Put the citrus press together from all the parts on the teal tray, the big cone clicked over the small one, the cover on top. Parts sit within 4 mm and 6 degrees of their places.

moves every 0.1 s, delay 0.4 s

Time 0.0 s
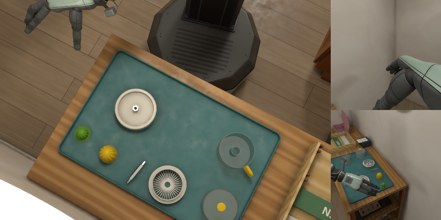C578 R422768362458570443409467526115t519487648i527625649m505626650r484626645e539780430

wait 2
R500499500
Re498504499
hold
Re496508497
Re495510497
Re494512496
Re493512496
R500499500e492513495
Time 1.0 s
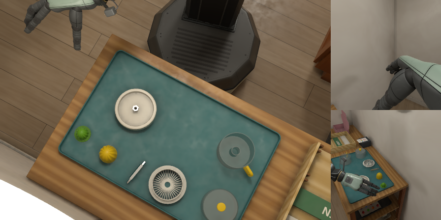C578 R422768362458570443409467526115t519487648i527625649m505626650r484626645e538782429

Re491514495
Re490516494
Re489517493
Re488517493
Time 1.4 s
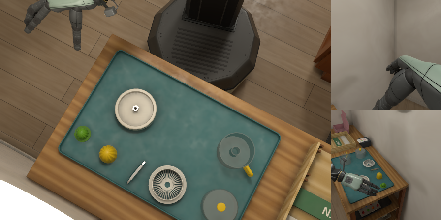C578 R422768362458570443409467526115t519487648i527625649m505626650r484626645e535788427

Re488517492
Re487517492
Re486517491
Re485517491
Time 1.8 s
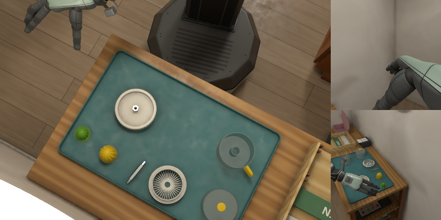C578 R422768362458570443409467526115t519487648i527625649m505626650r484626645e531795425

Re485516491
Re485515491
Re485515491
Re484515490
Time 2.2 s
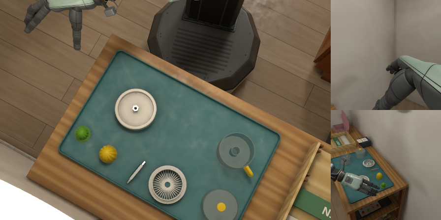C578 R422768362458570443409467526115t519487648i527625649m505626650r484626645e525802421

Re483514490
Re483513490
Re483512490
Re483512490
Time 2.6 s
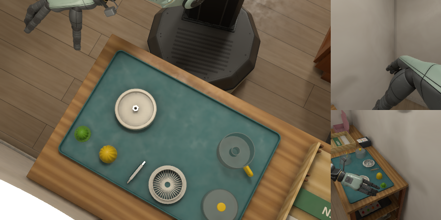C578 R422768362458570443409467526115t519487648i527625649m505626650r484626645e518809417

Re483512489
Re483511489
R500500500e483510489
Re483510489
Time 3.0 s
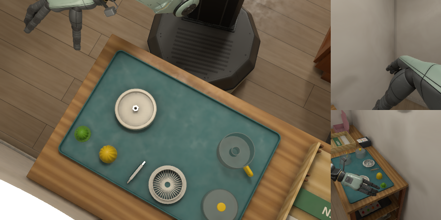C578 R422768362458570443409467526115t519487648i527625649m505626650r484626645e511815413

Re484508490
Re487506492
R500500500e489505493
Re491504494
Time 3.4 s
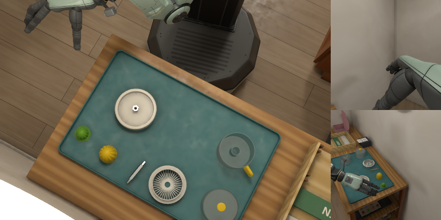C578 R422768362458570443409467526115t519487648i527625649m505626650r484626645e503819408

Re493503496
Re495503497
hold
R500501500
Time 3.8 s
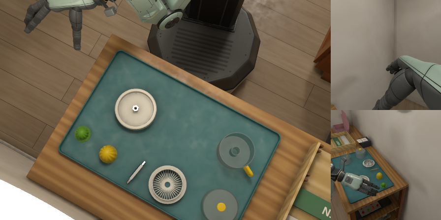C578 R422768362458570443409467526115t519487648i527625649m505626650r484626645e498822405

hold
hold
hold
Rm500499500
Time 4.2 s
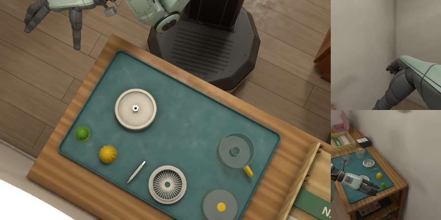C578 R422768362458570443409467526115t519487648i527625649m505626650r484626645e497822404

Ri498500500m500482500r500490501
Ri495500500m500452485r500456495
Ri493500499m502437458r502428464
Rm503452445r503441441
Rm502479460r503473449
Rr501495475
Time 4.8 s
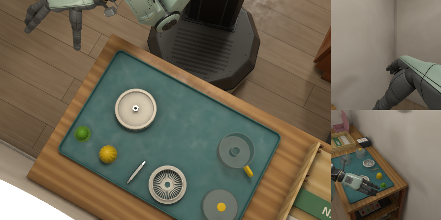C578 R422768362458570443409467526112t519487648i526625649m505612650r484618646e497822404

Rm500499495r500499492
Rr500501494
Rr500501496
hold
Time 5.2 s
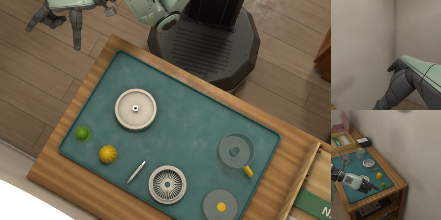C578 R422768362458570443409467526083t520487647i520625648m507553592r487548585e497822404

hold
hold
hold
hold
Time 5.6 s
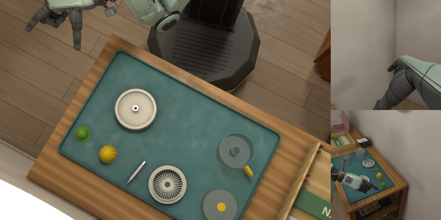C578 R422768362458570443409467526083t520487647i520625648m508552590r487548580e497822404

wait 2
R502498498501498500500t500501501i500492502
R503498495501496501500t500505501i500489502
R506502490502492502500t500508501i500488501
R509507485504488503500t500510501i500489500
R510510482504486505500t500510501i500490500
R511511480505484505500i500490497
R512511479505483504500t500504498i500490491
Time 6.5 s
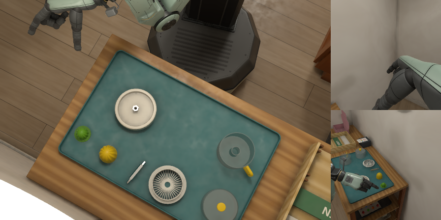C578 R423768359461571442408465520073t520491648i520613650m508552590r487548580e497822404

R512511479505483504500t500503498i501490486
R511511479505483505500t500506499i502491484
R511511478504483505500t500508499i502492490
R512511478504483505500t500509495i502492496
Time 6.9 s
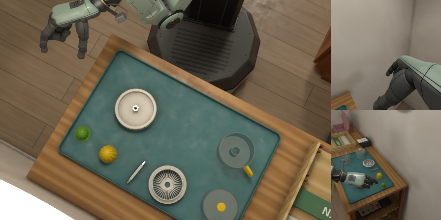C578 R429774349471574439410458492053t520503649i520596643m508552590r487548580e500825407

R512511478505483504500t500511487i500497499
R512511479505483504500t501511482i500496500
R511511478505483505500t502510486
R512511478505483505500t501509493
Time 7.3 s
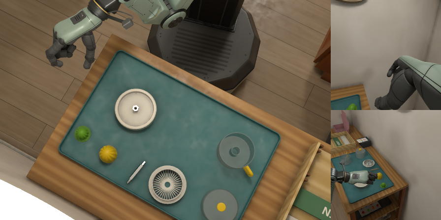C578 R435779340481577439419453466037t520513645i523585631m508552590r487548580e502827409

R512510478505483504500t500499502m500500499
R512510478505483504500t500500502i501496499m500500498r500500498
R512511478505483504500t500498499i500499500m501500500r500499500
R512511478505483504500t501503497m500500501r500500501
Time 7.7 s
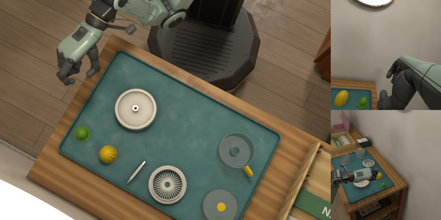C578 R439783331490580441432451446023t522526629i523583631m508552590r487548580e502826408

R511510478505484505500t501506498m500500501r500500501
R512511478505484505500t501505498i501498499m500500499r500501499
R513511478505483504500t500501500i500501500m500501500r500501500
R512511478505483504500t500499500i499500500m500501500r500500501
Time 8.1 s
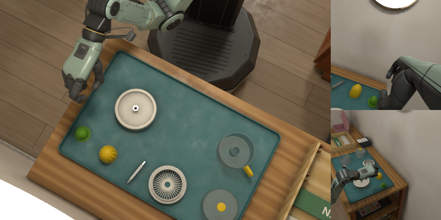C578 R445788322499585447451453426022t522525629i523581630m508552590r487548580e499824404

R511510478505484504500t500501500i500502500m500500501r500500501
R512510477505484504500i500501500
R513510477505483505500t500501500
R513511478505483505500
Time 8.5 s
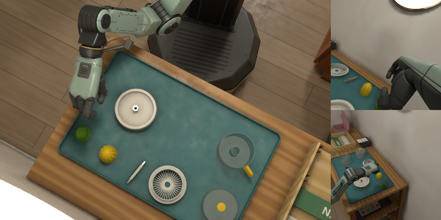C578 R450793312505589454475457413019t522529629i523581630m508553589r487549580e497820399

R512511478505484504500
R513511477505484504500
R512511477505484505500
R513511477505484505500
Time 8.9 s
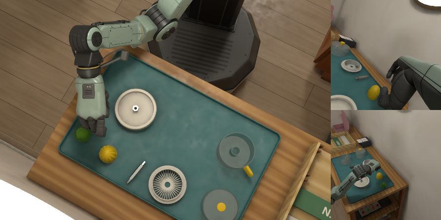C578 R457799301510593465505465407018t522531628i523582630m508553590r487549580e494815391

R513510477505483505500
R513510478505483505500
R513510477505484504500
R513511477505484504500
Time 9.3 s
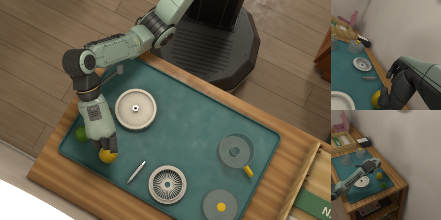C578 R462804293511596474527472408018t522531628i523582630m508553590r487549580e492808382

R513511477505484505500
R513511477505484505500
R514510478504484505500
R513510479504485505500
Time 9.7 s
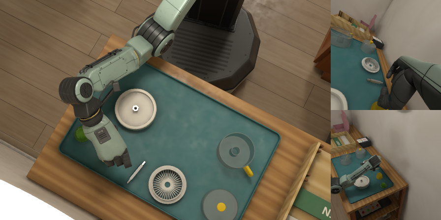C578 R468809282509599486554483418018t522531628i523582630m508553590r487549580e491798372

R511510482504487504500
R507510489502492503500
R503511495501496501500
R500508499
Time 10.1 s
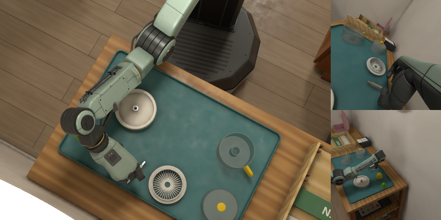C578 R473814274505600494571492431018t522531628i523582630m508553590r487549580e492785361

hold
hold
hold
hold
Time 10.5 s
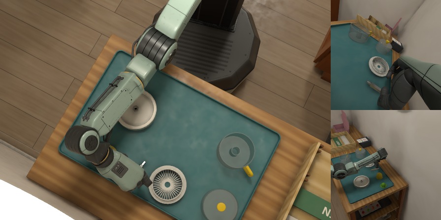C578 R475818270504600498577496437018t522531628i523582630m508553590r487549580e493779357

R500505499499500501500t500501500i500499500
R499511498497500502500t500503499i500497499m500500498r500500498
R498520497495500504500t500501500i500499500m500500499r500500499
R496527497494500505500t500504499i500497499m500500498r500500498
R498525498496500504500t500500501i500500501m500500501r500500501
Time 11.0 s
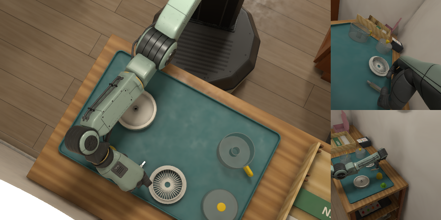C578 R474819270503600497577496437018t522531628i523582630m508553590r487549580e493780357

R499520499498500502500
R499514499
R499511500
R500508500
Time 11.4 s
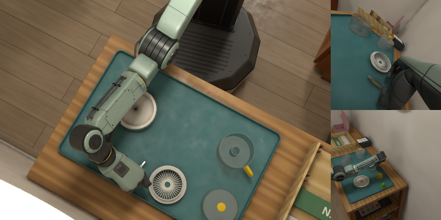C578 R473829269497599490577496437013t523534628i523579630m508553588r487549579e495787360

R500506500
hold
Rt500499500
hold
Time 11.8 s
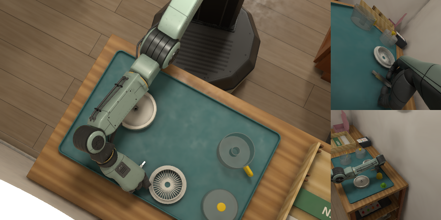C578 R473834269497599489578496437015t522533629i523580631m508553590r487549580e496788360

hold
Rt500503501i500497501
R500502500t500504501i501496501
Ri501495500
Rt500503500i501495500
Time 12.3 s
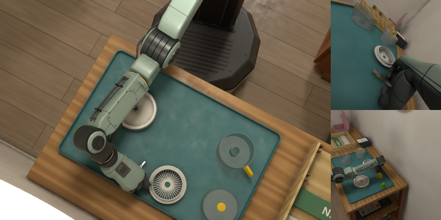C578 R473834268497599489578496437015t522532628i523580630m508553590r487549580e496788360

R500503501i500495500
Rt500502500i500495500
R500503501500500500500t500503500i500495500
Rt500503500i501495500
Rt500503500i501495500
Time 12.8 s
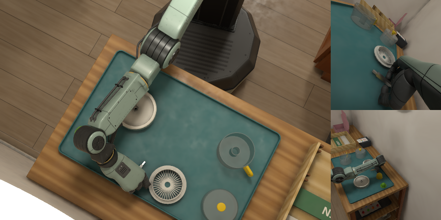C578 R473834268497599489578496437009t522536629i524576631m508553590r487549580e496788360

Rt500503500i501495500
Rt500500499i500499499
Rt500503498i500496498m500500498r500500498
Rt501506496i501493496m500499496r500500496
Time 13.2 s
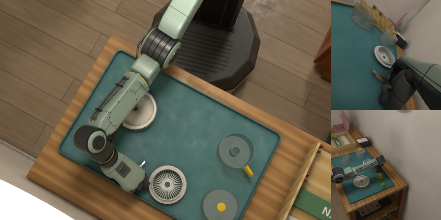C578 R473834268497599489578496437004t522539629i524571631m508553590r487549580e496788360

Rt501508497i501492497
Rt501508497m500500496r500500496
R500501500t501506498i501494498m500500496r500500497
Rt500503499i500497499m500500496r500500497
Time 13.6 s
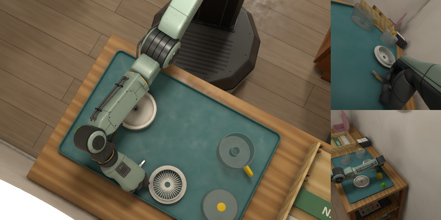C578 R473834268497599489578496437003t522539628i524570630m508553588r487549579e496788360

R500500500t500502500i500497500m500500497r500501497
R500497500
R500493500m500501501r500500501
R500488500t501504498i501496498
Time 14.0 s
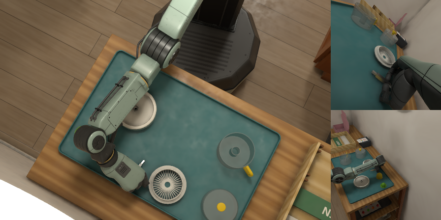C578 R473834269497599489578496437002t522540628i524569630m508552583r487549574e496788360

R499483502500501500500t501505498i501496498
R494477508499504501500i501495498
R488473517499507501500m500500499r500501499
R481473525499510501500t500506498i501494497m500500498r500501498
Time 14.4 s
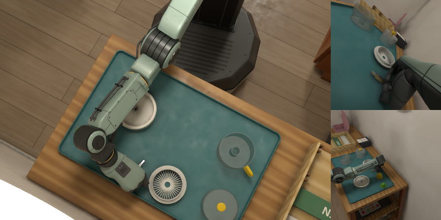C578 R473832269497599489578496437002t522540628i524569631m508553582r487549572e496788360

R477476529498512502500t500507498i501493497m500500498
R478480529498512502500t500507497i501492496m500500498r500500498
R482483525499511501500
R488489516500507501500t501508496i502491495m500500498r500501498
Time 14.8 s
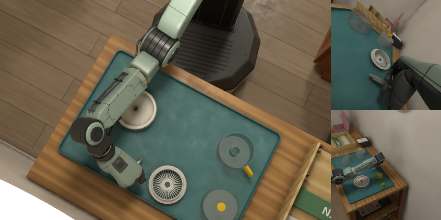C578 R469822274494599488572496431001t523541628i525568631m508553582r487550573e494793365

R493495509500504501500
R497498504t501509496m500501498r500501498
hold
hold
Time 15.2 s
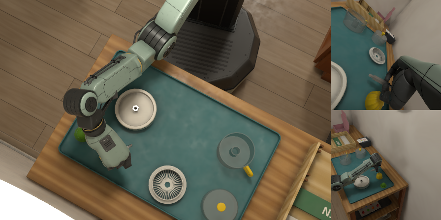C578 R460813285489598486560495420000t523541629i524568631m508553579r487550570e492799372

hold
hold
R501494501
R502486503499500501500m500500499r500500499
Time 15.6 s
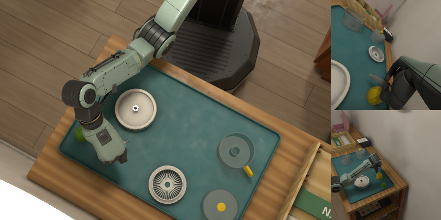C578 R459812287488598487558496419001t523541629i525568631m508554577r487551568e492799372

R503475506497499503500
R504467508496499505500
R505461510495499507500
R507459512494498508500
R509464516492497509500
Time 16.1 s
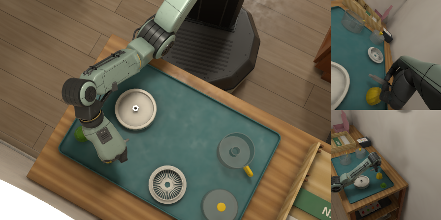C578 R459807288486598485559495419001t523541629i525568631m508554576r487551567e492799372

R510471519490497511500
R510480520489497512500
R510487520489497513500
R509490519489496513500
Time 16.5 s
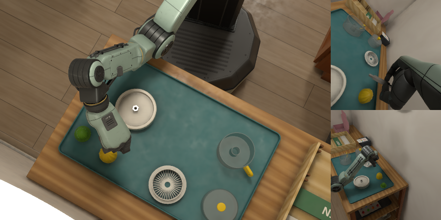C578 R462789293475593474561495421001t523541629i525568631m508554576r487551567e492799372

R509491519489496513500
R509491520490497513500
R510490519490497513500
R510490519489497512500
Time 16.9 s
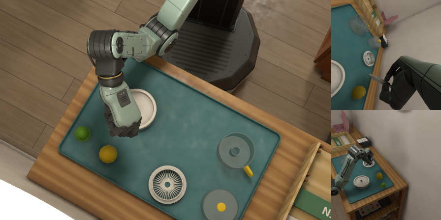C578 R466782301459580457566494425001t523541629i525568631m508554576r487551567e496807379

R509492519489497512500
R508498519489497513500
R508505518489497513500
R507517515491497511500i502490494
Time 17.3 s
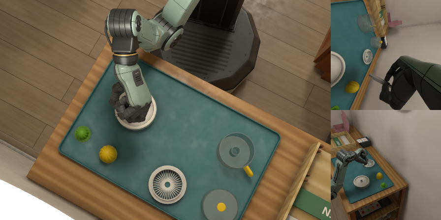C578 R469776309447563443570496429001t523541629i525568631m508554576r487551567e500816386

R506528512493498509500
R504533509494498507500
R502534506495499505500
R502533505496499504500
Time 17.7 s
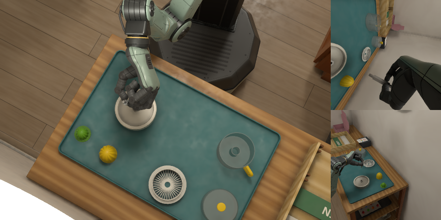C578 R473780317439540432575499433001t523541629i525568631m508554576r487551567e510827400

R503533505497499504500
R503532505497499504500
R502531505497499504500
R501524504498500503500
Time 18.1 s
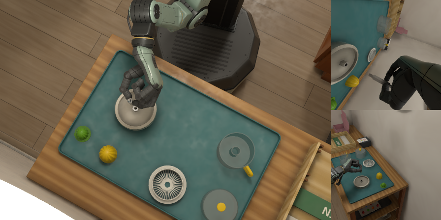C578 R474792319438531428576500435001t523541629i525568631m508554576r487551567e525836415

R501516503499500501500
R501509501
hold
R500500500500500500500
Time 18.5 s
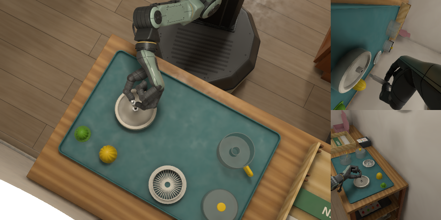C578 R475805321437524426576502435001t523541629i525568631m508554576r487551567e537839426

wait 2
R500501500499500501500
R500503500499499502500
R500506500
R500506500
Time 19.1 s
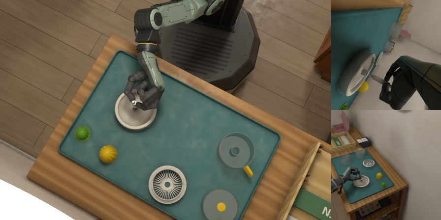C578 R475807321437524426576501436001t523541629i525568631m508554576r487551567e538839427

R500505500
R500504500
hold
hold
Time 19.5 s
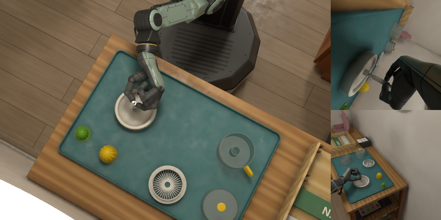C578 R475809321437522425577502436001t523541629i525568631m508554576r487551567e540839429

hold
R500502500
R500505500
R500507500
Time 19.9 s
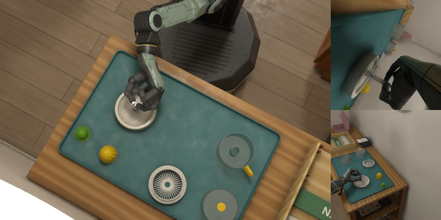C578 R475810321437522425577502436001t523541629i525568631m508554576r487551567e540839429

R500507501
hold
hold
hold
R500500500500500500500t501506498i501492495
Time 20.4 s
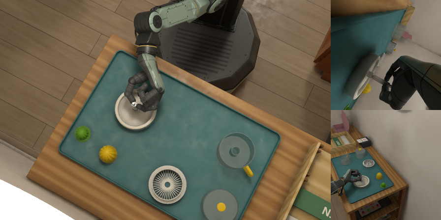C578 R475812321437522425577502436001t523541629i525568631m508554576r487551567e541840430

Rt500502499i500497498
Rt500499500i500501500
hold
Rt500499500i500501500
R501499500t500498500i500501500
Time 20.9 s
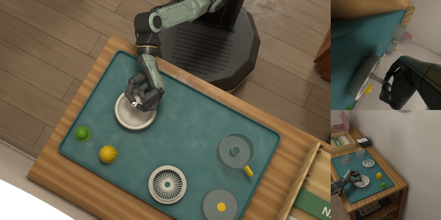C578 R475813321437522425577502436001t523541629i525568631m508554576r487551567e541840430

R502497501t500497500i500503500
R503495504t500494500i499508500m500499504r500498504
R506491507t500491501i498510499m500498508r500497507
R507488509t500491500i498510499m500498509r500497508
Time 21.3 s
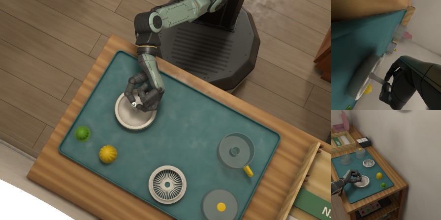C578 R475813321437522425577502436003t523540629i525569631m508554576r487551567e542840430

R506490508t500495500m500500507r500499507
R504493505t500499499m500501505r500500505
R502496502
Rm500500502r500500502
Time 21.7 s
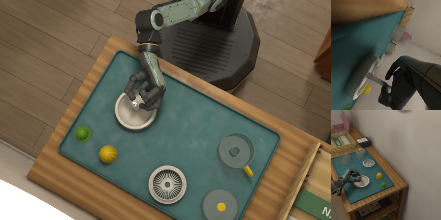C578 R477809324437522425577502436016t523531629i523580630m508552584r487548574e542840431

hold
hold
hold
R500501500
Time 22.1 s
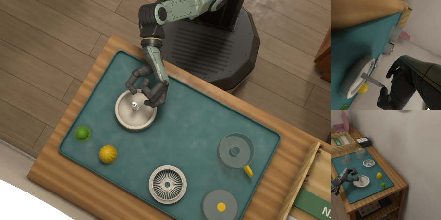C578 R478807325437522425577502436019t523530628i523583630m508552589r487548580e543840431

hold
Re504495503
Re506490505
Re507488506
Re507487506
Re508485507
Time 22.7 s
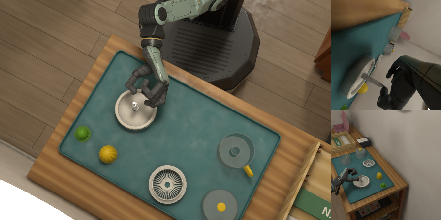C578 R478807325437522425577502436019t523530628i523583630m508552589r487548580e543839432

Re508483507
Re508482507
R500501500e508481507
Re508480507
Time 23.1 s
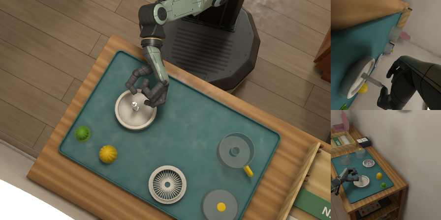C578 R478807325437522425577502436019t523530628i523583630m508552589r487548580e546833434

Re508479507
Re507479506
Re506479506
Re506479505
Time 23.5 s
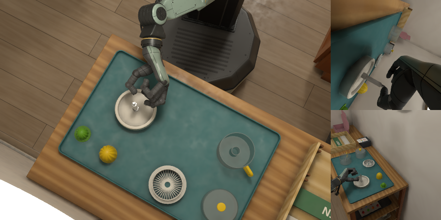C578 R478807325437522425577502436019t523530628i523583630m508552589r487548580e550825437

Re505479505
Re505479504
R500500500e504479504
Re504479503
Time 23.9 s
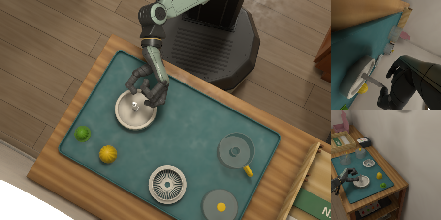C578 R478807325437522425577502436019t523530628i523583630m508552589r487548580e552815439

Re503479503
Re503479503
Re502480502
Re502484502
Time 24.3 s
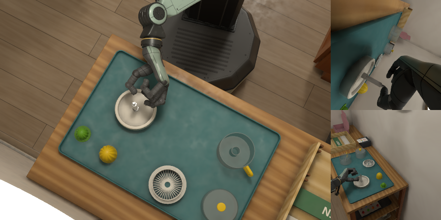C578 R478807325437522425577502436019t523530628i523583630m508552589r487548580e554806441

R500499500e501487501
Re501490501
Re501492501
hold
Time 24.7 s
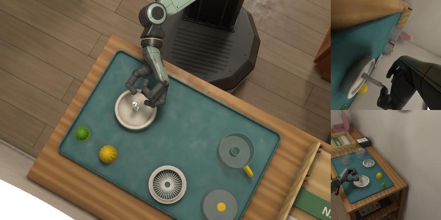C578 R478807325437522425577502436019t523530628i523583630m508552589r487548580e555797442

hold
hold
hold
hold
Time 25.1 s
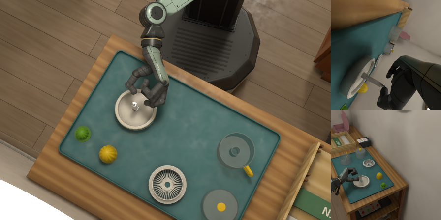C578 R478807325437522425577502436019t523530628i523583630m508552589r487548580e555794442

Rt500498503i499504502m500500502
Rt500484513i499523506m499507517r500501508
Rt499460516i501547505m497538541r498514535
Rt496442502i504554498m497576539r496560553
Rt495447485i505544489m499592514r498591536
Rt498468481i504525489r500589502
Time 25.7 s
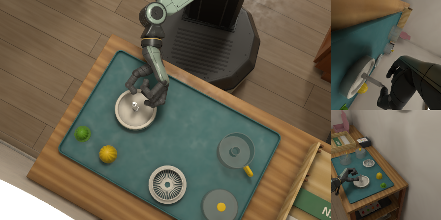C578 R478807325437522425577502436023t523528631i522586632m508552591r487548580e555794442

Ri502511494
Rm500507497r500518491
Rm500502499r500505497
Rr500501500
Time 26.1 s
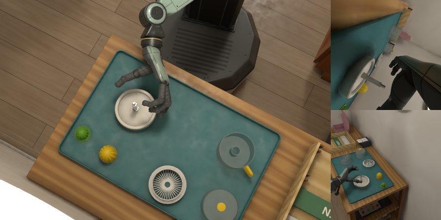C578 R478807325437522425577502436115t516465634i526652628m505649630r484637632e555794442

R501496500500501499500t501504503i500496504m500496504r500496504
R503490499500502498500t501507507i500493507m500493507r500492507
R506479497500503495500t500510509i500490509m500490509r500490509
R509468496500505492500t500511509i500489509m500490509r500490509
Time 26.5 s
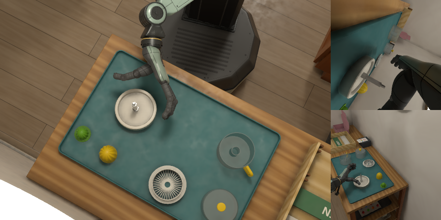C578 R478807325437522425577502436115t519457626i527655626m505656627r484656623e555794442

R511466495501506490500t500511508i500489509m500489509r500490508
R513470493502507489500t500508505i500495504m500495504r500495504
R514476492502507488500t500505503i500495504m500495504r500495504
R516485492503508486500t500503501i500496502m500496502
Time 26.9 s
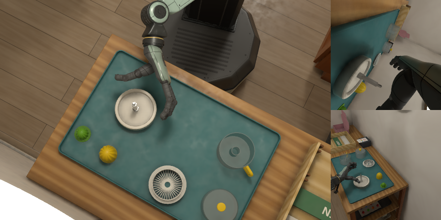C578 R481799324435527429573496432115t519467635i527645636m505645637r484645633e555794443

R516493491504508485500t500496499i500498501m500499500
R516498490504508485500t500492495i500499500m500499500
R516501491504508485500t500497498i500500501m500499501
R516501491504508484500t500504501i500499501m500499501
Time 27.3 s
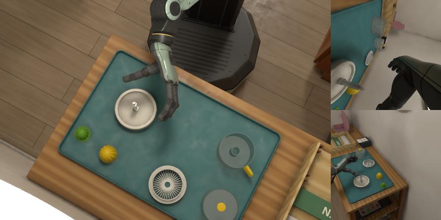C578 R486789322434539436565488425115t519476641i527638642m505638643r484638639e553794443

R515500491504508484500
R515501491504509485500i500499500
R515501491505509485500t500504501i500497501m500498500
R515501491505508484500t500501501i500501500m499500500
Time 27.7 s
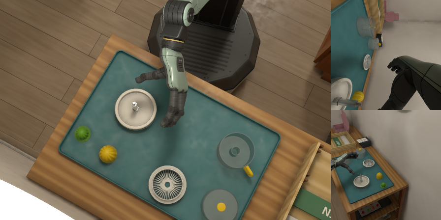C578 R493790318437558448551480416115t520472639i527636643m505636644r484637640e549795439

R515501490504508484500t500501500i500499500m500499500
R515501490504508485500t500498500i500502499m500501500r500500499
R515501491505508485500t500499500
R515502491505508485500i500501500
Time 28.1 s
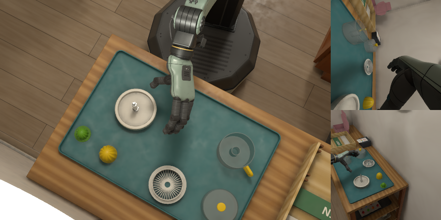C578 R500791315446575460534476409115t519478641i527634644m505635644r484637640e545795432

R515502490504508485500
R515502490504509485500r500500501
R516502490504509485500
R518502490503510485500
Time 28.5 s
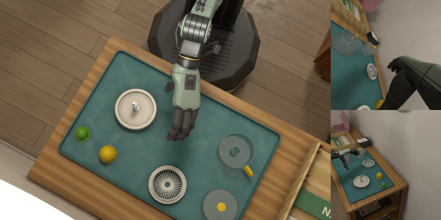C578 R507792311461588472516476404115t519477641i527636643m505636644r484637639e542794423

R519503489502510486500
R521504488502511486500
R522504488501512487500
R523505488500512488500
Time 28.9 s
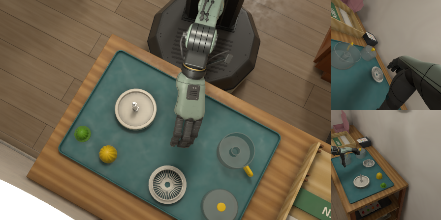C578 R515793307479596481497480402115t520477641i527635643m505636644r484637640e541793415

R525505487499513488500
R527505487499514488500
R528506487499514489500
R529506486498514490500
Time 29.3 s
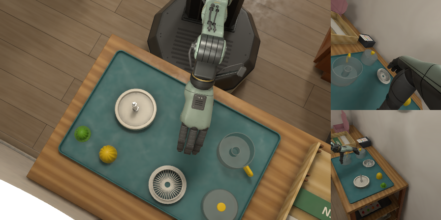C578 R525795302496599486476485404115t520477641i527635643m505636644r484637640e542792410

R530506486497515491500
R530506486497515491500
R529506486498514491500
R527506487498513492500
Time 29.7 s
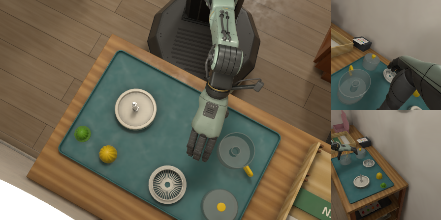C578 R537798296510598484454490412115t520477641i527635643m505636644r484637640e545791406

R523507489498511493500
R514510494499507496500
R505510498500503498500
R501506500
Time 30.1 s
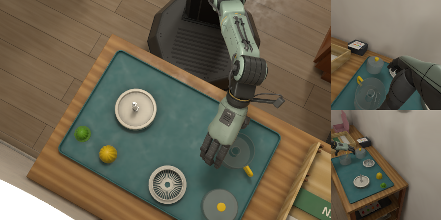C578 R552801289519595476433495426115t520477641i527635643m505636644r484637640e549790403

hold
hold
hold
hold
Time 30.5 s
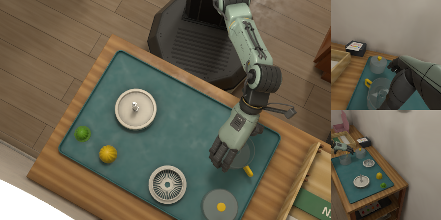C578 R556804287521594474428497431115t520477641i527635643m505636644r484637640e551790402

R499504501t500502502i500497502m500498502r500496502
R499509501t500505503i500494503m500495503r500494504
R498516501i500494503m500495503r500494503
R498520501499500500500t500506503i500495503m500495503r500494503
R499520500i500496502m500495502r500494502
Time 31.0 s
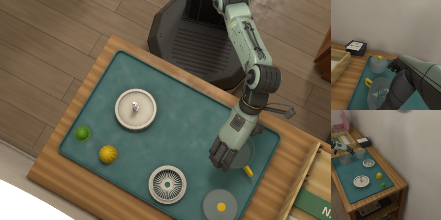C578 R556806287521594474428497431115t519477643i527634644m505635645r484634641e551790403

R500516500t500503502i500495502m500495502r500495502
R500512500t500504502i500496502m500495502r500496501
R500509500t500505502m500496501r500495500
R500505500t500506502i500497501m500496500
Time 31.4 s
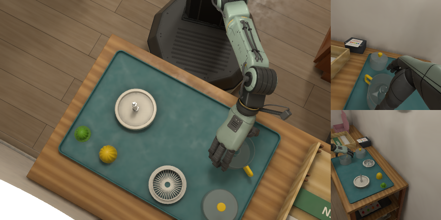C578 R555813287521594473428497431115t519483646i527628648m505629648r484627645e550791406

Ri500497501m500495500r499495500
Rt501500500i500497500m500495500r499495500
Rt500499500i501500500m500494500r500495500
Rt500502500i501500500m500499500r500498500
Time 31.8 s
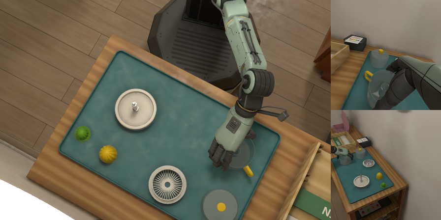C578 R555817287521594473428497431115t519489648i527623650m505622650r484621645e550791408

Rt500508502i500498501
Rt500514504i499494502m500499501
R500500500t500514504i499493502m500497501
Rt499510502m500495500
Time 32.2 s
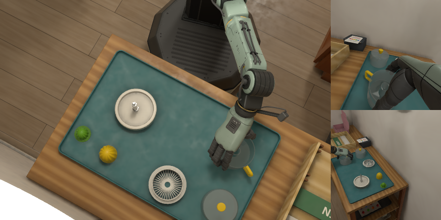C578 R555817287521594473428497431115t520487647i528623650m505619650r484616645e550791408

R500500500i500491502
R500496500t500511503i500492502
R500490500m500496500
R500480500
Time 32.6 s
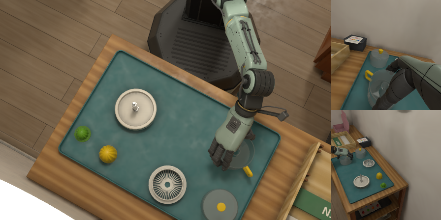C578 R555817287521594473428497431113t519490648i527623650m505620650r484616645e550791408

R500473500
R500475500
R500482500
R500490500
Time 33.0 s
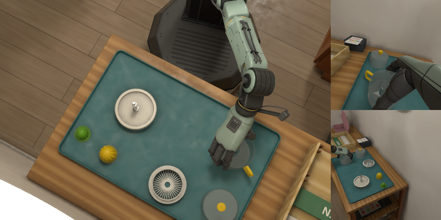C578 R555813287521594473428497431111t519491649i528622650m505620650r484616645e550791406

hold
hold
hold
hold
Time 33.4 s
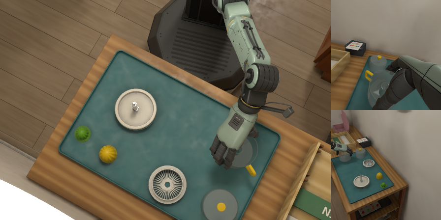C578 R555805287521594473428497431111t519491649i528622650m505620650r484616645e550790403

R498494501500501500500
R495487502500502500500
R486480506500504500500
R476477511500507500500
R465481516500509500500
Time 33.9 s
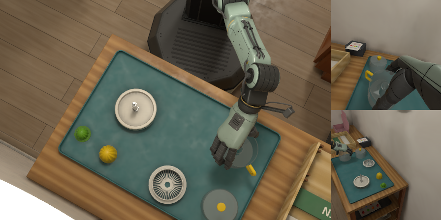C578 R555803287521594473427497432111t519491649i528622650m505620650r484616645e550790403

R456488519500511500500
R453492521500512500500
R453492521501512501500
R453492521501512501500
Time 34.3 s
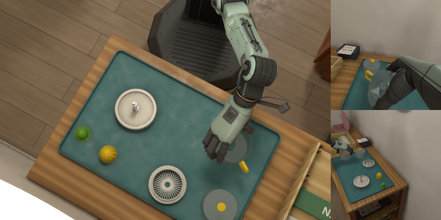C578 R545795292519594471421497439111t519491649i528622650m505620650r484616645e549790403

R452493520500512500500
R452493520500512500500
R453492521500513501500
R453492521501513501500
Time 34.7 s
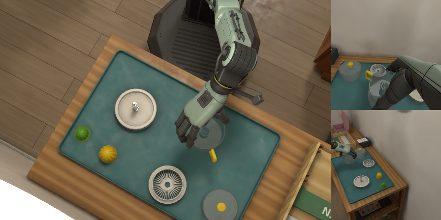C578 R524792301513594468411497454111t519491649i528622650m505620650r484616645e544791406

R453492520501512501500
R453492520500512500500
R453492520500512500500
R456492519500511501500
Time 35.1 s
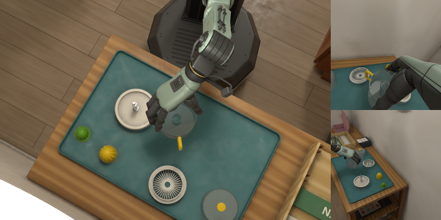C578 R503789310507594466404497471110t519491649i528622650m505620650r484616645e540791407

R463494516500510501500
R476500511501507501500
R488505505501504501500
R496504501
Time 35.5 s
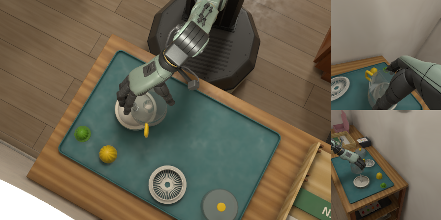C578 R481785320501594465401497490110t519491649i528622650m505620650r484616645e535791406

hold
hold
hold
hold
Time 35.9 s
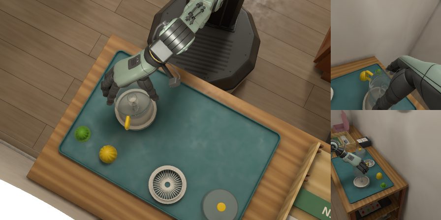C578 R475786322499594466400497495110t519491649i528622650m505620650r484616645e533790407

R500505500
R500511500499500500500
R500516500t500509502i499493502m501495501
R501519500
R501521500
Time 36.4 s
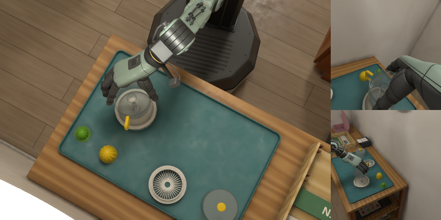C578 R475786322499594466400497495110t519491649i528622650m505620650r484616645e534791407

R500525501
R500528500
R500529500
R500523500
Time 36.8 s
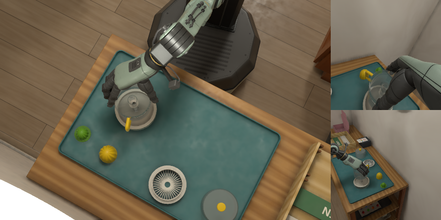C578 R476794322499594465400497495110t519491649i527622650m505619650r484616645e536792412

R500516501
R500512501
R500510500
R500508500
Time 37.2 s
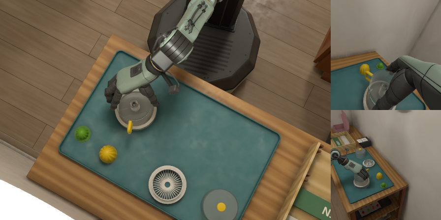C578 R475806322499594466400497495110t519491649i527621650m505619650r484616645e538793418

R501506500
R500503500
R500503500
hold
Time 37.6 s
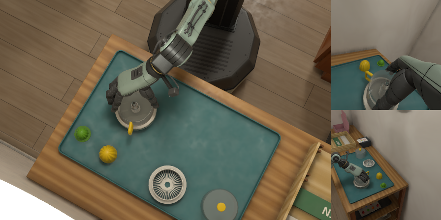C578 R475812322499594465400497495110t519491649i527621650m505619650r484616645e539794420

hold
R500502500t500505501i499497501m500499500
Rt499500500i500501500m500500501
R500501500t500499500m500501500r500501500
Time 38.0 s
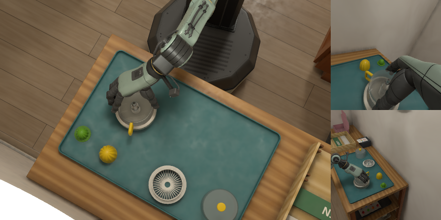C578 R476812322498594465400496495111t519490648i528622650m506619650r484616645e539794420

hold
R500500500t501500500i500501500m500501500r500502500
Rt500499500m500501500r500502500
Rt500495498i500505497m500505499r500506500
Rt500491496i500510494m500510497r500512498
Rt500490495i499513492m500510496r500514496
Rt500495497i500508494m500507497
Rt500499499i500502499
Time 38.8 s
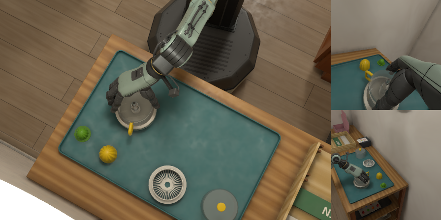C578 R476812322498594465400497495115t519487648i528623650m506621650r484618645e539794420

Ri500498502
Ri500497502
R500498500t500500499
R500493500t500500499i500501500m500502499r500501499
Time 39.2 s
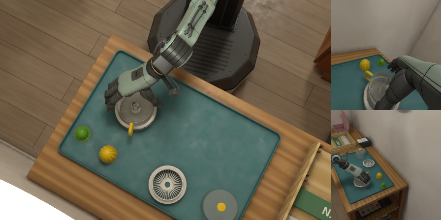C578 R476812322499594465400497495115t519478643i527635643m505632646r483633642e539794420

R501486497
R504477490502500500500
R508474480503500500500t500499500
R513483466504501500500
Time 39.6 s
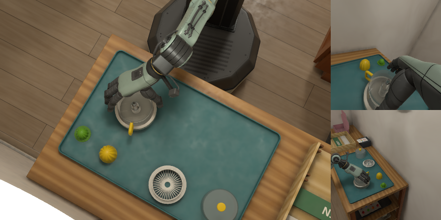C578 R476812322499594465400497495115t520479643i527632645m505633646r483633642e539794419

R517495455505502501500
R519501451506502501500
R520503451506501501500
R519503452505501501500
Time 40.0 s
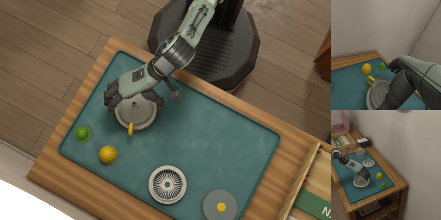C578 R478802316498595468400497495115t520479643i527634644m505635645r483634641e536791408

R518504453505501500500
R518503454505501500500
R517503457504502501500
R515504461504501501500
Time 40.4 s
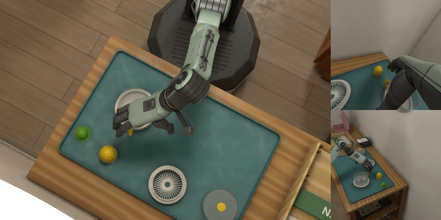C578 R487803292496597478400495498115t520478643i527634644m505635645r483634641e536783387

R514505466503501500500
R512507469503501500500
R510515474
R508522480502501500500
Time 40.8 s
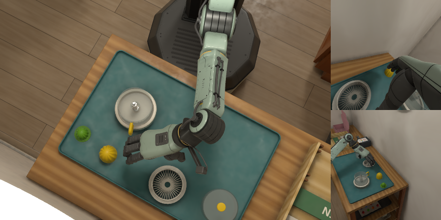C578 R494805273494599486400494500115t520478643i527634644m505635645r483634641e538771369

R505522487
R502516493
R501510499
R500504501
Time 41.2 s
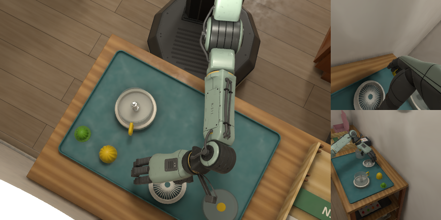C578 R498810263494599490400494501115t520478643i527634644m505635645r483634641e540760357

hold
hold
hold
R500505500
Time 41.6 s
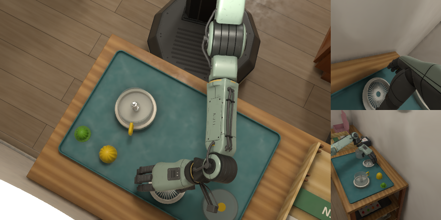C578 R499816260494599490400494502115t520478643i527634644m505635645r483634641e540758355

R500511500
R500518500
R500522500500500501500
R500521500
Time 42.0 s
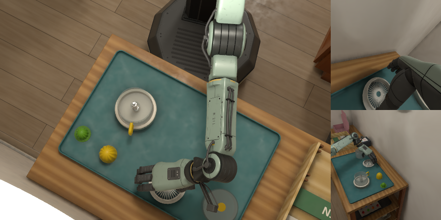C578 R499817260494599490400494502115t520478643i527634644m505635645r483634641e540758355

R500516500e500491495
R498510500e498492496
R496505500
R496502500
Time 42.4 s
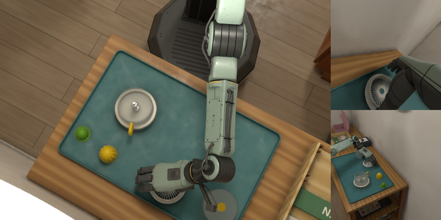C578 R499826260493599491400493502115t520478643i527634644m505635645r483634641e540756354

hold
R500500500
hold
Ri500497502m500496502r500497502
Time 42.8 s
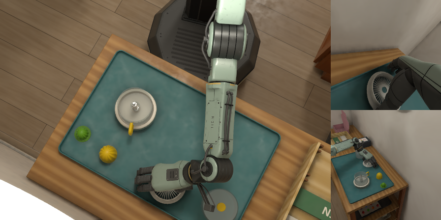C578 R498829260493599490400493502115t520478643i527634644m505635645r483634641e539753352

Ri501493503m499492502r499492502
Ri501492503m499492502r499492502
Ri501492502m499492501r499492502
Ri500492502m500492501r500492502
Ri500492502m500492501r500492502
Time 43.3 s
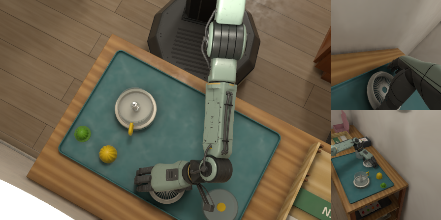C578 R498829260493599490400493502115t520478643i528631646m505630647r483631642e539754353

Ri500492502m500492501r500492501
Ri500492501m500492500r500492501
Ri499492501m500492500r501492501
Ri499492501m500493500r501492501
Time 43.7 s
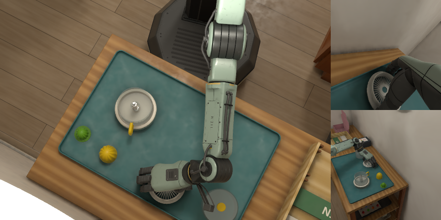C578 R498829260493599490400493502115t520478643i528619650m504618649r483619645e539754353

Ri499492501m501493500r501492500
Ri500492501m501493500r500492500
Ri500492501m501493500r500492500
Ri500492501m501493500r500492500
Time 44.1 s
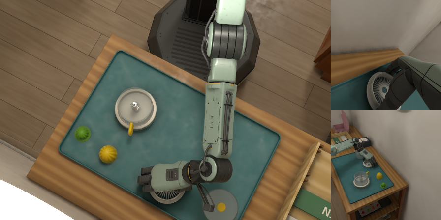C578 R498829260493599490400493502115t520476642i527609651m504611649r483608646e539754353

Ri500492500r500492500
Rt498505502i500494500m501496500r501493499
R500496500
R500489500
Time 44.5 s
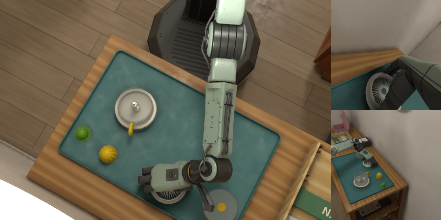C578 R498829260493599490400493502113t521474641i528606652m505607649r483601646e539754353

R500480500r500496499
R500474501r500493499
R500476501
R500482500
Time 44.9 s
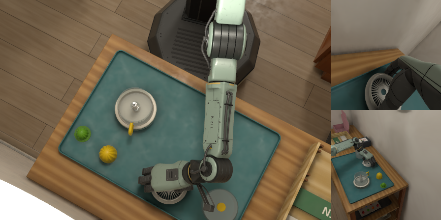C578 R498827260493599490400493502113t522473641i528605652m506606649r484600646e539755353

R500492500
Rr501493499
R500500500
hold
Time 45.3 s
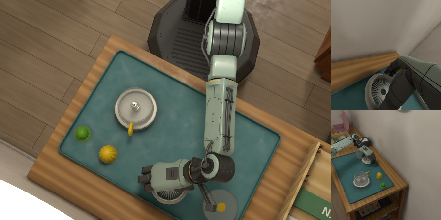C578 R498817260493599490400493502113t522473641i528605652m506606649r483599645e539757355

hold
hold
R498497504500498500500
R495494509500497500500
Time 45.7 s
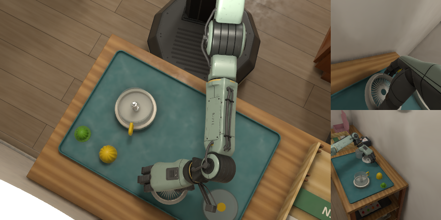C578 R498816260493599490400493502113t522473641i528604652m506606649r484599645e539757355

R492492517500495500500
R490490522500494499500
R489490525500493499500
R487489528500492500500
R486488532500490500500
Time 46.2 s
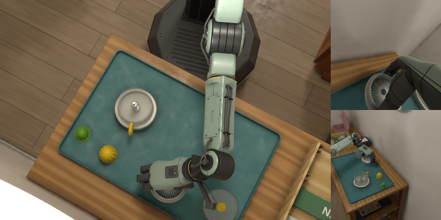C578 R496814264494599490400493497113t522473641i528604652m506606649r484599645e539763360

R485487535500489500500
R483485538499489500500
R481484540499488500500
R480483543500487499500
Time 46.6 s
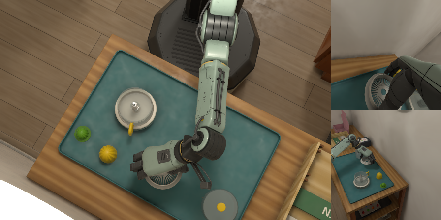C578 R492810274495599489401494486113t522473641i528604652m506606649r484599645e536774374

R480482544500487499500
R480482545500487500500
R480483545500487500500
R481489541500488500500
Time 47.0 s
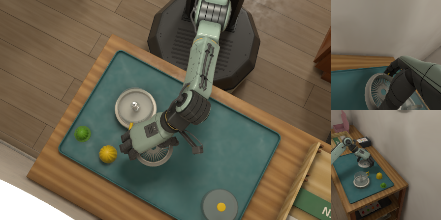C578 R484803291498599487405494468113t522473641i528604652m506606649r484599645e533784391

R484497535500489500500
R490506521500493499500
R496511509501497499500
R499508502
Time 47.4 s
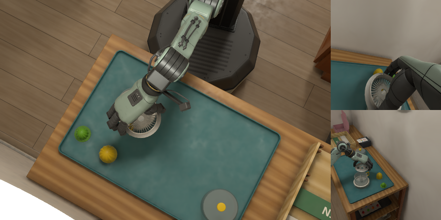C578 R476795311501599486414494450113t522473641i528604652m506606649r484599645e531789404

hold
hold
hold
hold
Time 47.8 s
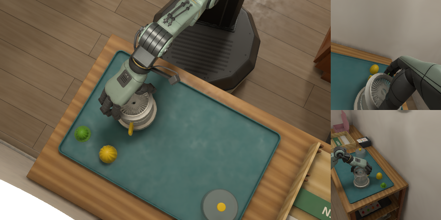C578 R473798319503599486419495442113t522473641i528604652m506606649r484599645e531790410

R500503499499500500500
R500506499498500501500
R501508500
R501509501
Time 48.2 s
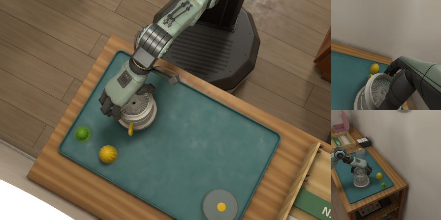C578 R473798319503599487418495442113t522473641i528604652m506606649r484599645e531790410

R500510500
R500511500
R500510500
R500510500
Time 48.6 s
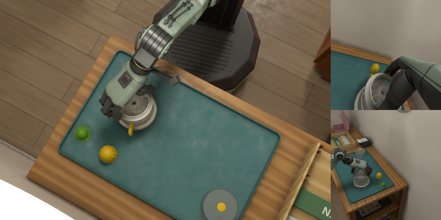C578 R473801319502599485419493442113t522473641i528604652m506606649r484599645e532791412

R500510500
R500510500
R500508500
R500506500
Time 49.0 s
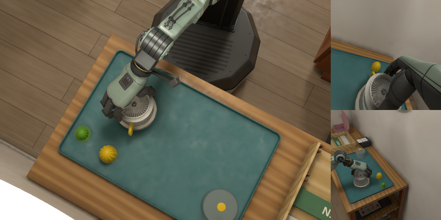C578 R473806319502599485419493442113t522473641i528604652m506606649r484599645e533791414

hold
hold
hold
R500501500t498505502i500496500m500498500r501495499
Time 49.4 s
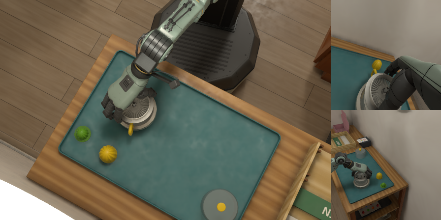C578 R473809319502599485419493442113t522473641i528605652m506606649r484599645e534792415

Rt499502501i500499500m500499500r500498500
Rt500500499i500501500m500501500r500501500
Rt500500499
Rt499499499i500501500m500501500r500501500
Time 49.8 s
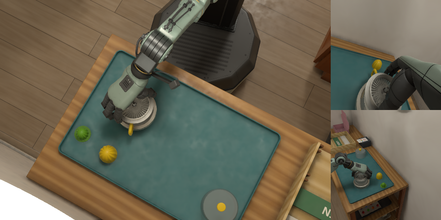C578 R473809319502599485418493442114t522473641i528605651m506606649r484599645e534792415

R500499500i500501500m500501500r500501500
R500496500t499497497i500503500m500503500r500503500
R500491500t501495495i500511500m500508500r500508500
R500486500t495495495i499519496m500515500r500514500
R500482500t497493494i499523491m500519498r500514500
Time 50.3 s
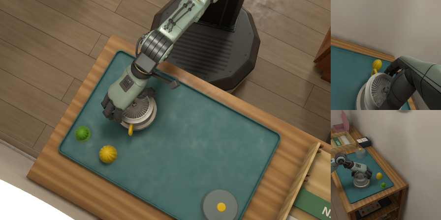C578 R473810319502599485419493442115t522471640i528607651m506608649r484601645e534792415

R500484500t499495494i499519491m500519494r500516499
R500489500t501498497i500512494m500515493r500517497
R500495500t500501501i500505497r500516495
Rt500501502r500513493
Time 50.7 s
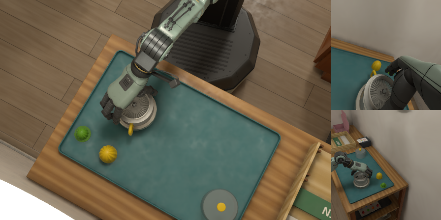C578 R473805319502599485419493442115t519466635i528622649m506620649r483613645e533791413

R500500500t500502503
Rt500502503
hold
Rt500502501
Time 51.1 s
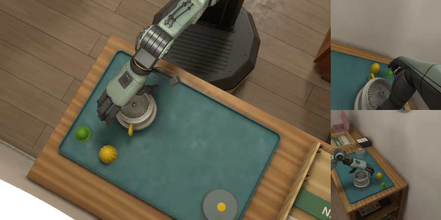C578 R473801319502599485419493442115t519463632i527638641m506639642r483636640e532791412

Rt500503501
Rt500504502
Rt501503502
Rt500502501
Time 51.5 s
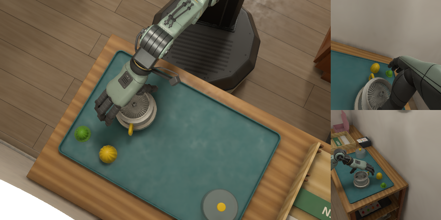C578 R473801319502599485419493442115t520466636i527638641m506639642r483639637e532791412

Rt500502501i500499501m500499500r500499501
Rt500506504i502495504m500497502r500477505
Rt502510507i503490507m502492505r501433492
Rt501514508i502486508m502489507r502418461
Rt501511505i501492504m502491505r503443442
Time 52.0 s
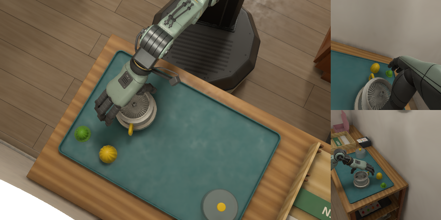C578 R473801319502599485419493442115t519472638i527638641m506639642r483639637e532791412

Rt499506503m501495503r502479456
hold
Rr500500493
R500499500t500504501i500499500m500498500r500500497
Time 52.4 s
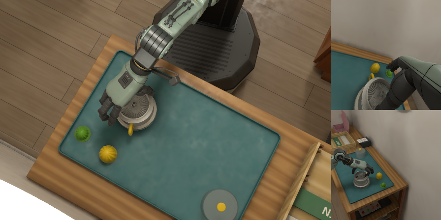C578 R473801319502599485419493442115t521483646i530626649m507629648r485558613e532791412

R499495500t500507502i500495501m500495500
R496489499t500509501i501492501m500492500
R485487494499497499500t499510500i501491500m500490500
R473489489499495498500t500509500i500491500m500490500
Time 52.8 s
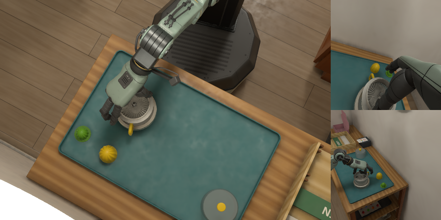C578 R473801319502599485419493442115t520487647i530625649m508626650r486549580e532791412

R461496485500494498500i500491500m500490500
R455502483499492498500t500503498i500495500m500490500
R452505482499492498500t499502498i500496500m500495500
R452507482499492498500i500496500m500496500
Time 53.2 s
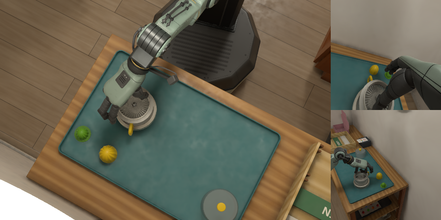C578 R468797317503599484420493440098t519498649i531615650m508616650r486549580e527789407

R455514483498493498500t500505500i500496500
R459522485498493499500i500499500m500498500
R469529488498495499500t500501500
R480533492499497500500t500502500i500499500m500499500
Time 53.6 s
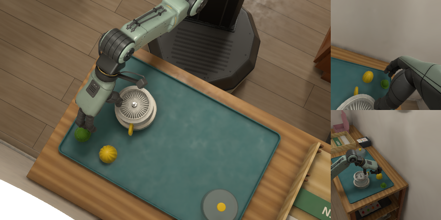C578 R449798310509598485428496431083t519504649i531607650m508605650r486549580e512782398

R489528496499498501500t500501500m500501500
R496518498m500501500
R499509499
hold
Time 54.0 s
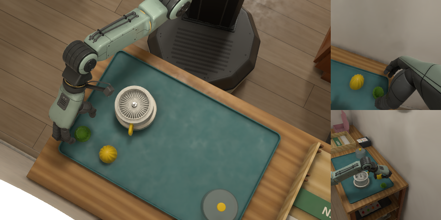C578 R433808304514598484434497425077t519508649i531605650m508603650r486549580e502776395

hold
hold
hold
R500504500t500503500i500497500m500497500
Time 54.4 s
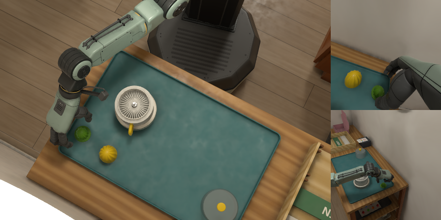C578 R431815303514598484436496424076t519509649i531604650m508604650r486549580e502776395

R501509500t500505500i500496500m500495500
R501516501t500505500i500495500m500495500
R501521500t500505500i500495500m500495500
R501521500t500504500i500495500m500495500
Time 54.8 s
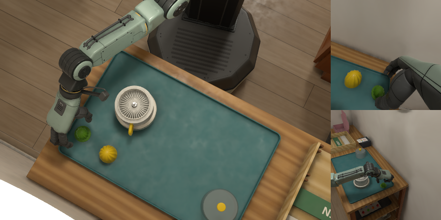C578 R431816303513598484435496424075t519509649i531603650m508603650r486549580e502776395

R501517500t500504500i500495500m500495500
R500512500t500504500i500495500m500495500
R500508500t500504500i500495500m500495500
Rt500504500i500495500m500495500
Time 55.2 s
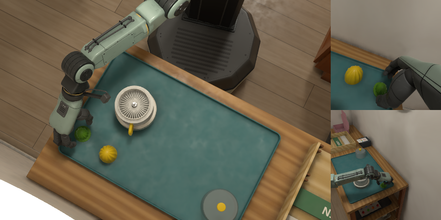C578 R431825303513598484435496424061t520516649i531596650m508596650r486549580e503777396

R500501500t500504500i500494500m500495500
Rt500504500i500494500m500495500
R500500500t500504500i500494500m500495500
Rt500504500i500494500m500495500
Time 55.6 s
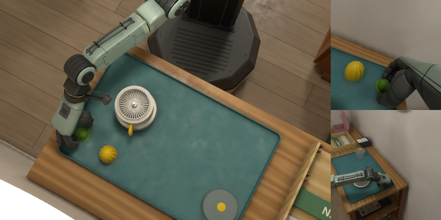C578 R432828303513598484435496424051t520520649i531590650m508590650r486549580e504777396

Rt500504500i500494500m500495500
Rt500504500i500494500m501500500
Rt500505500i500494500m500502500
Rt500504499i500498499m500498499
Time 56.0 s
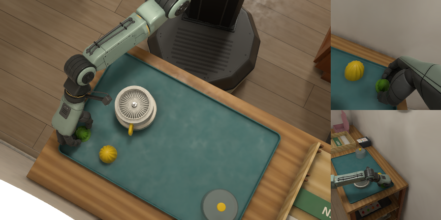C578 R431828303513598484435496424037t520526649i531581650m508583650r486549580e504777396

Rt501510498i499495498m500493498r500500497
Rt501512497i499494498m500492498r500500496
hold
Rt501511498i499493498r500500497
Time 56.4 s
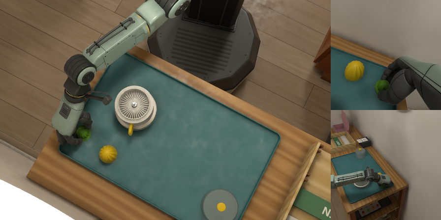C578 R431828303513598484435496424034t520528649i531578651m508583650r486549580e504777396

R500500500t501513498i499492498m499495499r500500497
R500496500t501513497r500500497
R500490500t501514497i499491498m500494499r500501497
R500480500r500501497
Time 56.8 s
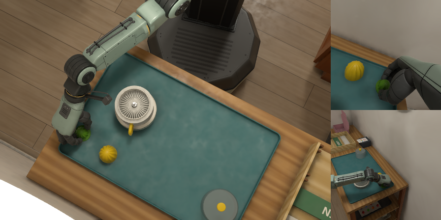C578 R431828303513598484435496424029t520530648i531577650m508579649r486549575e504777396

R500473500t501515497r500501497
R500475500m500493498r500501497
R500483500500500499500t502516496i498491497
R500492500r500501498
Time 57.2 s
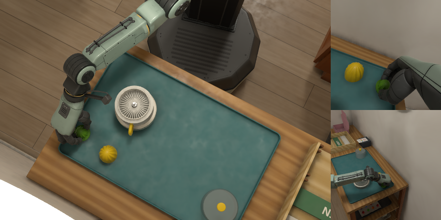C578 R431823303513598484435496424028t519530648i531577650m508579650r486549571e503777396

hold
R500499500
hold
hold
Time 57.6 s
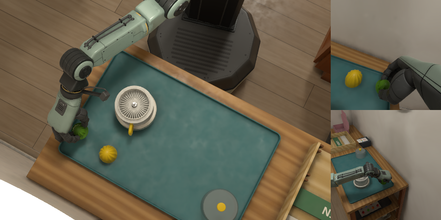C578 R431815303514598484435496424028t519530648i531576650m508578650r486551568e503776395

hold
R501495500
R504487502500501500500
R510477504500503500500
R517471507501505500500
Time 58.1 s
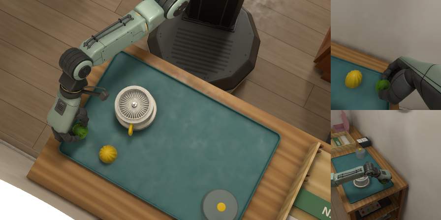C578 R431815303514598484435496424028t519530648i531576650m508578650r486551567e502776395

R528472512501508501500t503517496r500501500
R537478517501511501500m499493497
R544486520501512500500
R547490520501512500500
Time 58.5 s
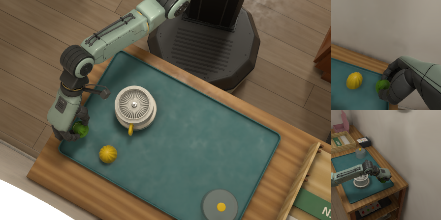C578 R434808304513598483433496426028t519530648i531576650m508578650r486551567e505778396

R548492521501512500500
R547493521501512500500
R543494519502512500500
R538495517502510500500
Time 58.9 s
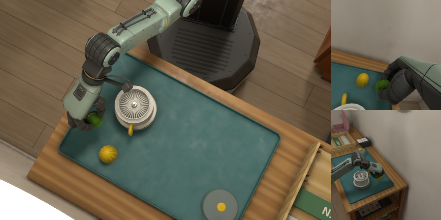C578 R453799313508598482420495440028t520530648i531576650m508578649r486552567e519786403

R526500511501506499500
R513506506501503499500
R504505502
hold
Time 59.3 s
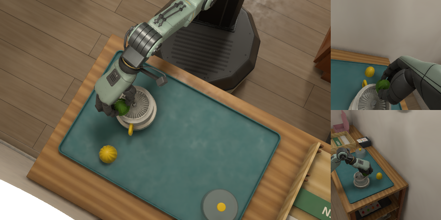C578 R470796320504598482412495453028t520530648i531576650m508578649r486552567e531790410

hold
hold
hold
R500503500501500499500
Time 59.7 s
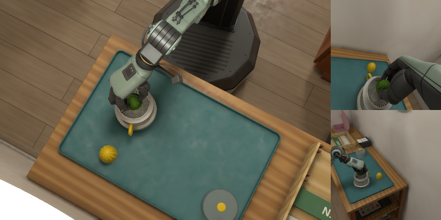C578 R475797323504598482410496457028t520530648i531576650m508578649r486552567e533791412

R500506499502500498500
R500508499
R500509500
R500508500
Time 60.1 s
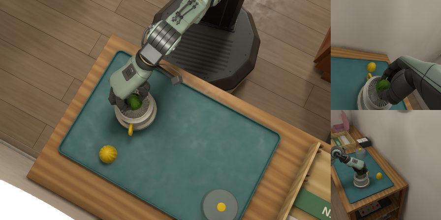C578 R475798323504598483410497457028t520530648i531576650m508578649r486552567e533791412

R500506500
hold
hold
Rt501518496m500494499
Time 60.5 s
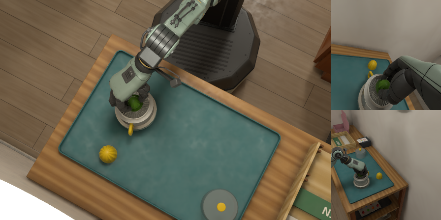C578 R475801322506599484410498457028t520530648i531576650m508578649r486552567e533791412

hold
hold
R500504500501498500500
R500503500501495500500
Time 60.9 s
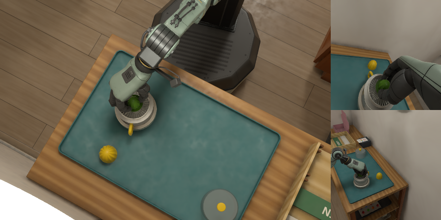C578 R475801322505598484410498457028t520530648i531576650m508578649r486552567e533791412

R500503500500491500500
R500503500500487500500
R500503500500484500500
R500503500500482500500
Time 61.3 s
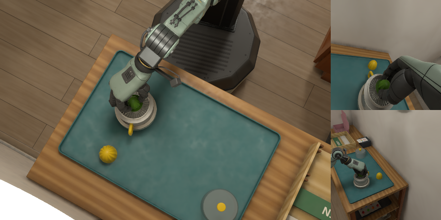C578 R475801322506599484411498454028t520530648i531576650m508578649r486552567e533791412

R500503500500481500500
R500503499500481499500
R500503500501481499500
R500503500501481500500
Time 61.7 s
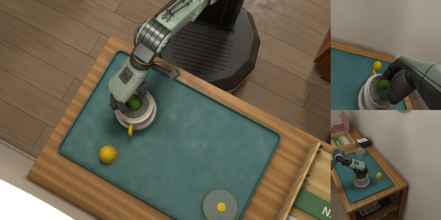C578 R475801322509599486424497435028t520530648i531576650m508578650r486552567e532791414

R500503500500483500500
R500503500500485500500
R500502500500489500500
R500501500500494499500
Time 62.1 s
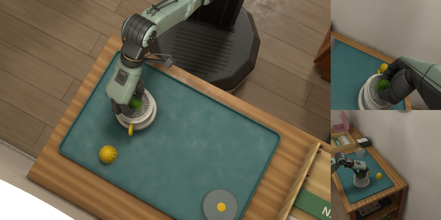C578 R475801322513599490445498416028t520530648i531576650m508578650r486552567e528790412

R500501500500501499500t501517496
R500501500500507500500
R500501500500506501500
hold
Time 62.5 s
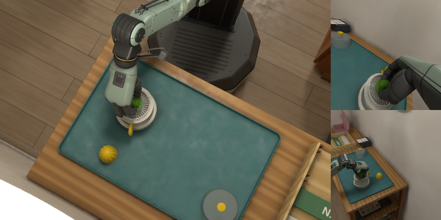C578 R475802322515599492460498408028t520530648i531577650m508578650r486552567e525789411

R500501500500501500500
hold
hold
R500501500500502500500
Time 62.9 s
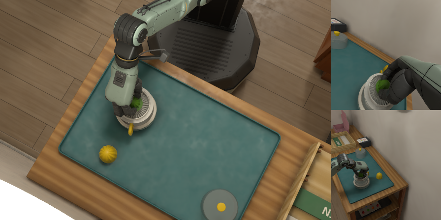C578 R475802322513599491454498411028t519530648i531576650m508578650r486552567e526790412

R500502500500504500500
R500502500500507500500
R500502500500510500500
R501502500500513500500
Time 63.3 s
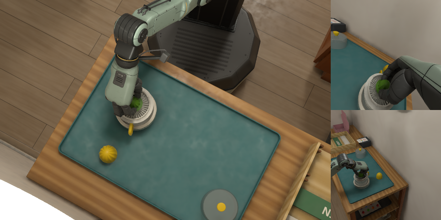C578 R475802322514599491453498412028t519530648i531576650m508578650r486552567e527790412

R501502500500514500500
R500502500500514500500
R500502500500512500500
R500502500500509500500
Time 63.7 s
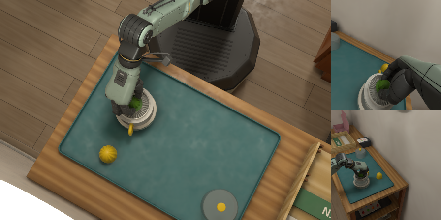C578 R475802322512599488438498421028t519530648i531576650m508578650r486552567e529791413

R501503500500505500500
R500503500500500500500
R500503500501496500500
R500504500501492500500
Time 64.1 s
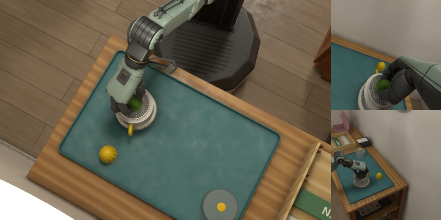C578 R475802322510599486428498431028t519530648i531576650m508578650r486552567e531791414

R500504500500489500500
R500504500500488500500
R500504500500489499500
R500507500500493499500
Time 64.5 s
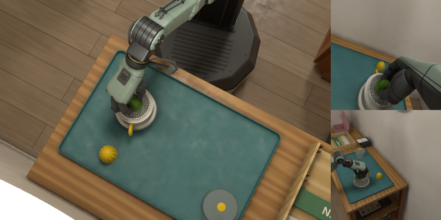C578 R475803322511599487433498426028t519530648i531576650m508578650r486552567e531791414

R500509499
R500507500
hold
hold
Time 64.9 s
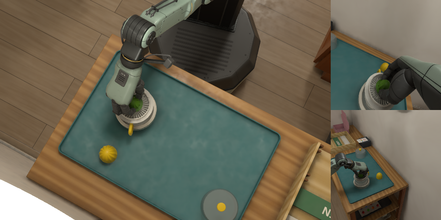C578 R475804322513599489443498418028t519530648i531576650m508578650r486552567e529791414

hold
Rt501509498i499495499m500496499
R500502500t500501500i500499500m500499500
Rt500499500i500501500m500501500
R500501500
Rt500499500i500501500m500502500
Ri500501500
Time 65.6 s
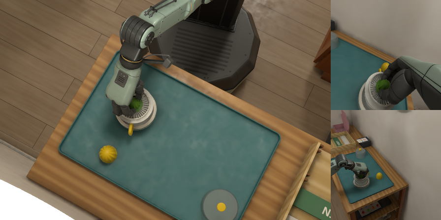C578 R475804322513599489443498418029t519529649i531577650m508578650r486552567e529791414

Rt500495500i500506500m500506500r500500501
Rt500491500i500512500m500511500r500498505
Rt500489500m500513500r500499506
Rt500495500m500506500r500499506
Rt500501500r500499506
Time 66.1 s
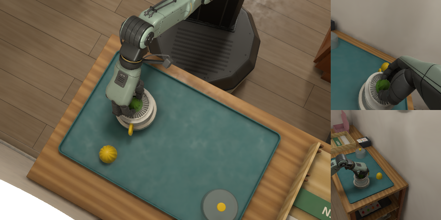C578 R475805322513599489443498418035t519527649i531580650m508581649r486552568e529791414

Rm501501501r500498505
R500499500t501500500i500502500m501503501r500499504
R500495499t500495500i500505500m501507501r500499502
R499488498t500492500i500508500m500511500
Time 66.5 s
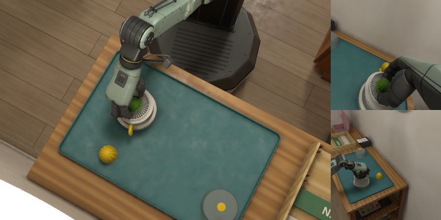C578 R475805322513599489443498418052t519520649i531590650m508591649r486550576e529791414

R496477493500502501500t500490500i500510500m500511500
R492472485501506501500t500489500i500511500m499510500
R485482473501510501500t500489500i500511500m500508500
R478497462501514501500t500493500
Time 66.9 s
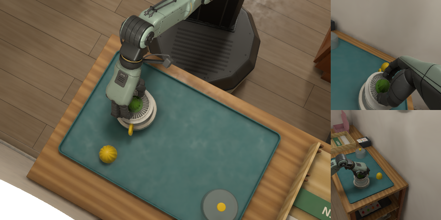C578 R475802322513599489443498418061t519516649i531595650m509598650r486548579e528790413

R475507458501516502500
R475511457501517503500m500501500
R475513457501516503500
R477516459501515503500
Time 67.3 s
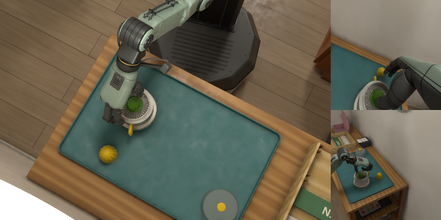C578 R468795311510599488432498427087t519503649i531609650m508609650r486548579e522786401

R481523468500513502500
R487529478500509502500
R493526488499505502500
R498517495499502501500
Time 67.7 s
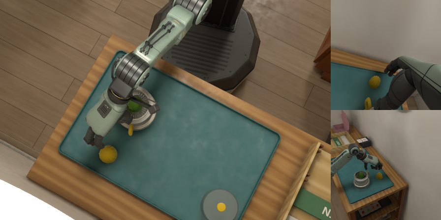C578 R457801293505599490416498445088t519502649i531610650m508610650r486548579e518778387

R499509500
hold
R500501500
hold
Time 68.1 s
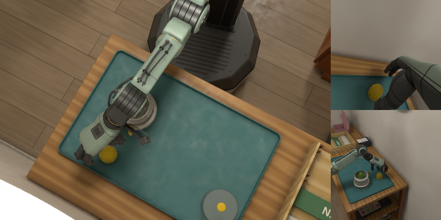C578 R453810286502599490412497453088t519502649i531610650m508610650r486548579e517776383

hold
hold
R500504500t500503500i500497500m500497500
R500510500t500505500i500495500m500495500
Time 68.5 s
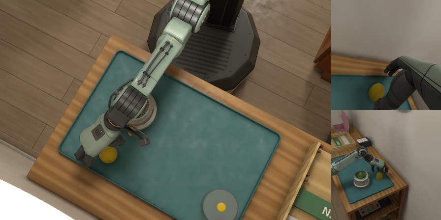C578 R453811286502599489412497453088t519502649i531610650m508610650r486548579e517776383

R500518500t500505500m500495500
R500523500t500505500i500495500m500495500
R500522500t500505500i500495500m500495500
R500517500500501501500t500504500i500495500m500495500
R500513500t500504500i500495500m500495500
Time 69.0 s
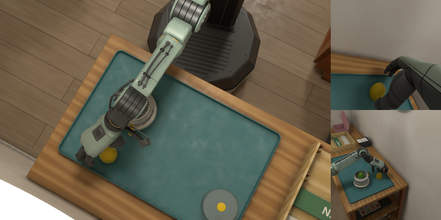C578 R453817286502599489412497453079t519507649i531605650m508605650r486548579e518777384

R500509500t500504500i500495500m500495500
R500505500t500504500i500495500m500495500
Rt500504500i500495500m500494500
Rt500504500i500495500m500494500
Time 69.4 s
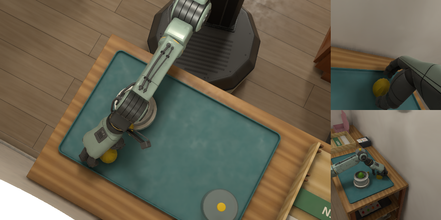C578 R453824286501599489411496454068t519512649i531599650m508599650r486548579e519777385

Rt500504500i500495500m500494500
Rt500504500i500495500m500494500
Rt500504500i500495500m500494500
Rt500499500i500495500m500499500
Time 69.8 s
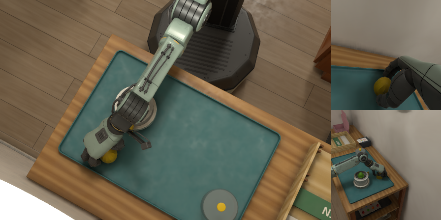C578 R453825286501599489411496454055t519517649i531592650m508591650r486548579e519778385

Rt500499500i500495500m500500499
Ri500494500
Rt501516498i499494499m500492498r500500499
Rt502531494i498489497m499486496r500500496
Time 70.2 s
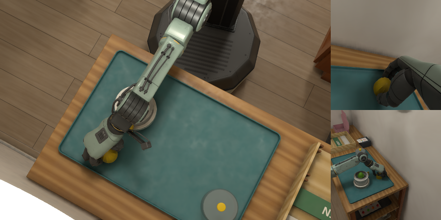C578 R453825286501599489411496454050t519518649i531586650m508587650r486548579e519778385

Rt504541489i498483495m499482494
Rr500500496
Rt503540489i498480495m500480494r500500497
R500496500t503539489i497480494m499480493r500500497
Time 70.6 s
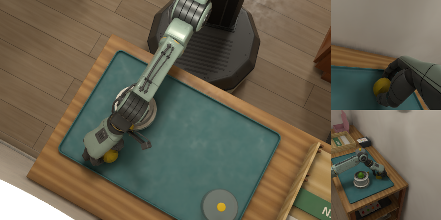C578 R453825286501599489411496454045t519520649i531584650m508585649r486548578e519778385

R500490500r500501497
R500480500
R500473500r500501497
R500475500
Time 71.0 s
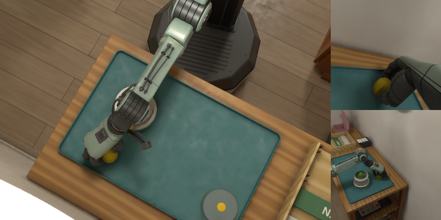C578 R453824286501599489411496454044t519521649i531583650m508585650r486548573e519778385

R500483500r500501497
R500492500
R500497500
Rr500502499
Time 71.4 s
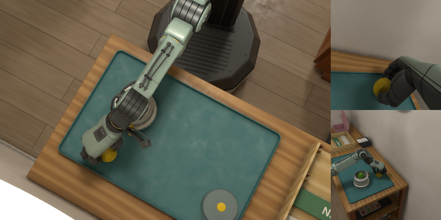C578 R453815286501599489411496454044t519521649i531583650m507585650r486550570e518777384

R500500500
hold
hold
R501495501
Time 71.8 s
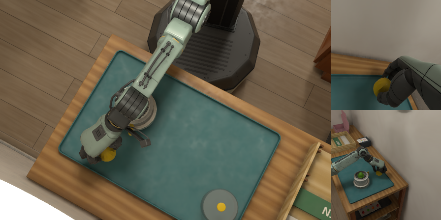C578 R453813286501599489411496454044t519521649i531583650m507585650r486552567e518776384

R502489504
R507482512
R512478522
R517475529
R520475534
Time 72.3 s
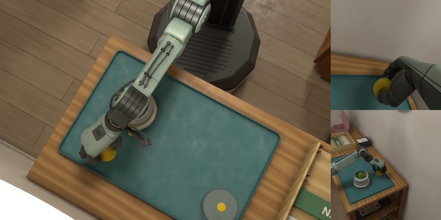C578 R453810287501599489411496454044t519521649i531583650m507585650r486552567e518777384

R522475537500500499500
R522475537
R521475537
R521477536
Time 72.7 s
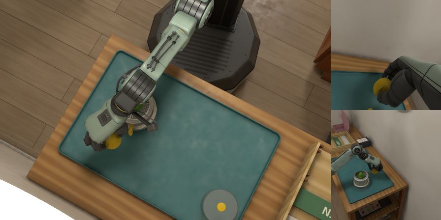C578 R461799301501599488411495454044t519521649i531583650m507585650r486552567e522782391

R520484532
R517493527
R510503517
R504509507500500500500
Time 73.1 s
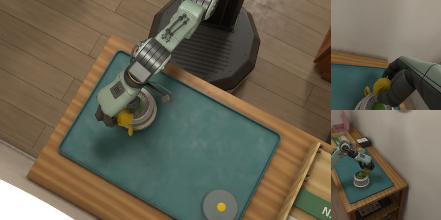C578 R471788316501599488411495454044t519521649i531583650m507585650r486552567e527786399

R501507502
R500503500
hold
hold
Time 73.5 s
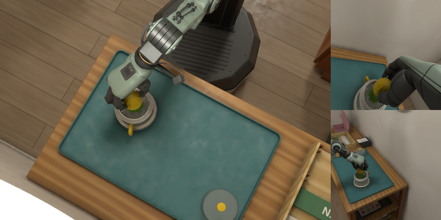C578 R475789322501599488411495454044t519521649i531583650m507585650r486552567e530789406

hold
R500505500501501499500
R500512500
R500517500500500500500
R500519500
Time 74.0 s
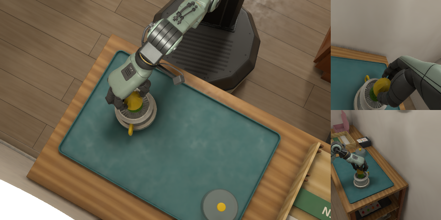C578 R475790322501599488411495454044t519521649i531583650m507585650r486552567e531789406

R500517500
R500513500
R500511500
R500509500
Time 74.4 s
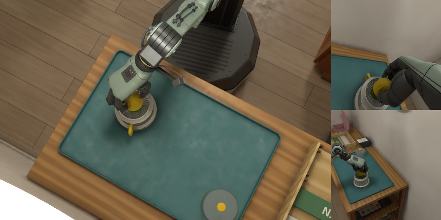C578 R475796322502599489411497455044t519521649i531583650m507585650r486552567e532790409

R500510500
R500514499
R501517499
R501520499
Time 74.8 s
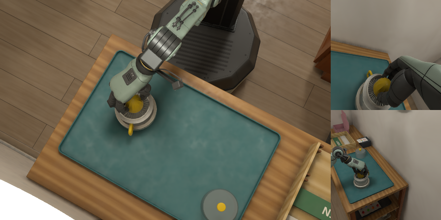C578 R475801322501599488411496455044t519521649i531583650m507585650r486552567e533791411

R500521500
R500522500
hold
hold
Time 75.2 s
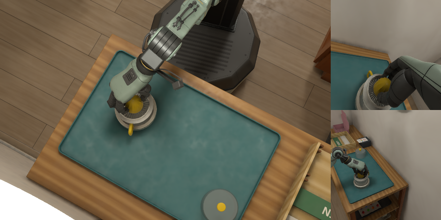C578 R475801322501599487411495455044t519520649i531583650m507584649r486552567e534791411

hold
R501517500
R501512501
R500505500
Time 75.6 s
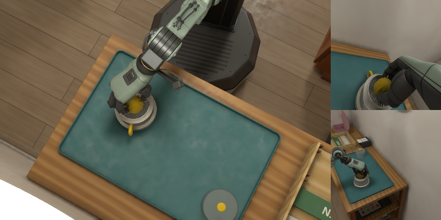C578 R475802322501599487411495455044t519520648i531583650m507584649r486552567e534791411

R500498500
R500493500
R500490501
R500492501
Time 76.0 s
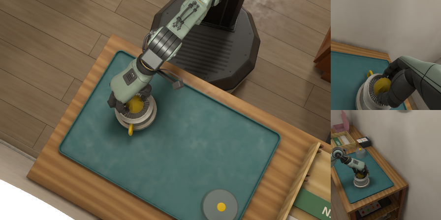C578 R475801322502599488411496455044t519520649i531583650m507584649r486552567e533791411

hold
hold
hold
hold
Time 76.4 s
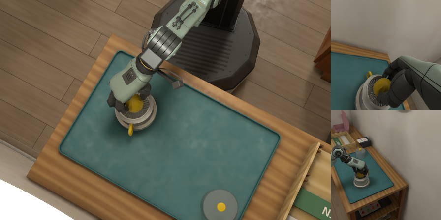C578 R475798322502599489411496455044t519520649i531583650m507584649r486552567e533790410

hold
R500501500
R500503500
R500506500
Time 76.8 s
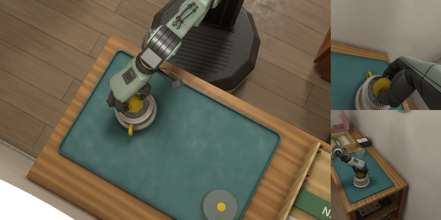C578 R475798322502599489411496455044t519520649i531583650m507584649r486552567e533790410

R500506500
R500505500
R500504500
hold
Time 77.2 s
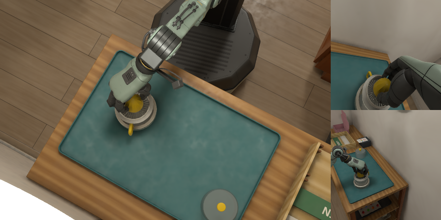C578 R474800322502599489411496455044t519520649i531583650m507584649r486552567e533791410

R501502501
hold
hold
R500502500t503531493i498486496m500486495
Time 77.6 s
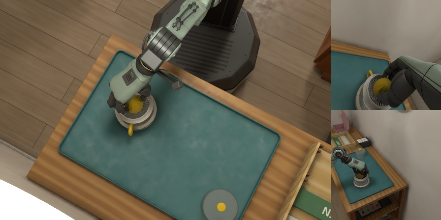C578 R474801322502599488411496455044t519520649i531583650m507584649r486552567e533791411

Rt501511499i499495499m500495499
R500501500t500499500i500501500m500501500
hold
Ri500501500m500501500
Rt500500499m500501500
Rt500498500i500503500m500503500
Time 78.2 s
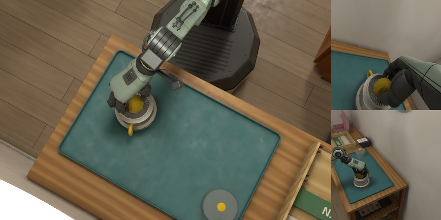C578 R475801322502599488411496455048t519518649i531584650m507585650r486552567e533791411

Rt500495500i500509500m500508500r500498504
Rt500494500i500512500m501511500r500498506
Ri500510500m501509500r500499506
Rt500499500r500499507
Rt500501500r500499506
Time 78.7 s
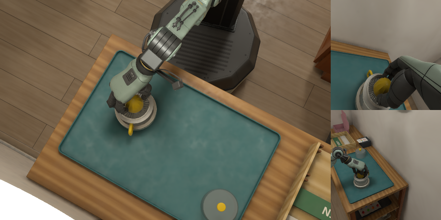C578 R475801322502599489411496455055t519516648i531589650m507590650r486552568e533791411

Rr500498505
hold
hold
R500499500
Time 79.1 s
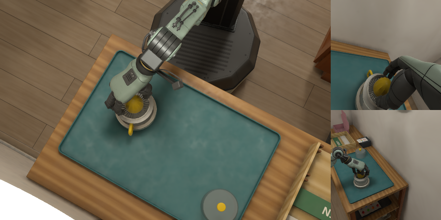C578 R475801322502599489411496455067t519512648i531599650m508598650r486549577e533791411

hold
hold
hold
R500494500t500502500i500499500
R501486499t501506500i500497500m500498500r500501499
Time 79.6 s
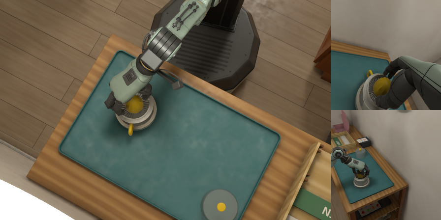C578 R475801322502599489411496455067t519513648i531599650m508598650r486548580e533791411

R507476492499500500500t500502500i500499500m500499500r500501500
R515473483498501499500t500503500i500499500m500498500
R525483471498501499500t500499500m500499500r500500501
R533496463497501498500
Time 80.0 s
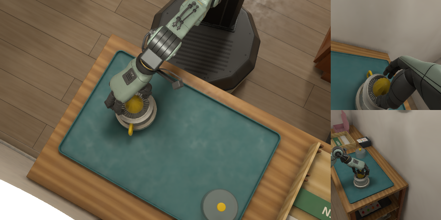C578 R475797322502599488411496455062t519516648i531597650m508598650r486549579e533790410

R536502459496502498500
R536504459496502498500
R536504459496501498500
R535504460496501498500
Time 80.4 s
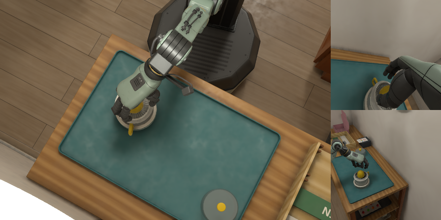C578 R487791308503599484410496457062t519516648i531597650m508597650r486549580e533788401

R535503460495501498500
R535503459495501498500
R536504459495501499500
R536504460496502499500
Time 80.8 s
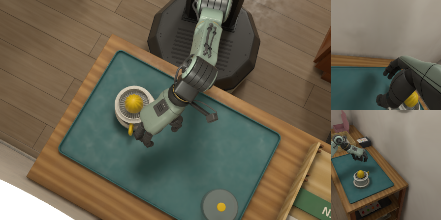C578 R500793292505598479409496459062t519516648i531597650m508597650r486549580e537785392

R536504460496502498500
R535503459495501498500
R535504459495501498500
R535504460495501498500
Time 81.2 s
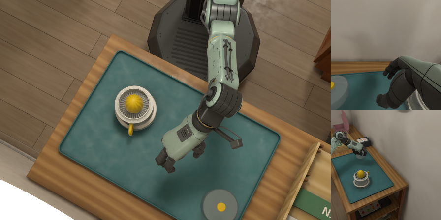C578 R516794274506596473408495461062t519516648i531597650m508596650r486549580e543780382

R533503463496501498500
R529504468496501498500
R518507479
R508511491
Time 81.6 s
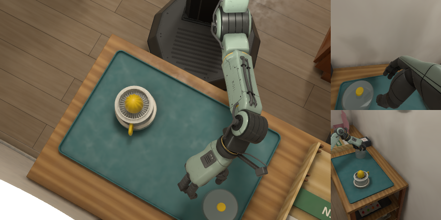C578 R534796253508594467407495464062t519516648i531597650m508596650r486549580e549772371

R501507498499500500500
hold
R499500500
hold
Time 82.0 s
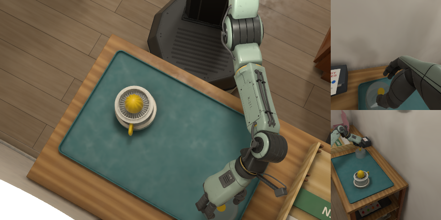C578 R541799245509593464407496465062t519516648i531597650m508596650r486549580e553766364

hold
hold
R500506501t500504500i500496500m500497500
R500513501t500505500i500495500m500495500
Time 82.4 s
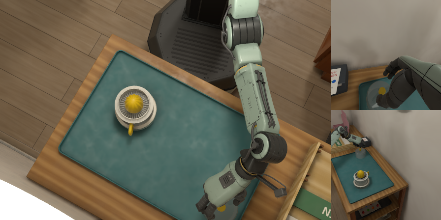C578 R540800245509593463407495465062t519516648i531597650m508596650r486549580e553766364

R500520500t500505500i500495500
R500522500t500504500i500495500m500495500
R500519500t500503500i500495500m500496500
R500513500t500503500i500495500m500496500
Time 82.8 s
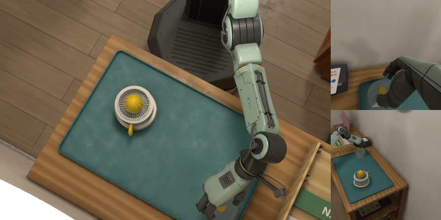C578 R540803245509593463407495465056t520519648i531593650m508594650r486549580e553767365

Rt500503500i500495500m500496500
R500501500t500503500i500495500m500496500
Rt500504500i500495500m500496500
Ri500495500m500496500
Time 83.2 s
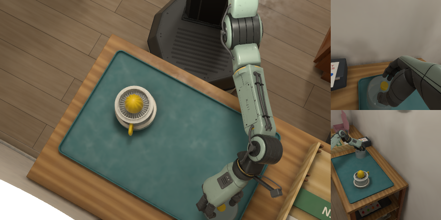C578 R540811245509593464407495465046t520523648i531587650m508588650r486549580e553768366

Rt500504500i500495500m500496500
Rt500504500i500495500m500496500
Rt500504500i500495500m500496500
Rt500504500i500494500m500496500
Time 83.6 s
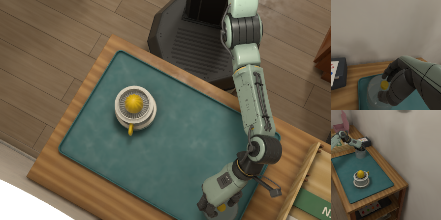C578 R540811245509593463407495465036t520527648i531581650m508583649r486549580e553768366

Rt500504500i500494500m500496500
Rt499504500i500494499m500496500
Rt499504500i500499499m500496500
Rt500499500m500496500
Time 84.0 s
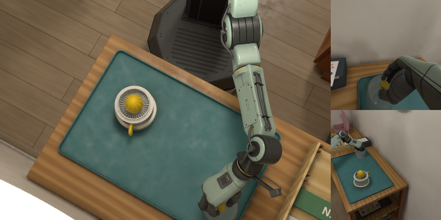C578 R540811245509593463407495465024t520532648i531573650m508578649r486549580e553768366

Rm500496501
R500500501t500504500i499498500m500500499
R500497500t500509498i499496499m500498498r500500498
R500491500t501514497i499494499m500496498r500500496
R500479500i499493498
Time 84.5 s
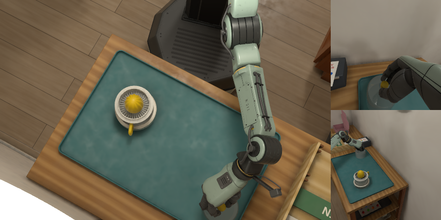C578 R540811245509593463407495465021t520533649i531572650m508574650r486549580e553768366

R500472500t501510498r500500496
R500474500t501509498i499494498r500500497
R500482500t501510497i499494498m500495498r500500497
R500491500t502512497i499493498r500501497
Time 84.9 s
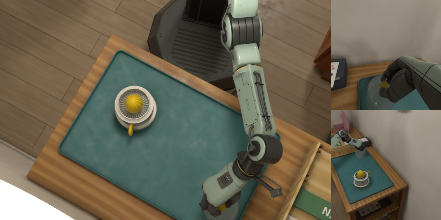C578 R540805245509593463407495465017t519536649i531571650m508574650r486549576e553768366

Rt502513497m499494498r500501497
Rr500501497
Rr500501497
Rm500495498
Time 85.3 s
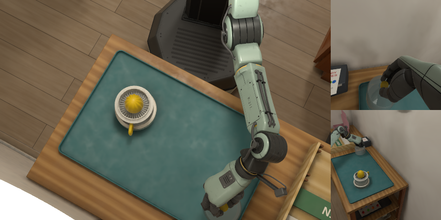C578 R540798245509593463407495465017t519536649i531571650m508573649r486549572e553766364

Rr500501498
hold
hold
R497497504
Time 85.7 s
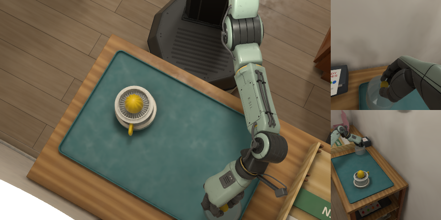C578 R540798245509593463407495465017t519536649i531571650m508573650r486551568e553766364

R492493509
R484490518
R477487527
R471486534500501500500
R468484537
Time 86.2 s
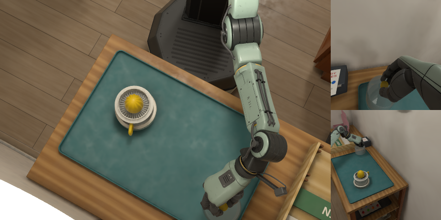C578 R538797248509593463407495465017t519536649i531571650m508573650r486551567e552768366

R467483538
R467483538
R467484538501501501500
R467484538
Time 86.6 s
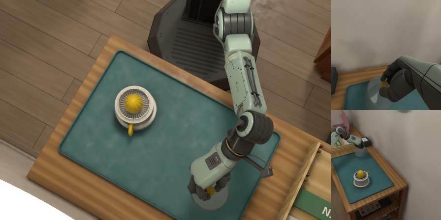C578 R527791261509592463406495466017t519536649i531571650m508573650r486551567e547776375

R467483538
R467483538
R468484538
R468484538
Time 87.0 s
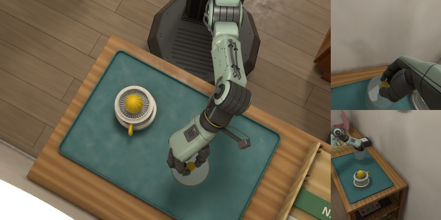C578 R513784278508593463406495466017t519536649i531571650m508573650r486551567e542781385

R467483537501501501500i498492497m500496498
R466483538
R467484538
R467484538
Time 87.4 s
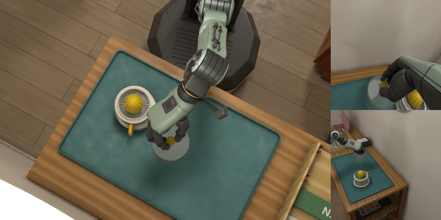C578 R499777294508593463406495466017t519536649i531571650m508573650r486551567e536785392

R468484537501501500500
R470488535
R478503525
R487520514
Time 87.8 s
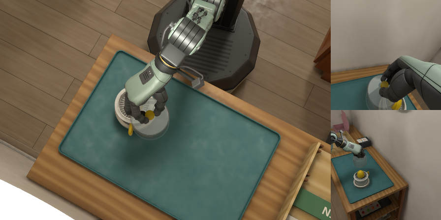C578 R483769313507593463406494467017t519536649i531571650m508573649r486551567e530786397

R495529506501500501500
R500530502
R501524500
R500517500
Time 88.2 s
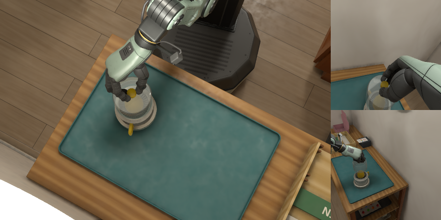C578 R475772323507593464406495467017t519536649i531571650m508573649r486551567e527787403

R500508500
R500502500t503513496m500497499
hold
hold
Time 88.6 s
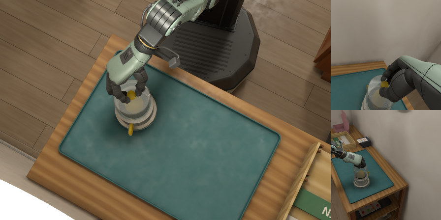C578 R475781323506593465406494467017t519536649i531571650m508573649r486551567e531790410

hold
R500502500500501499500
R500505499
R500508499
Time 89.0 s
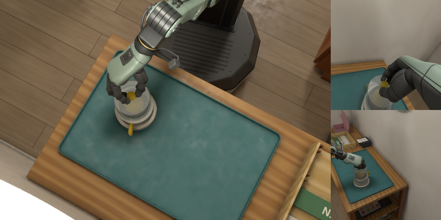C578 R475782323506593464406494467017t520536648i531571650m508573649r486551567e532790411

R500509500
R500509501
R500508501
R500506500
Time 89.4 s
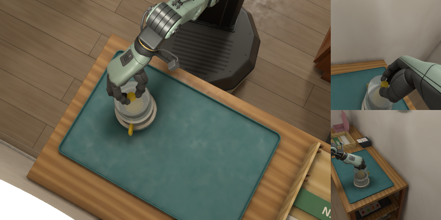C578 R475784323507593464405495468017t520536648i531571650m508573649r486551567e532791412

R500504500
R500503500
hold
hold
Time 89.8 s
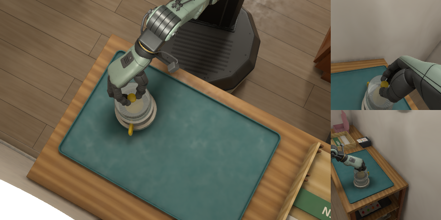C578 R475788323507593464405495468017t520536648i531571650m508573649r486551567e533791414

R500502500t501506499i499496499m500498500
R500500500t500501500i500500501m500500501
Rt500499500i500501500m500501500
hold
Rt500500499i500501499m500501499
R500500500t500499500i500501500m500502500
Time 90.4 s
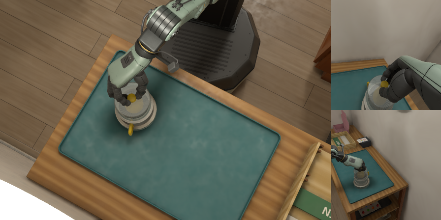C578 R475787323507593464405495468019t520535649i531572650m508574650r486551567e533791414

R500495500t500495500i500505500m500506500r500500501
R500490501t500491500i500512500m500510500r500498506
R499483507t500490500i500513500m500511500r500499506
R497479515t500494500r500499507
R495479524t500499500r500499506
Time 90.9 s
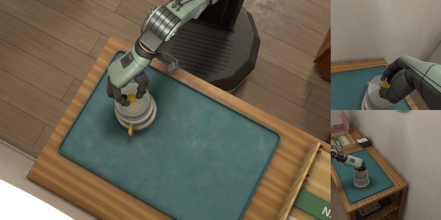C578 R475787323507593464405495468024t519533648i531575650m508577649r486551568e533791413

R494482531r500499505
R495484532
R495486529
R496490520r500500501
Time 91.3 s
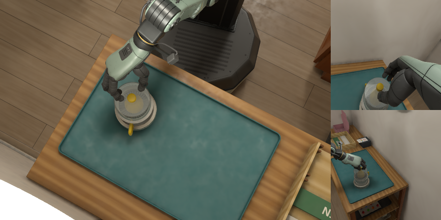C578 R474779329507593464405494468045t519524648i531587650m508588649r486549576e531791412

R498494512
R499497505
R500499502501500500500
R500500500
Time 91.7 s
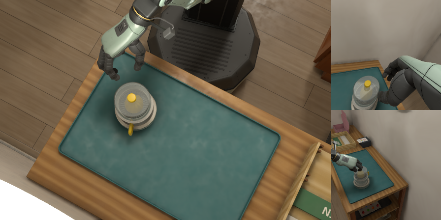C578 R472772342507593464405495468044t519525648i531588650m508588649r486549579e529791415

hold
hold
hold
hold
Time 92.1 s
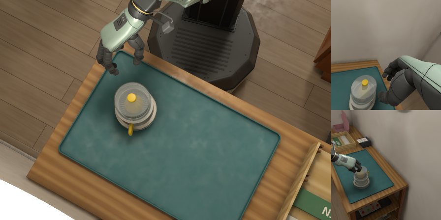C578 R471772343507593465405495468044t519525648i531588650m508588649r486549580e528791414

hold
hold
hold
hold
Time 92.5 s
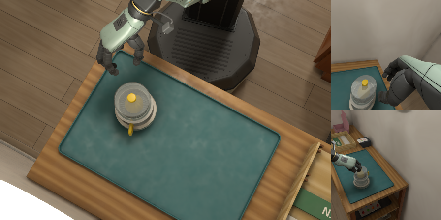C578 R471772343507593465405495468044t519525648i531588650m508588649r486549580e528791414

hold
hold
hold
hold
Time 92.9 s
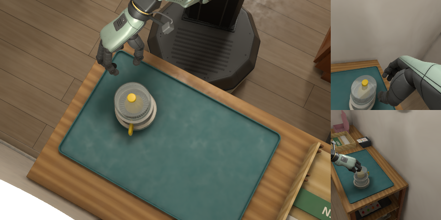C578 R471772343507593465405495468044t519525648i531588650m508588649r486549580e528791414

done
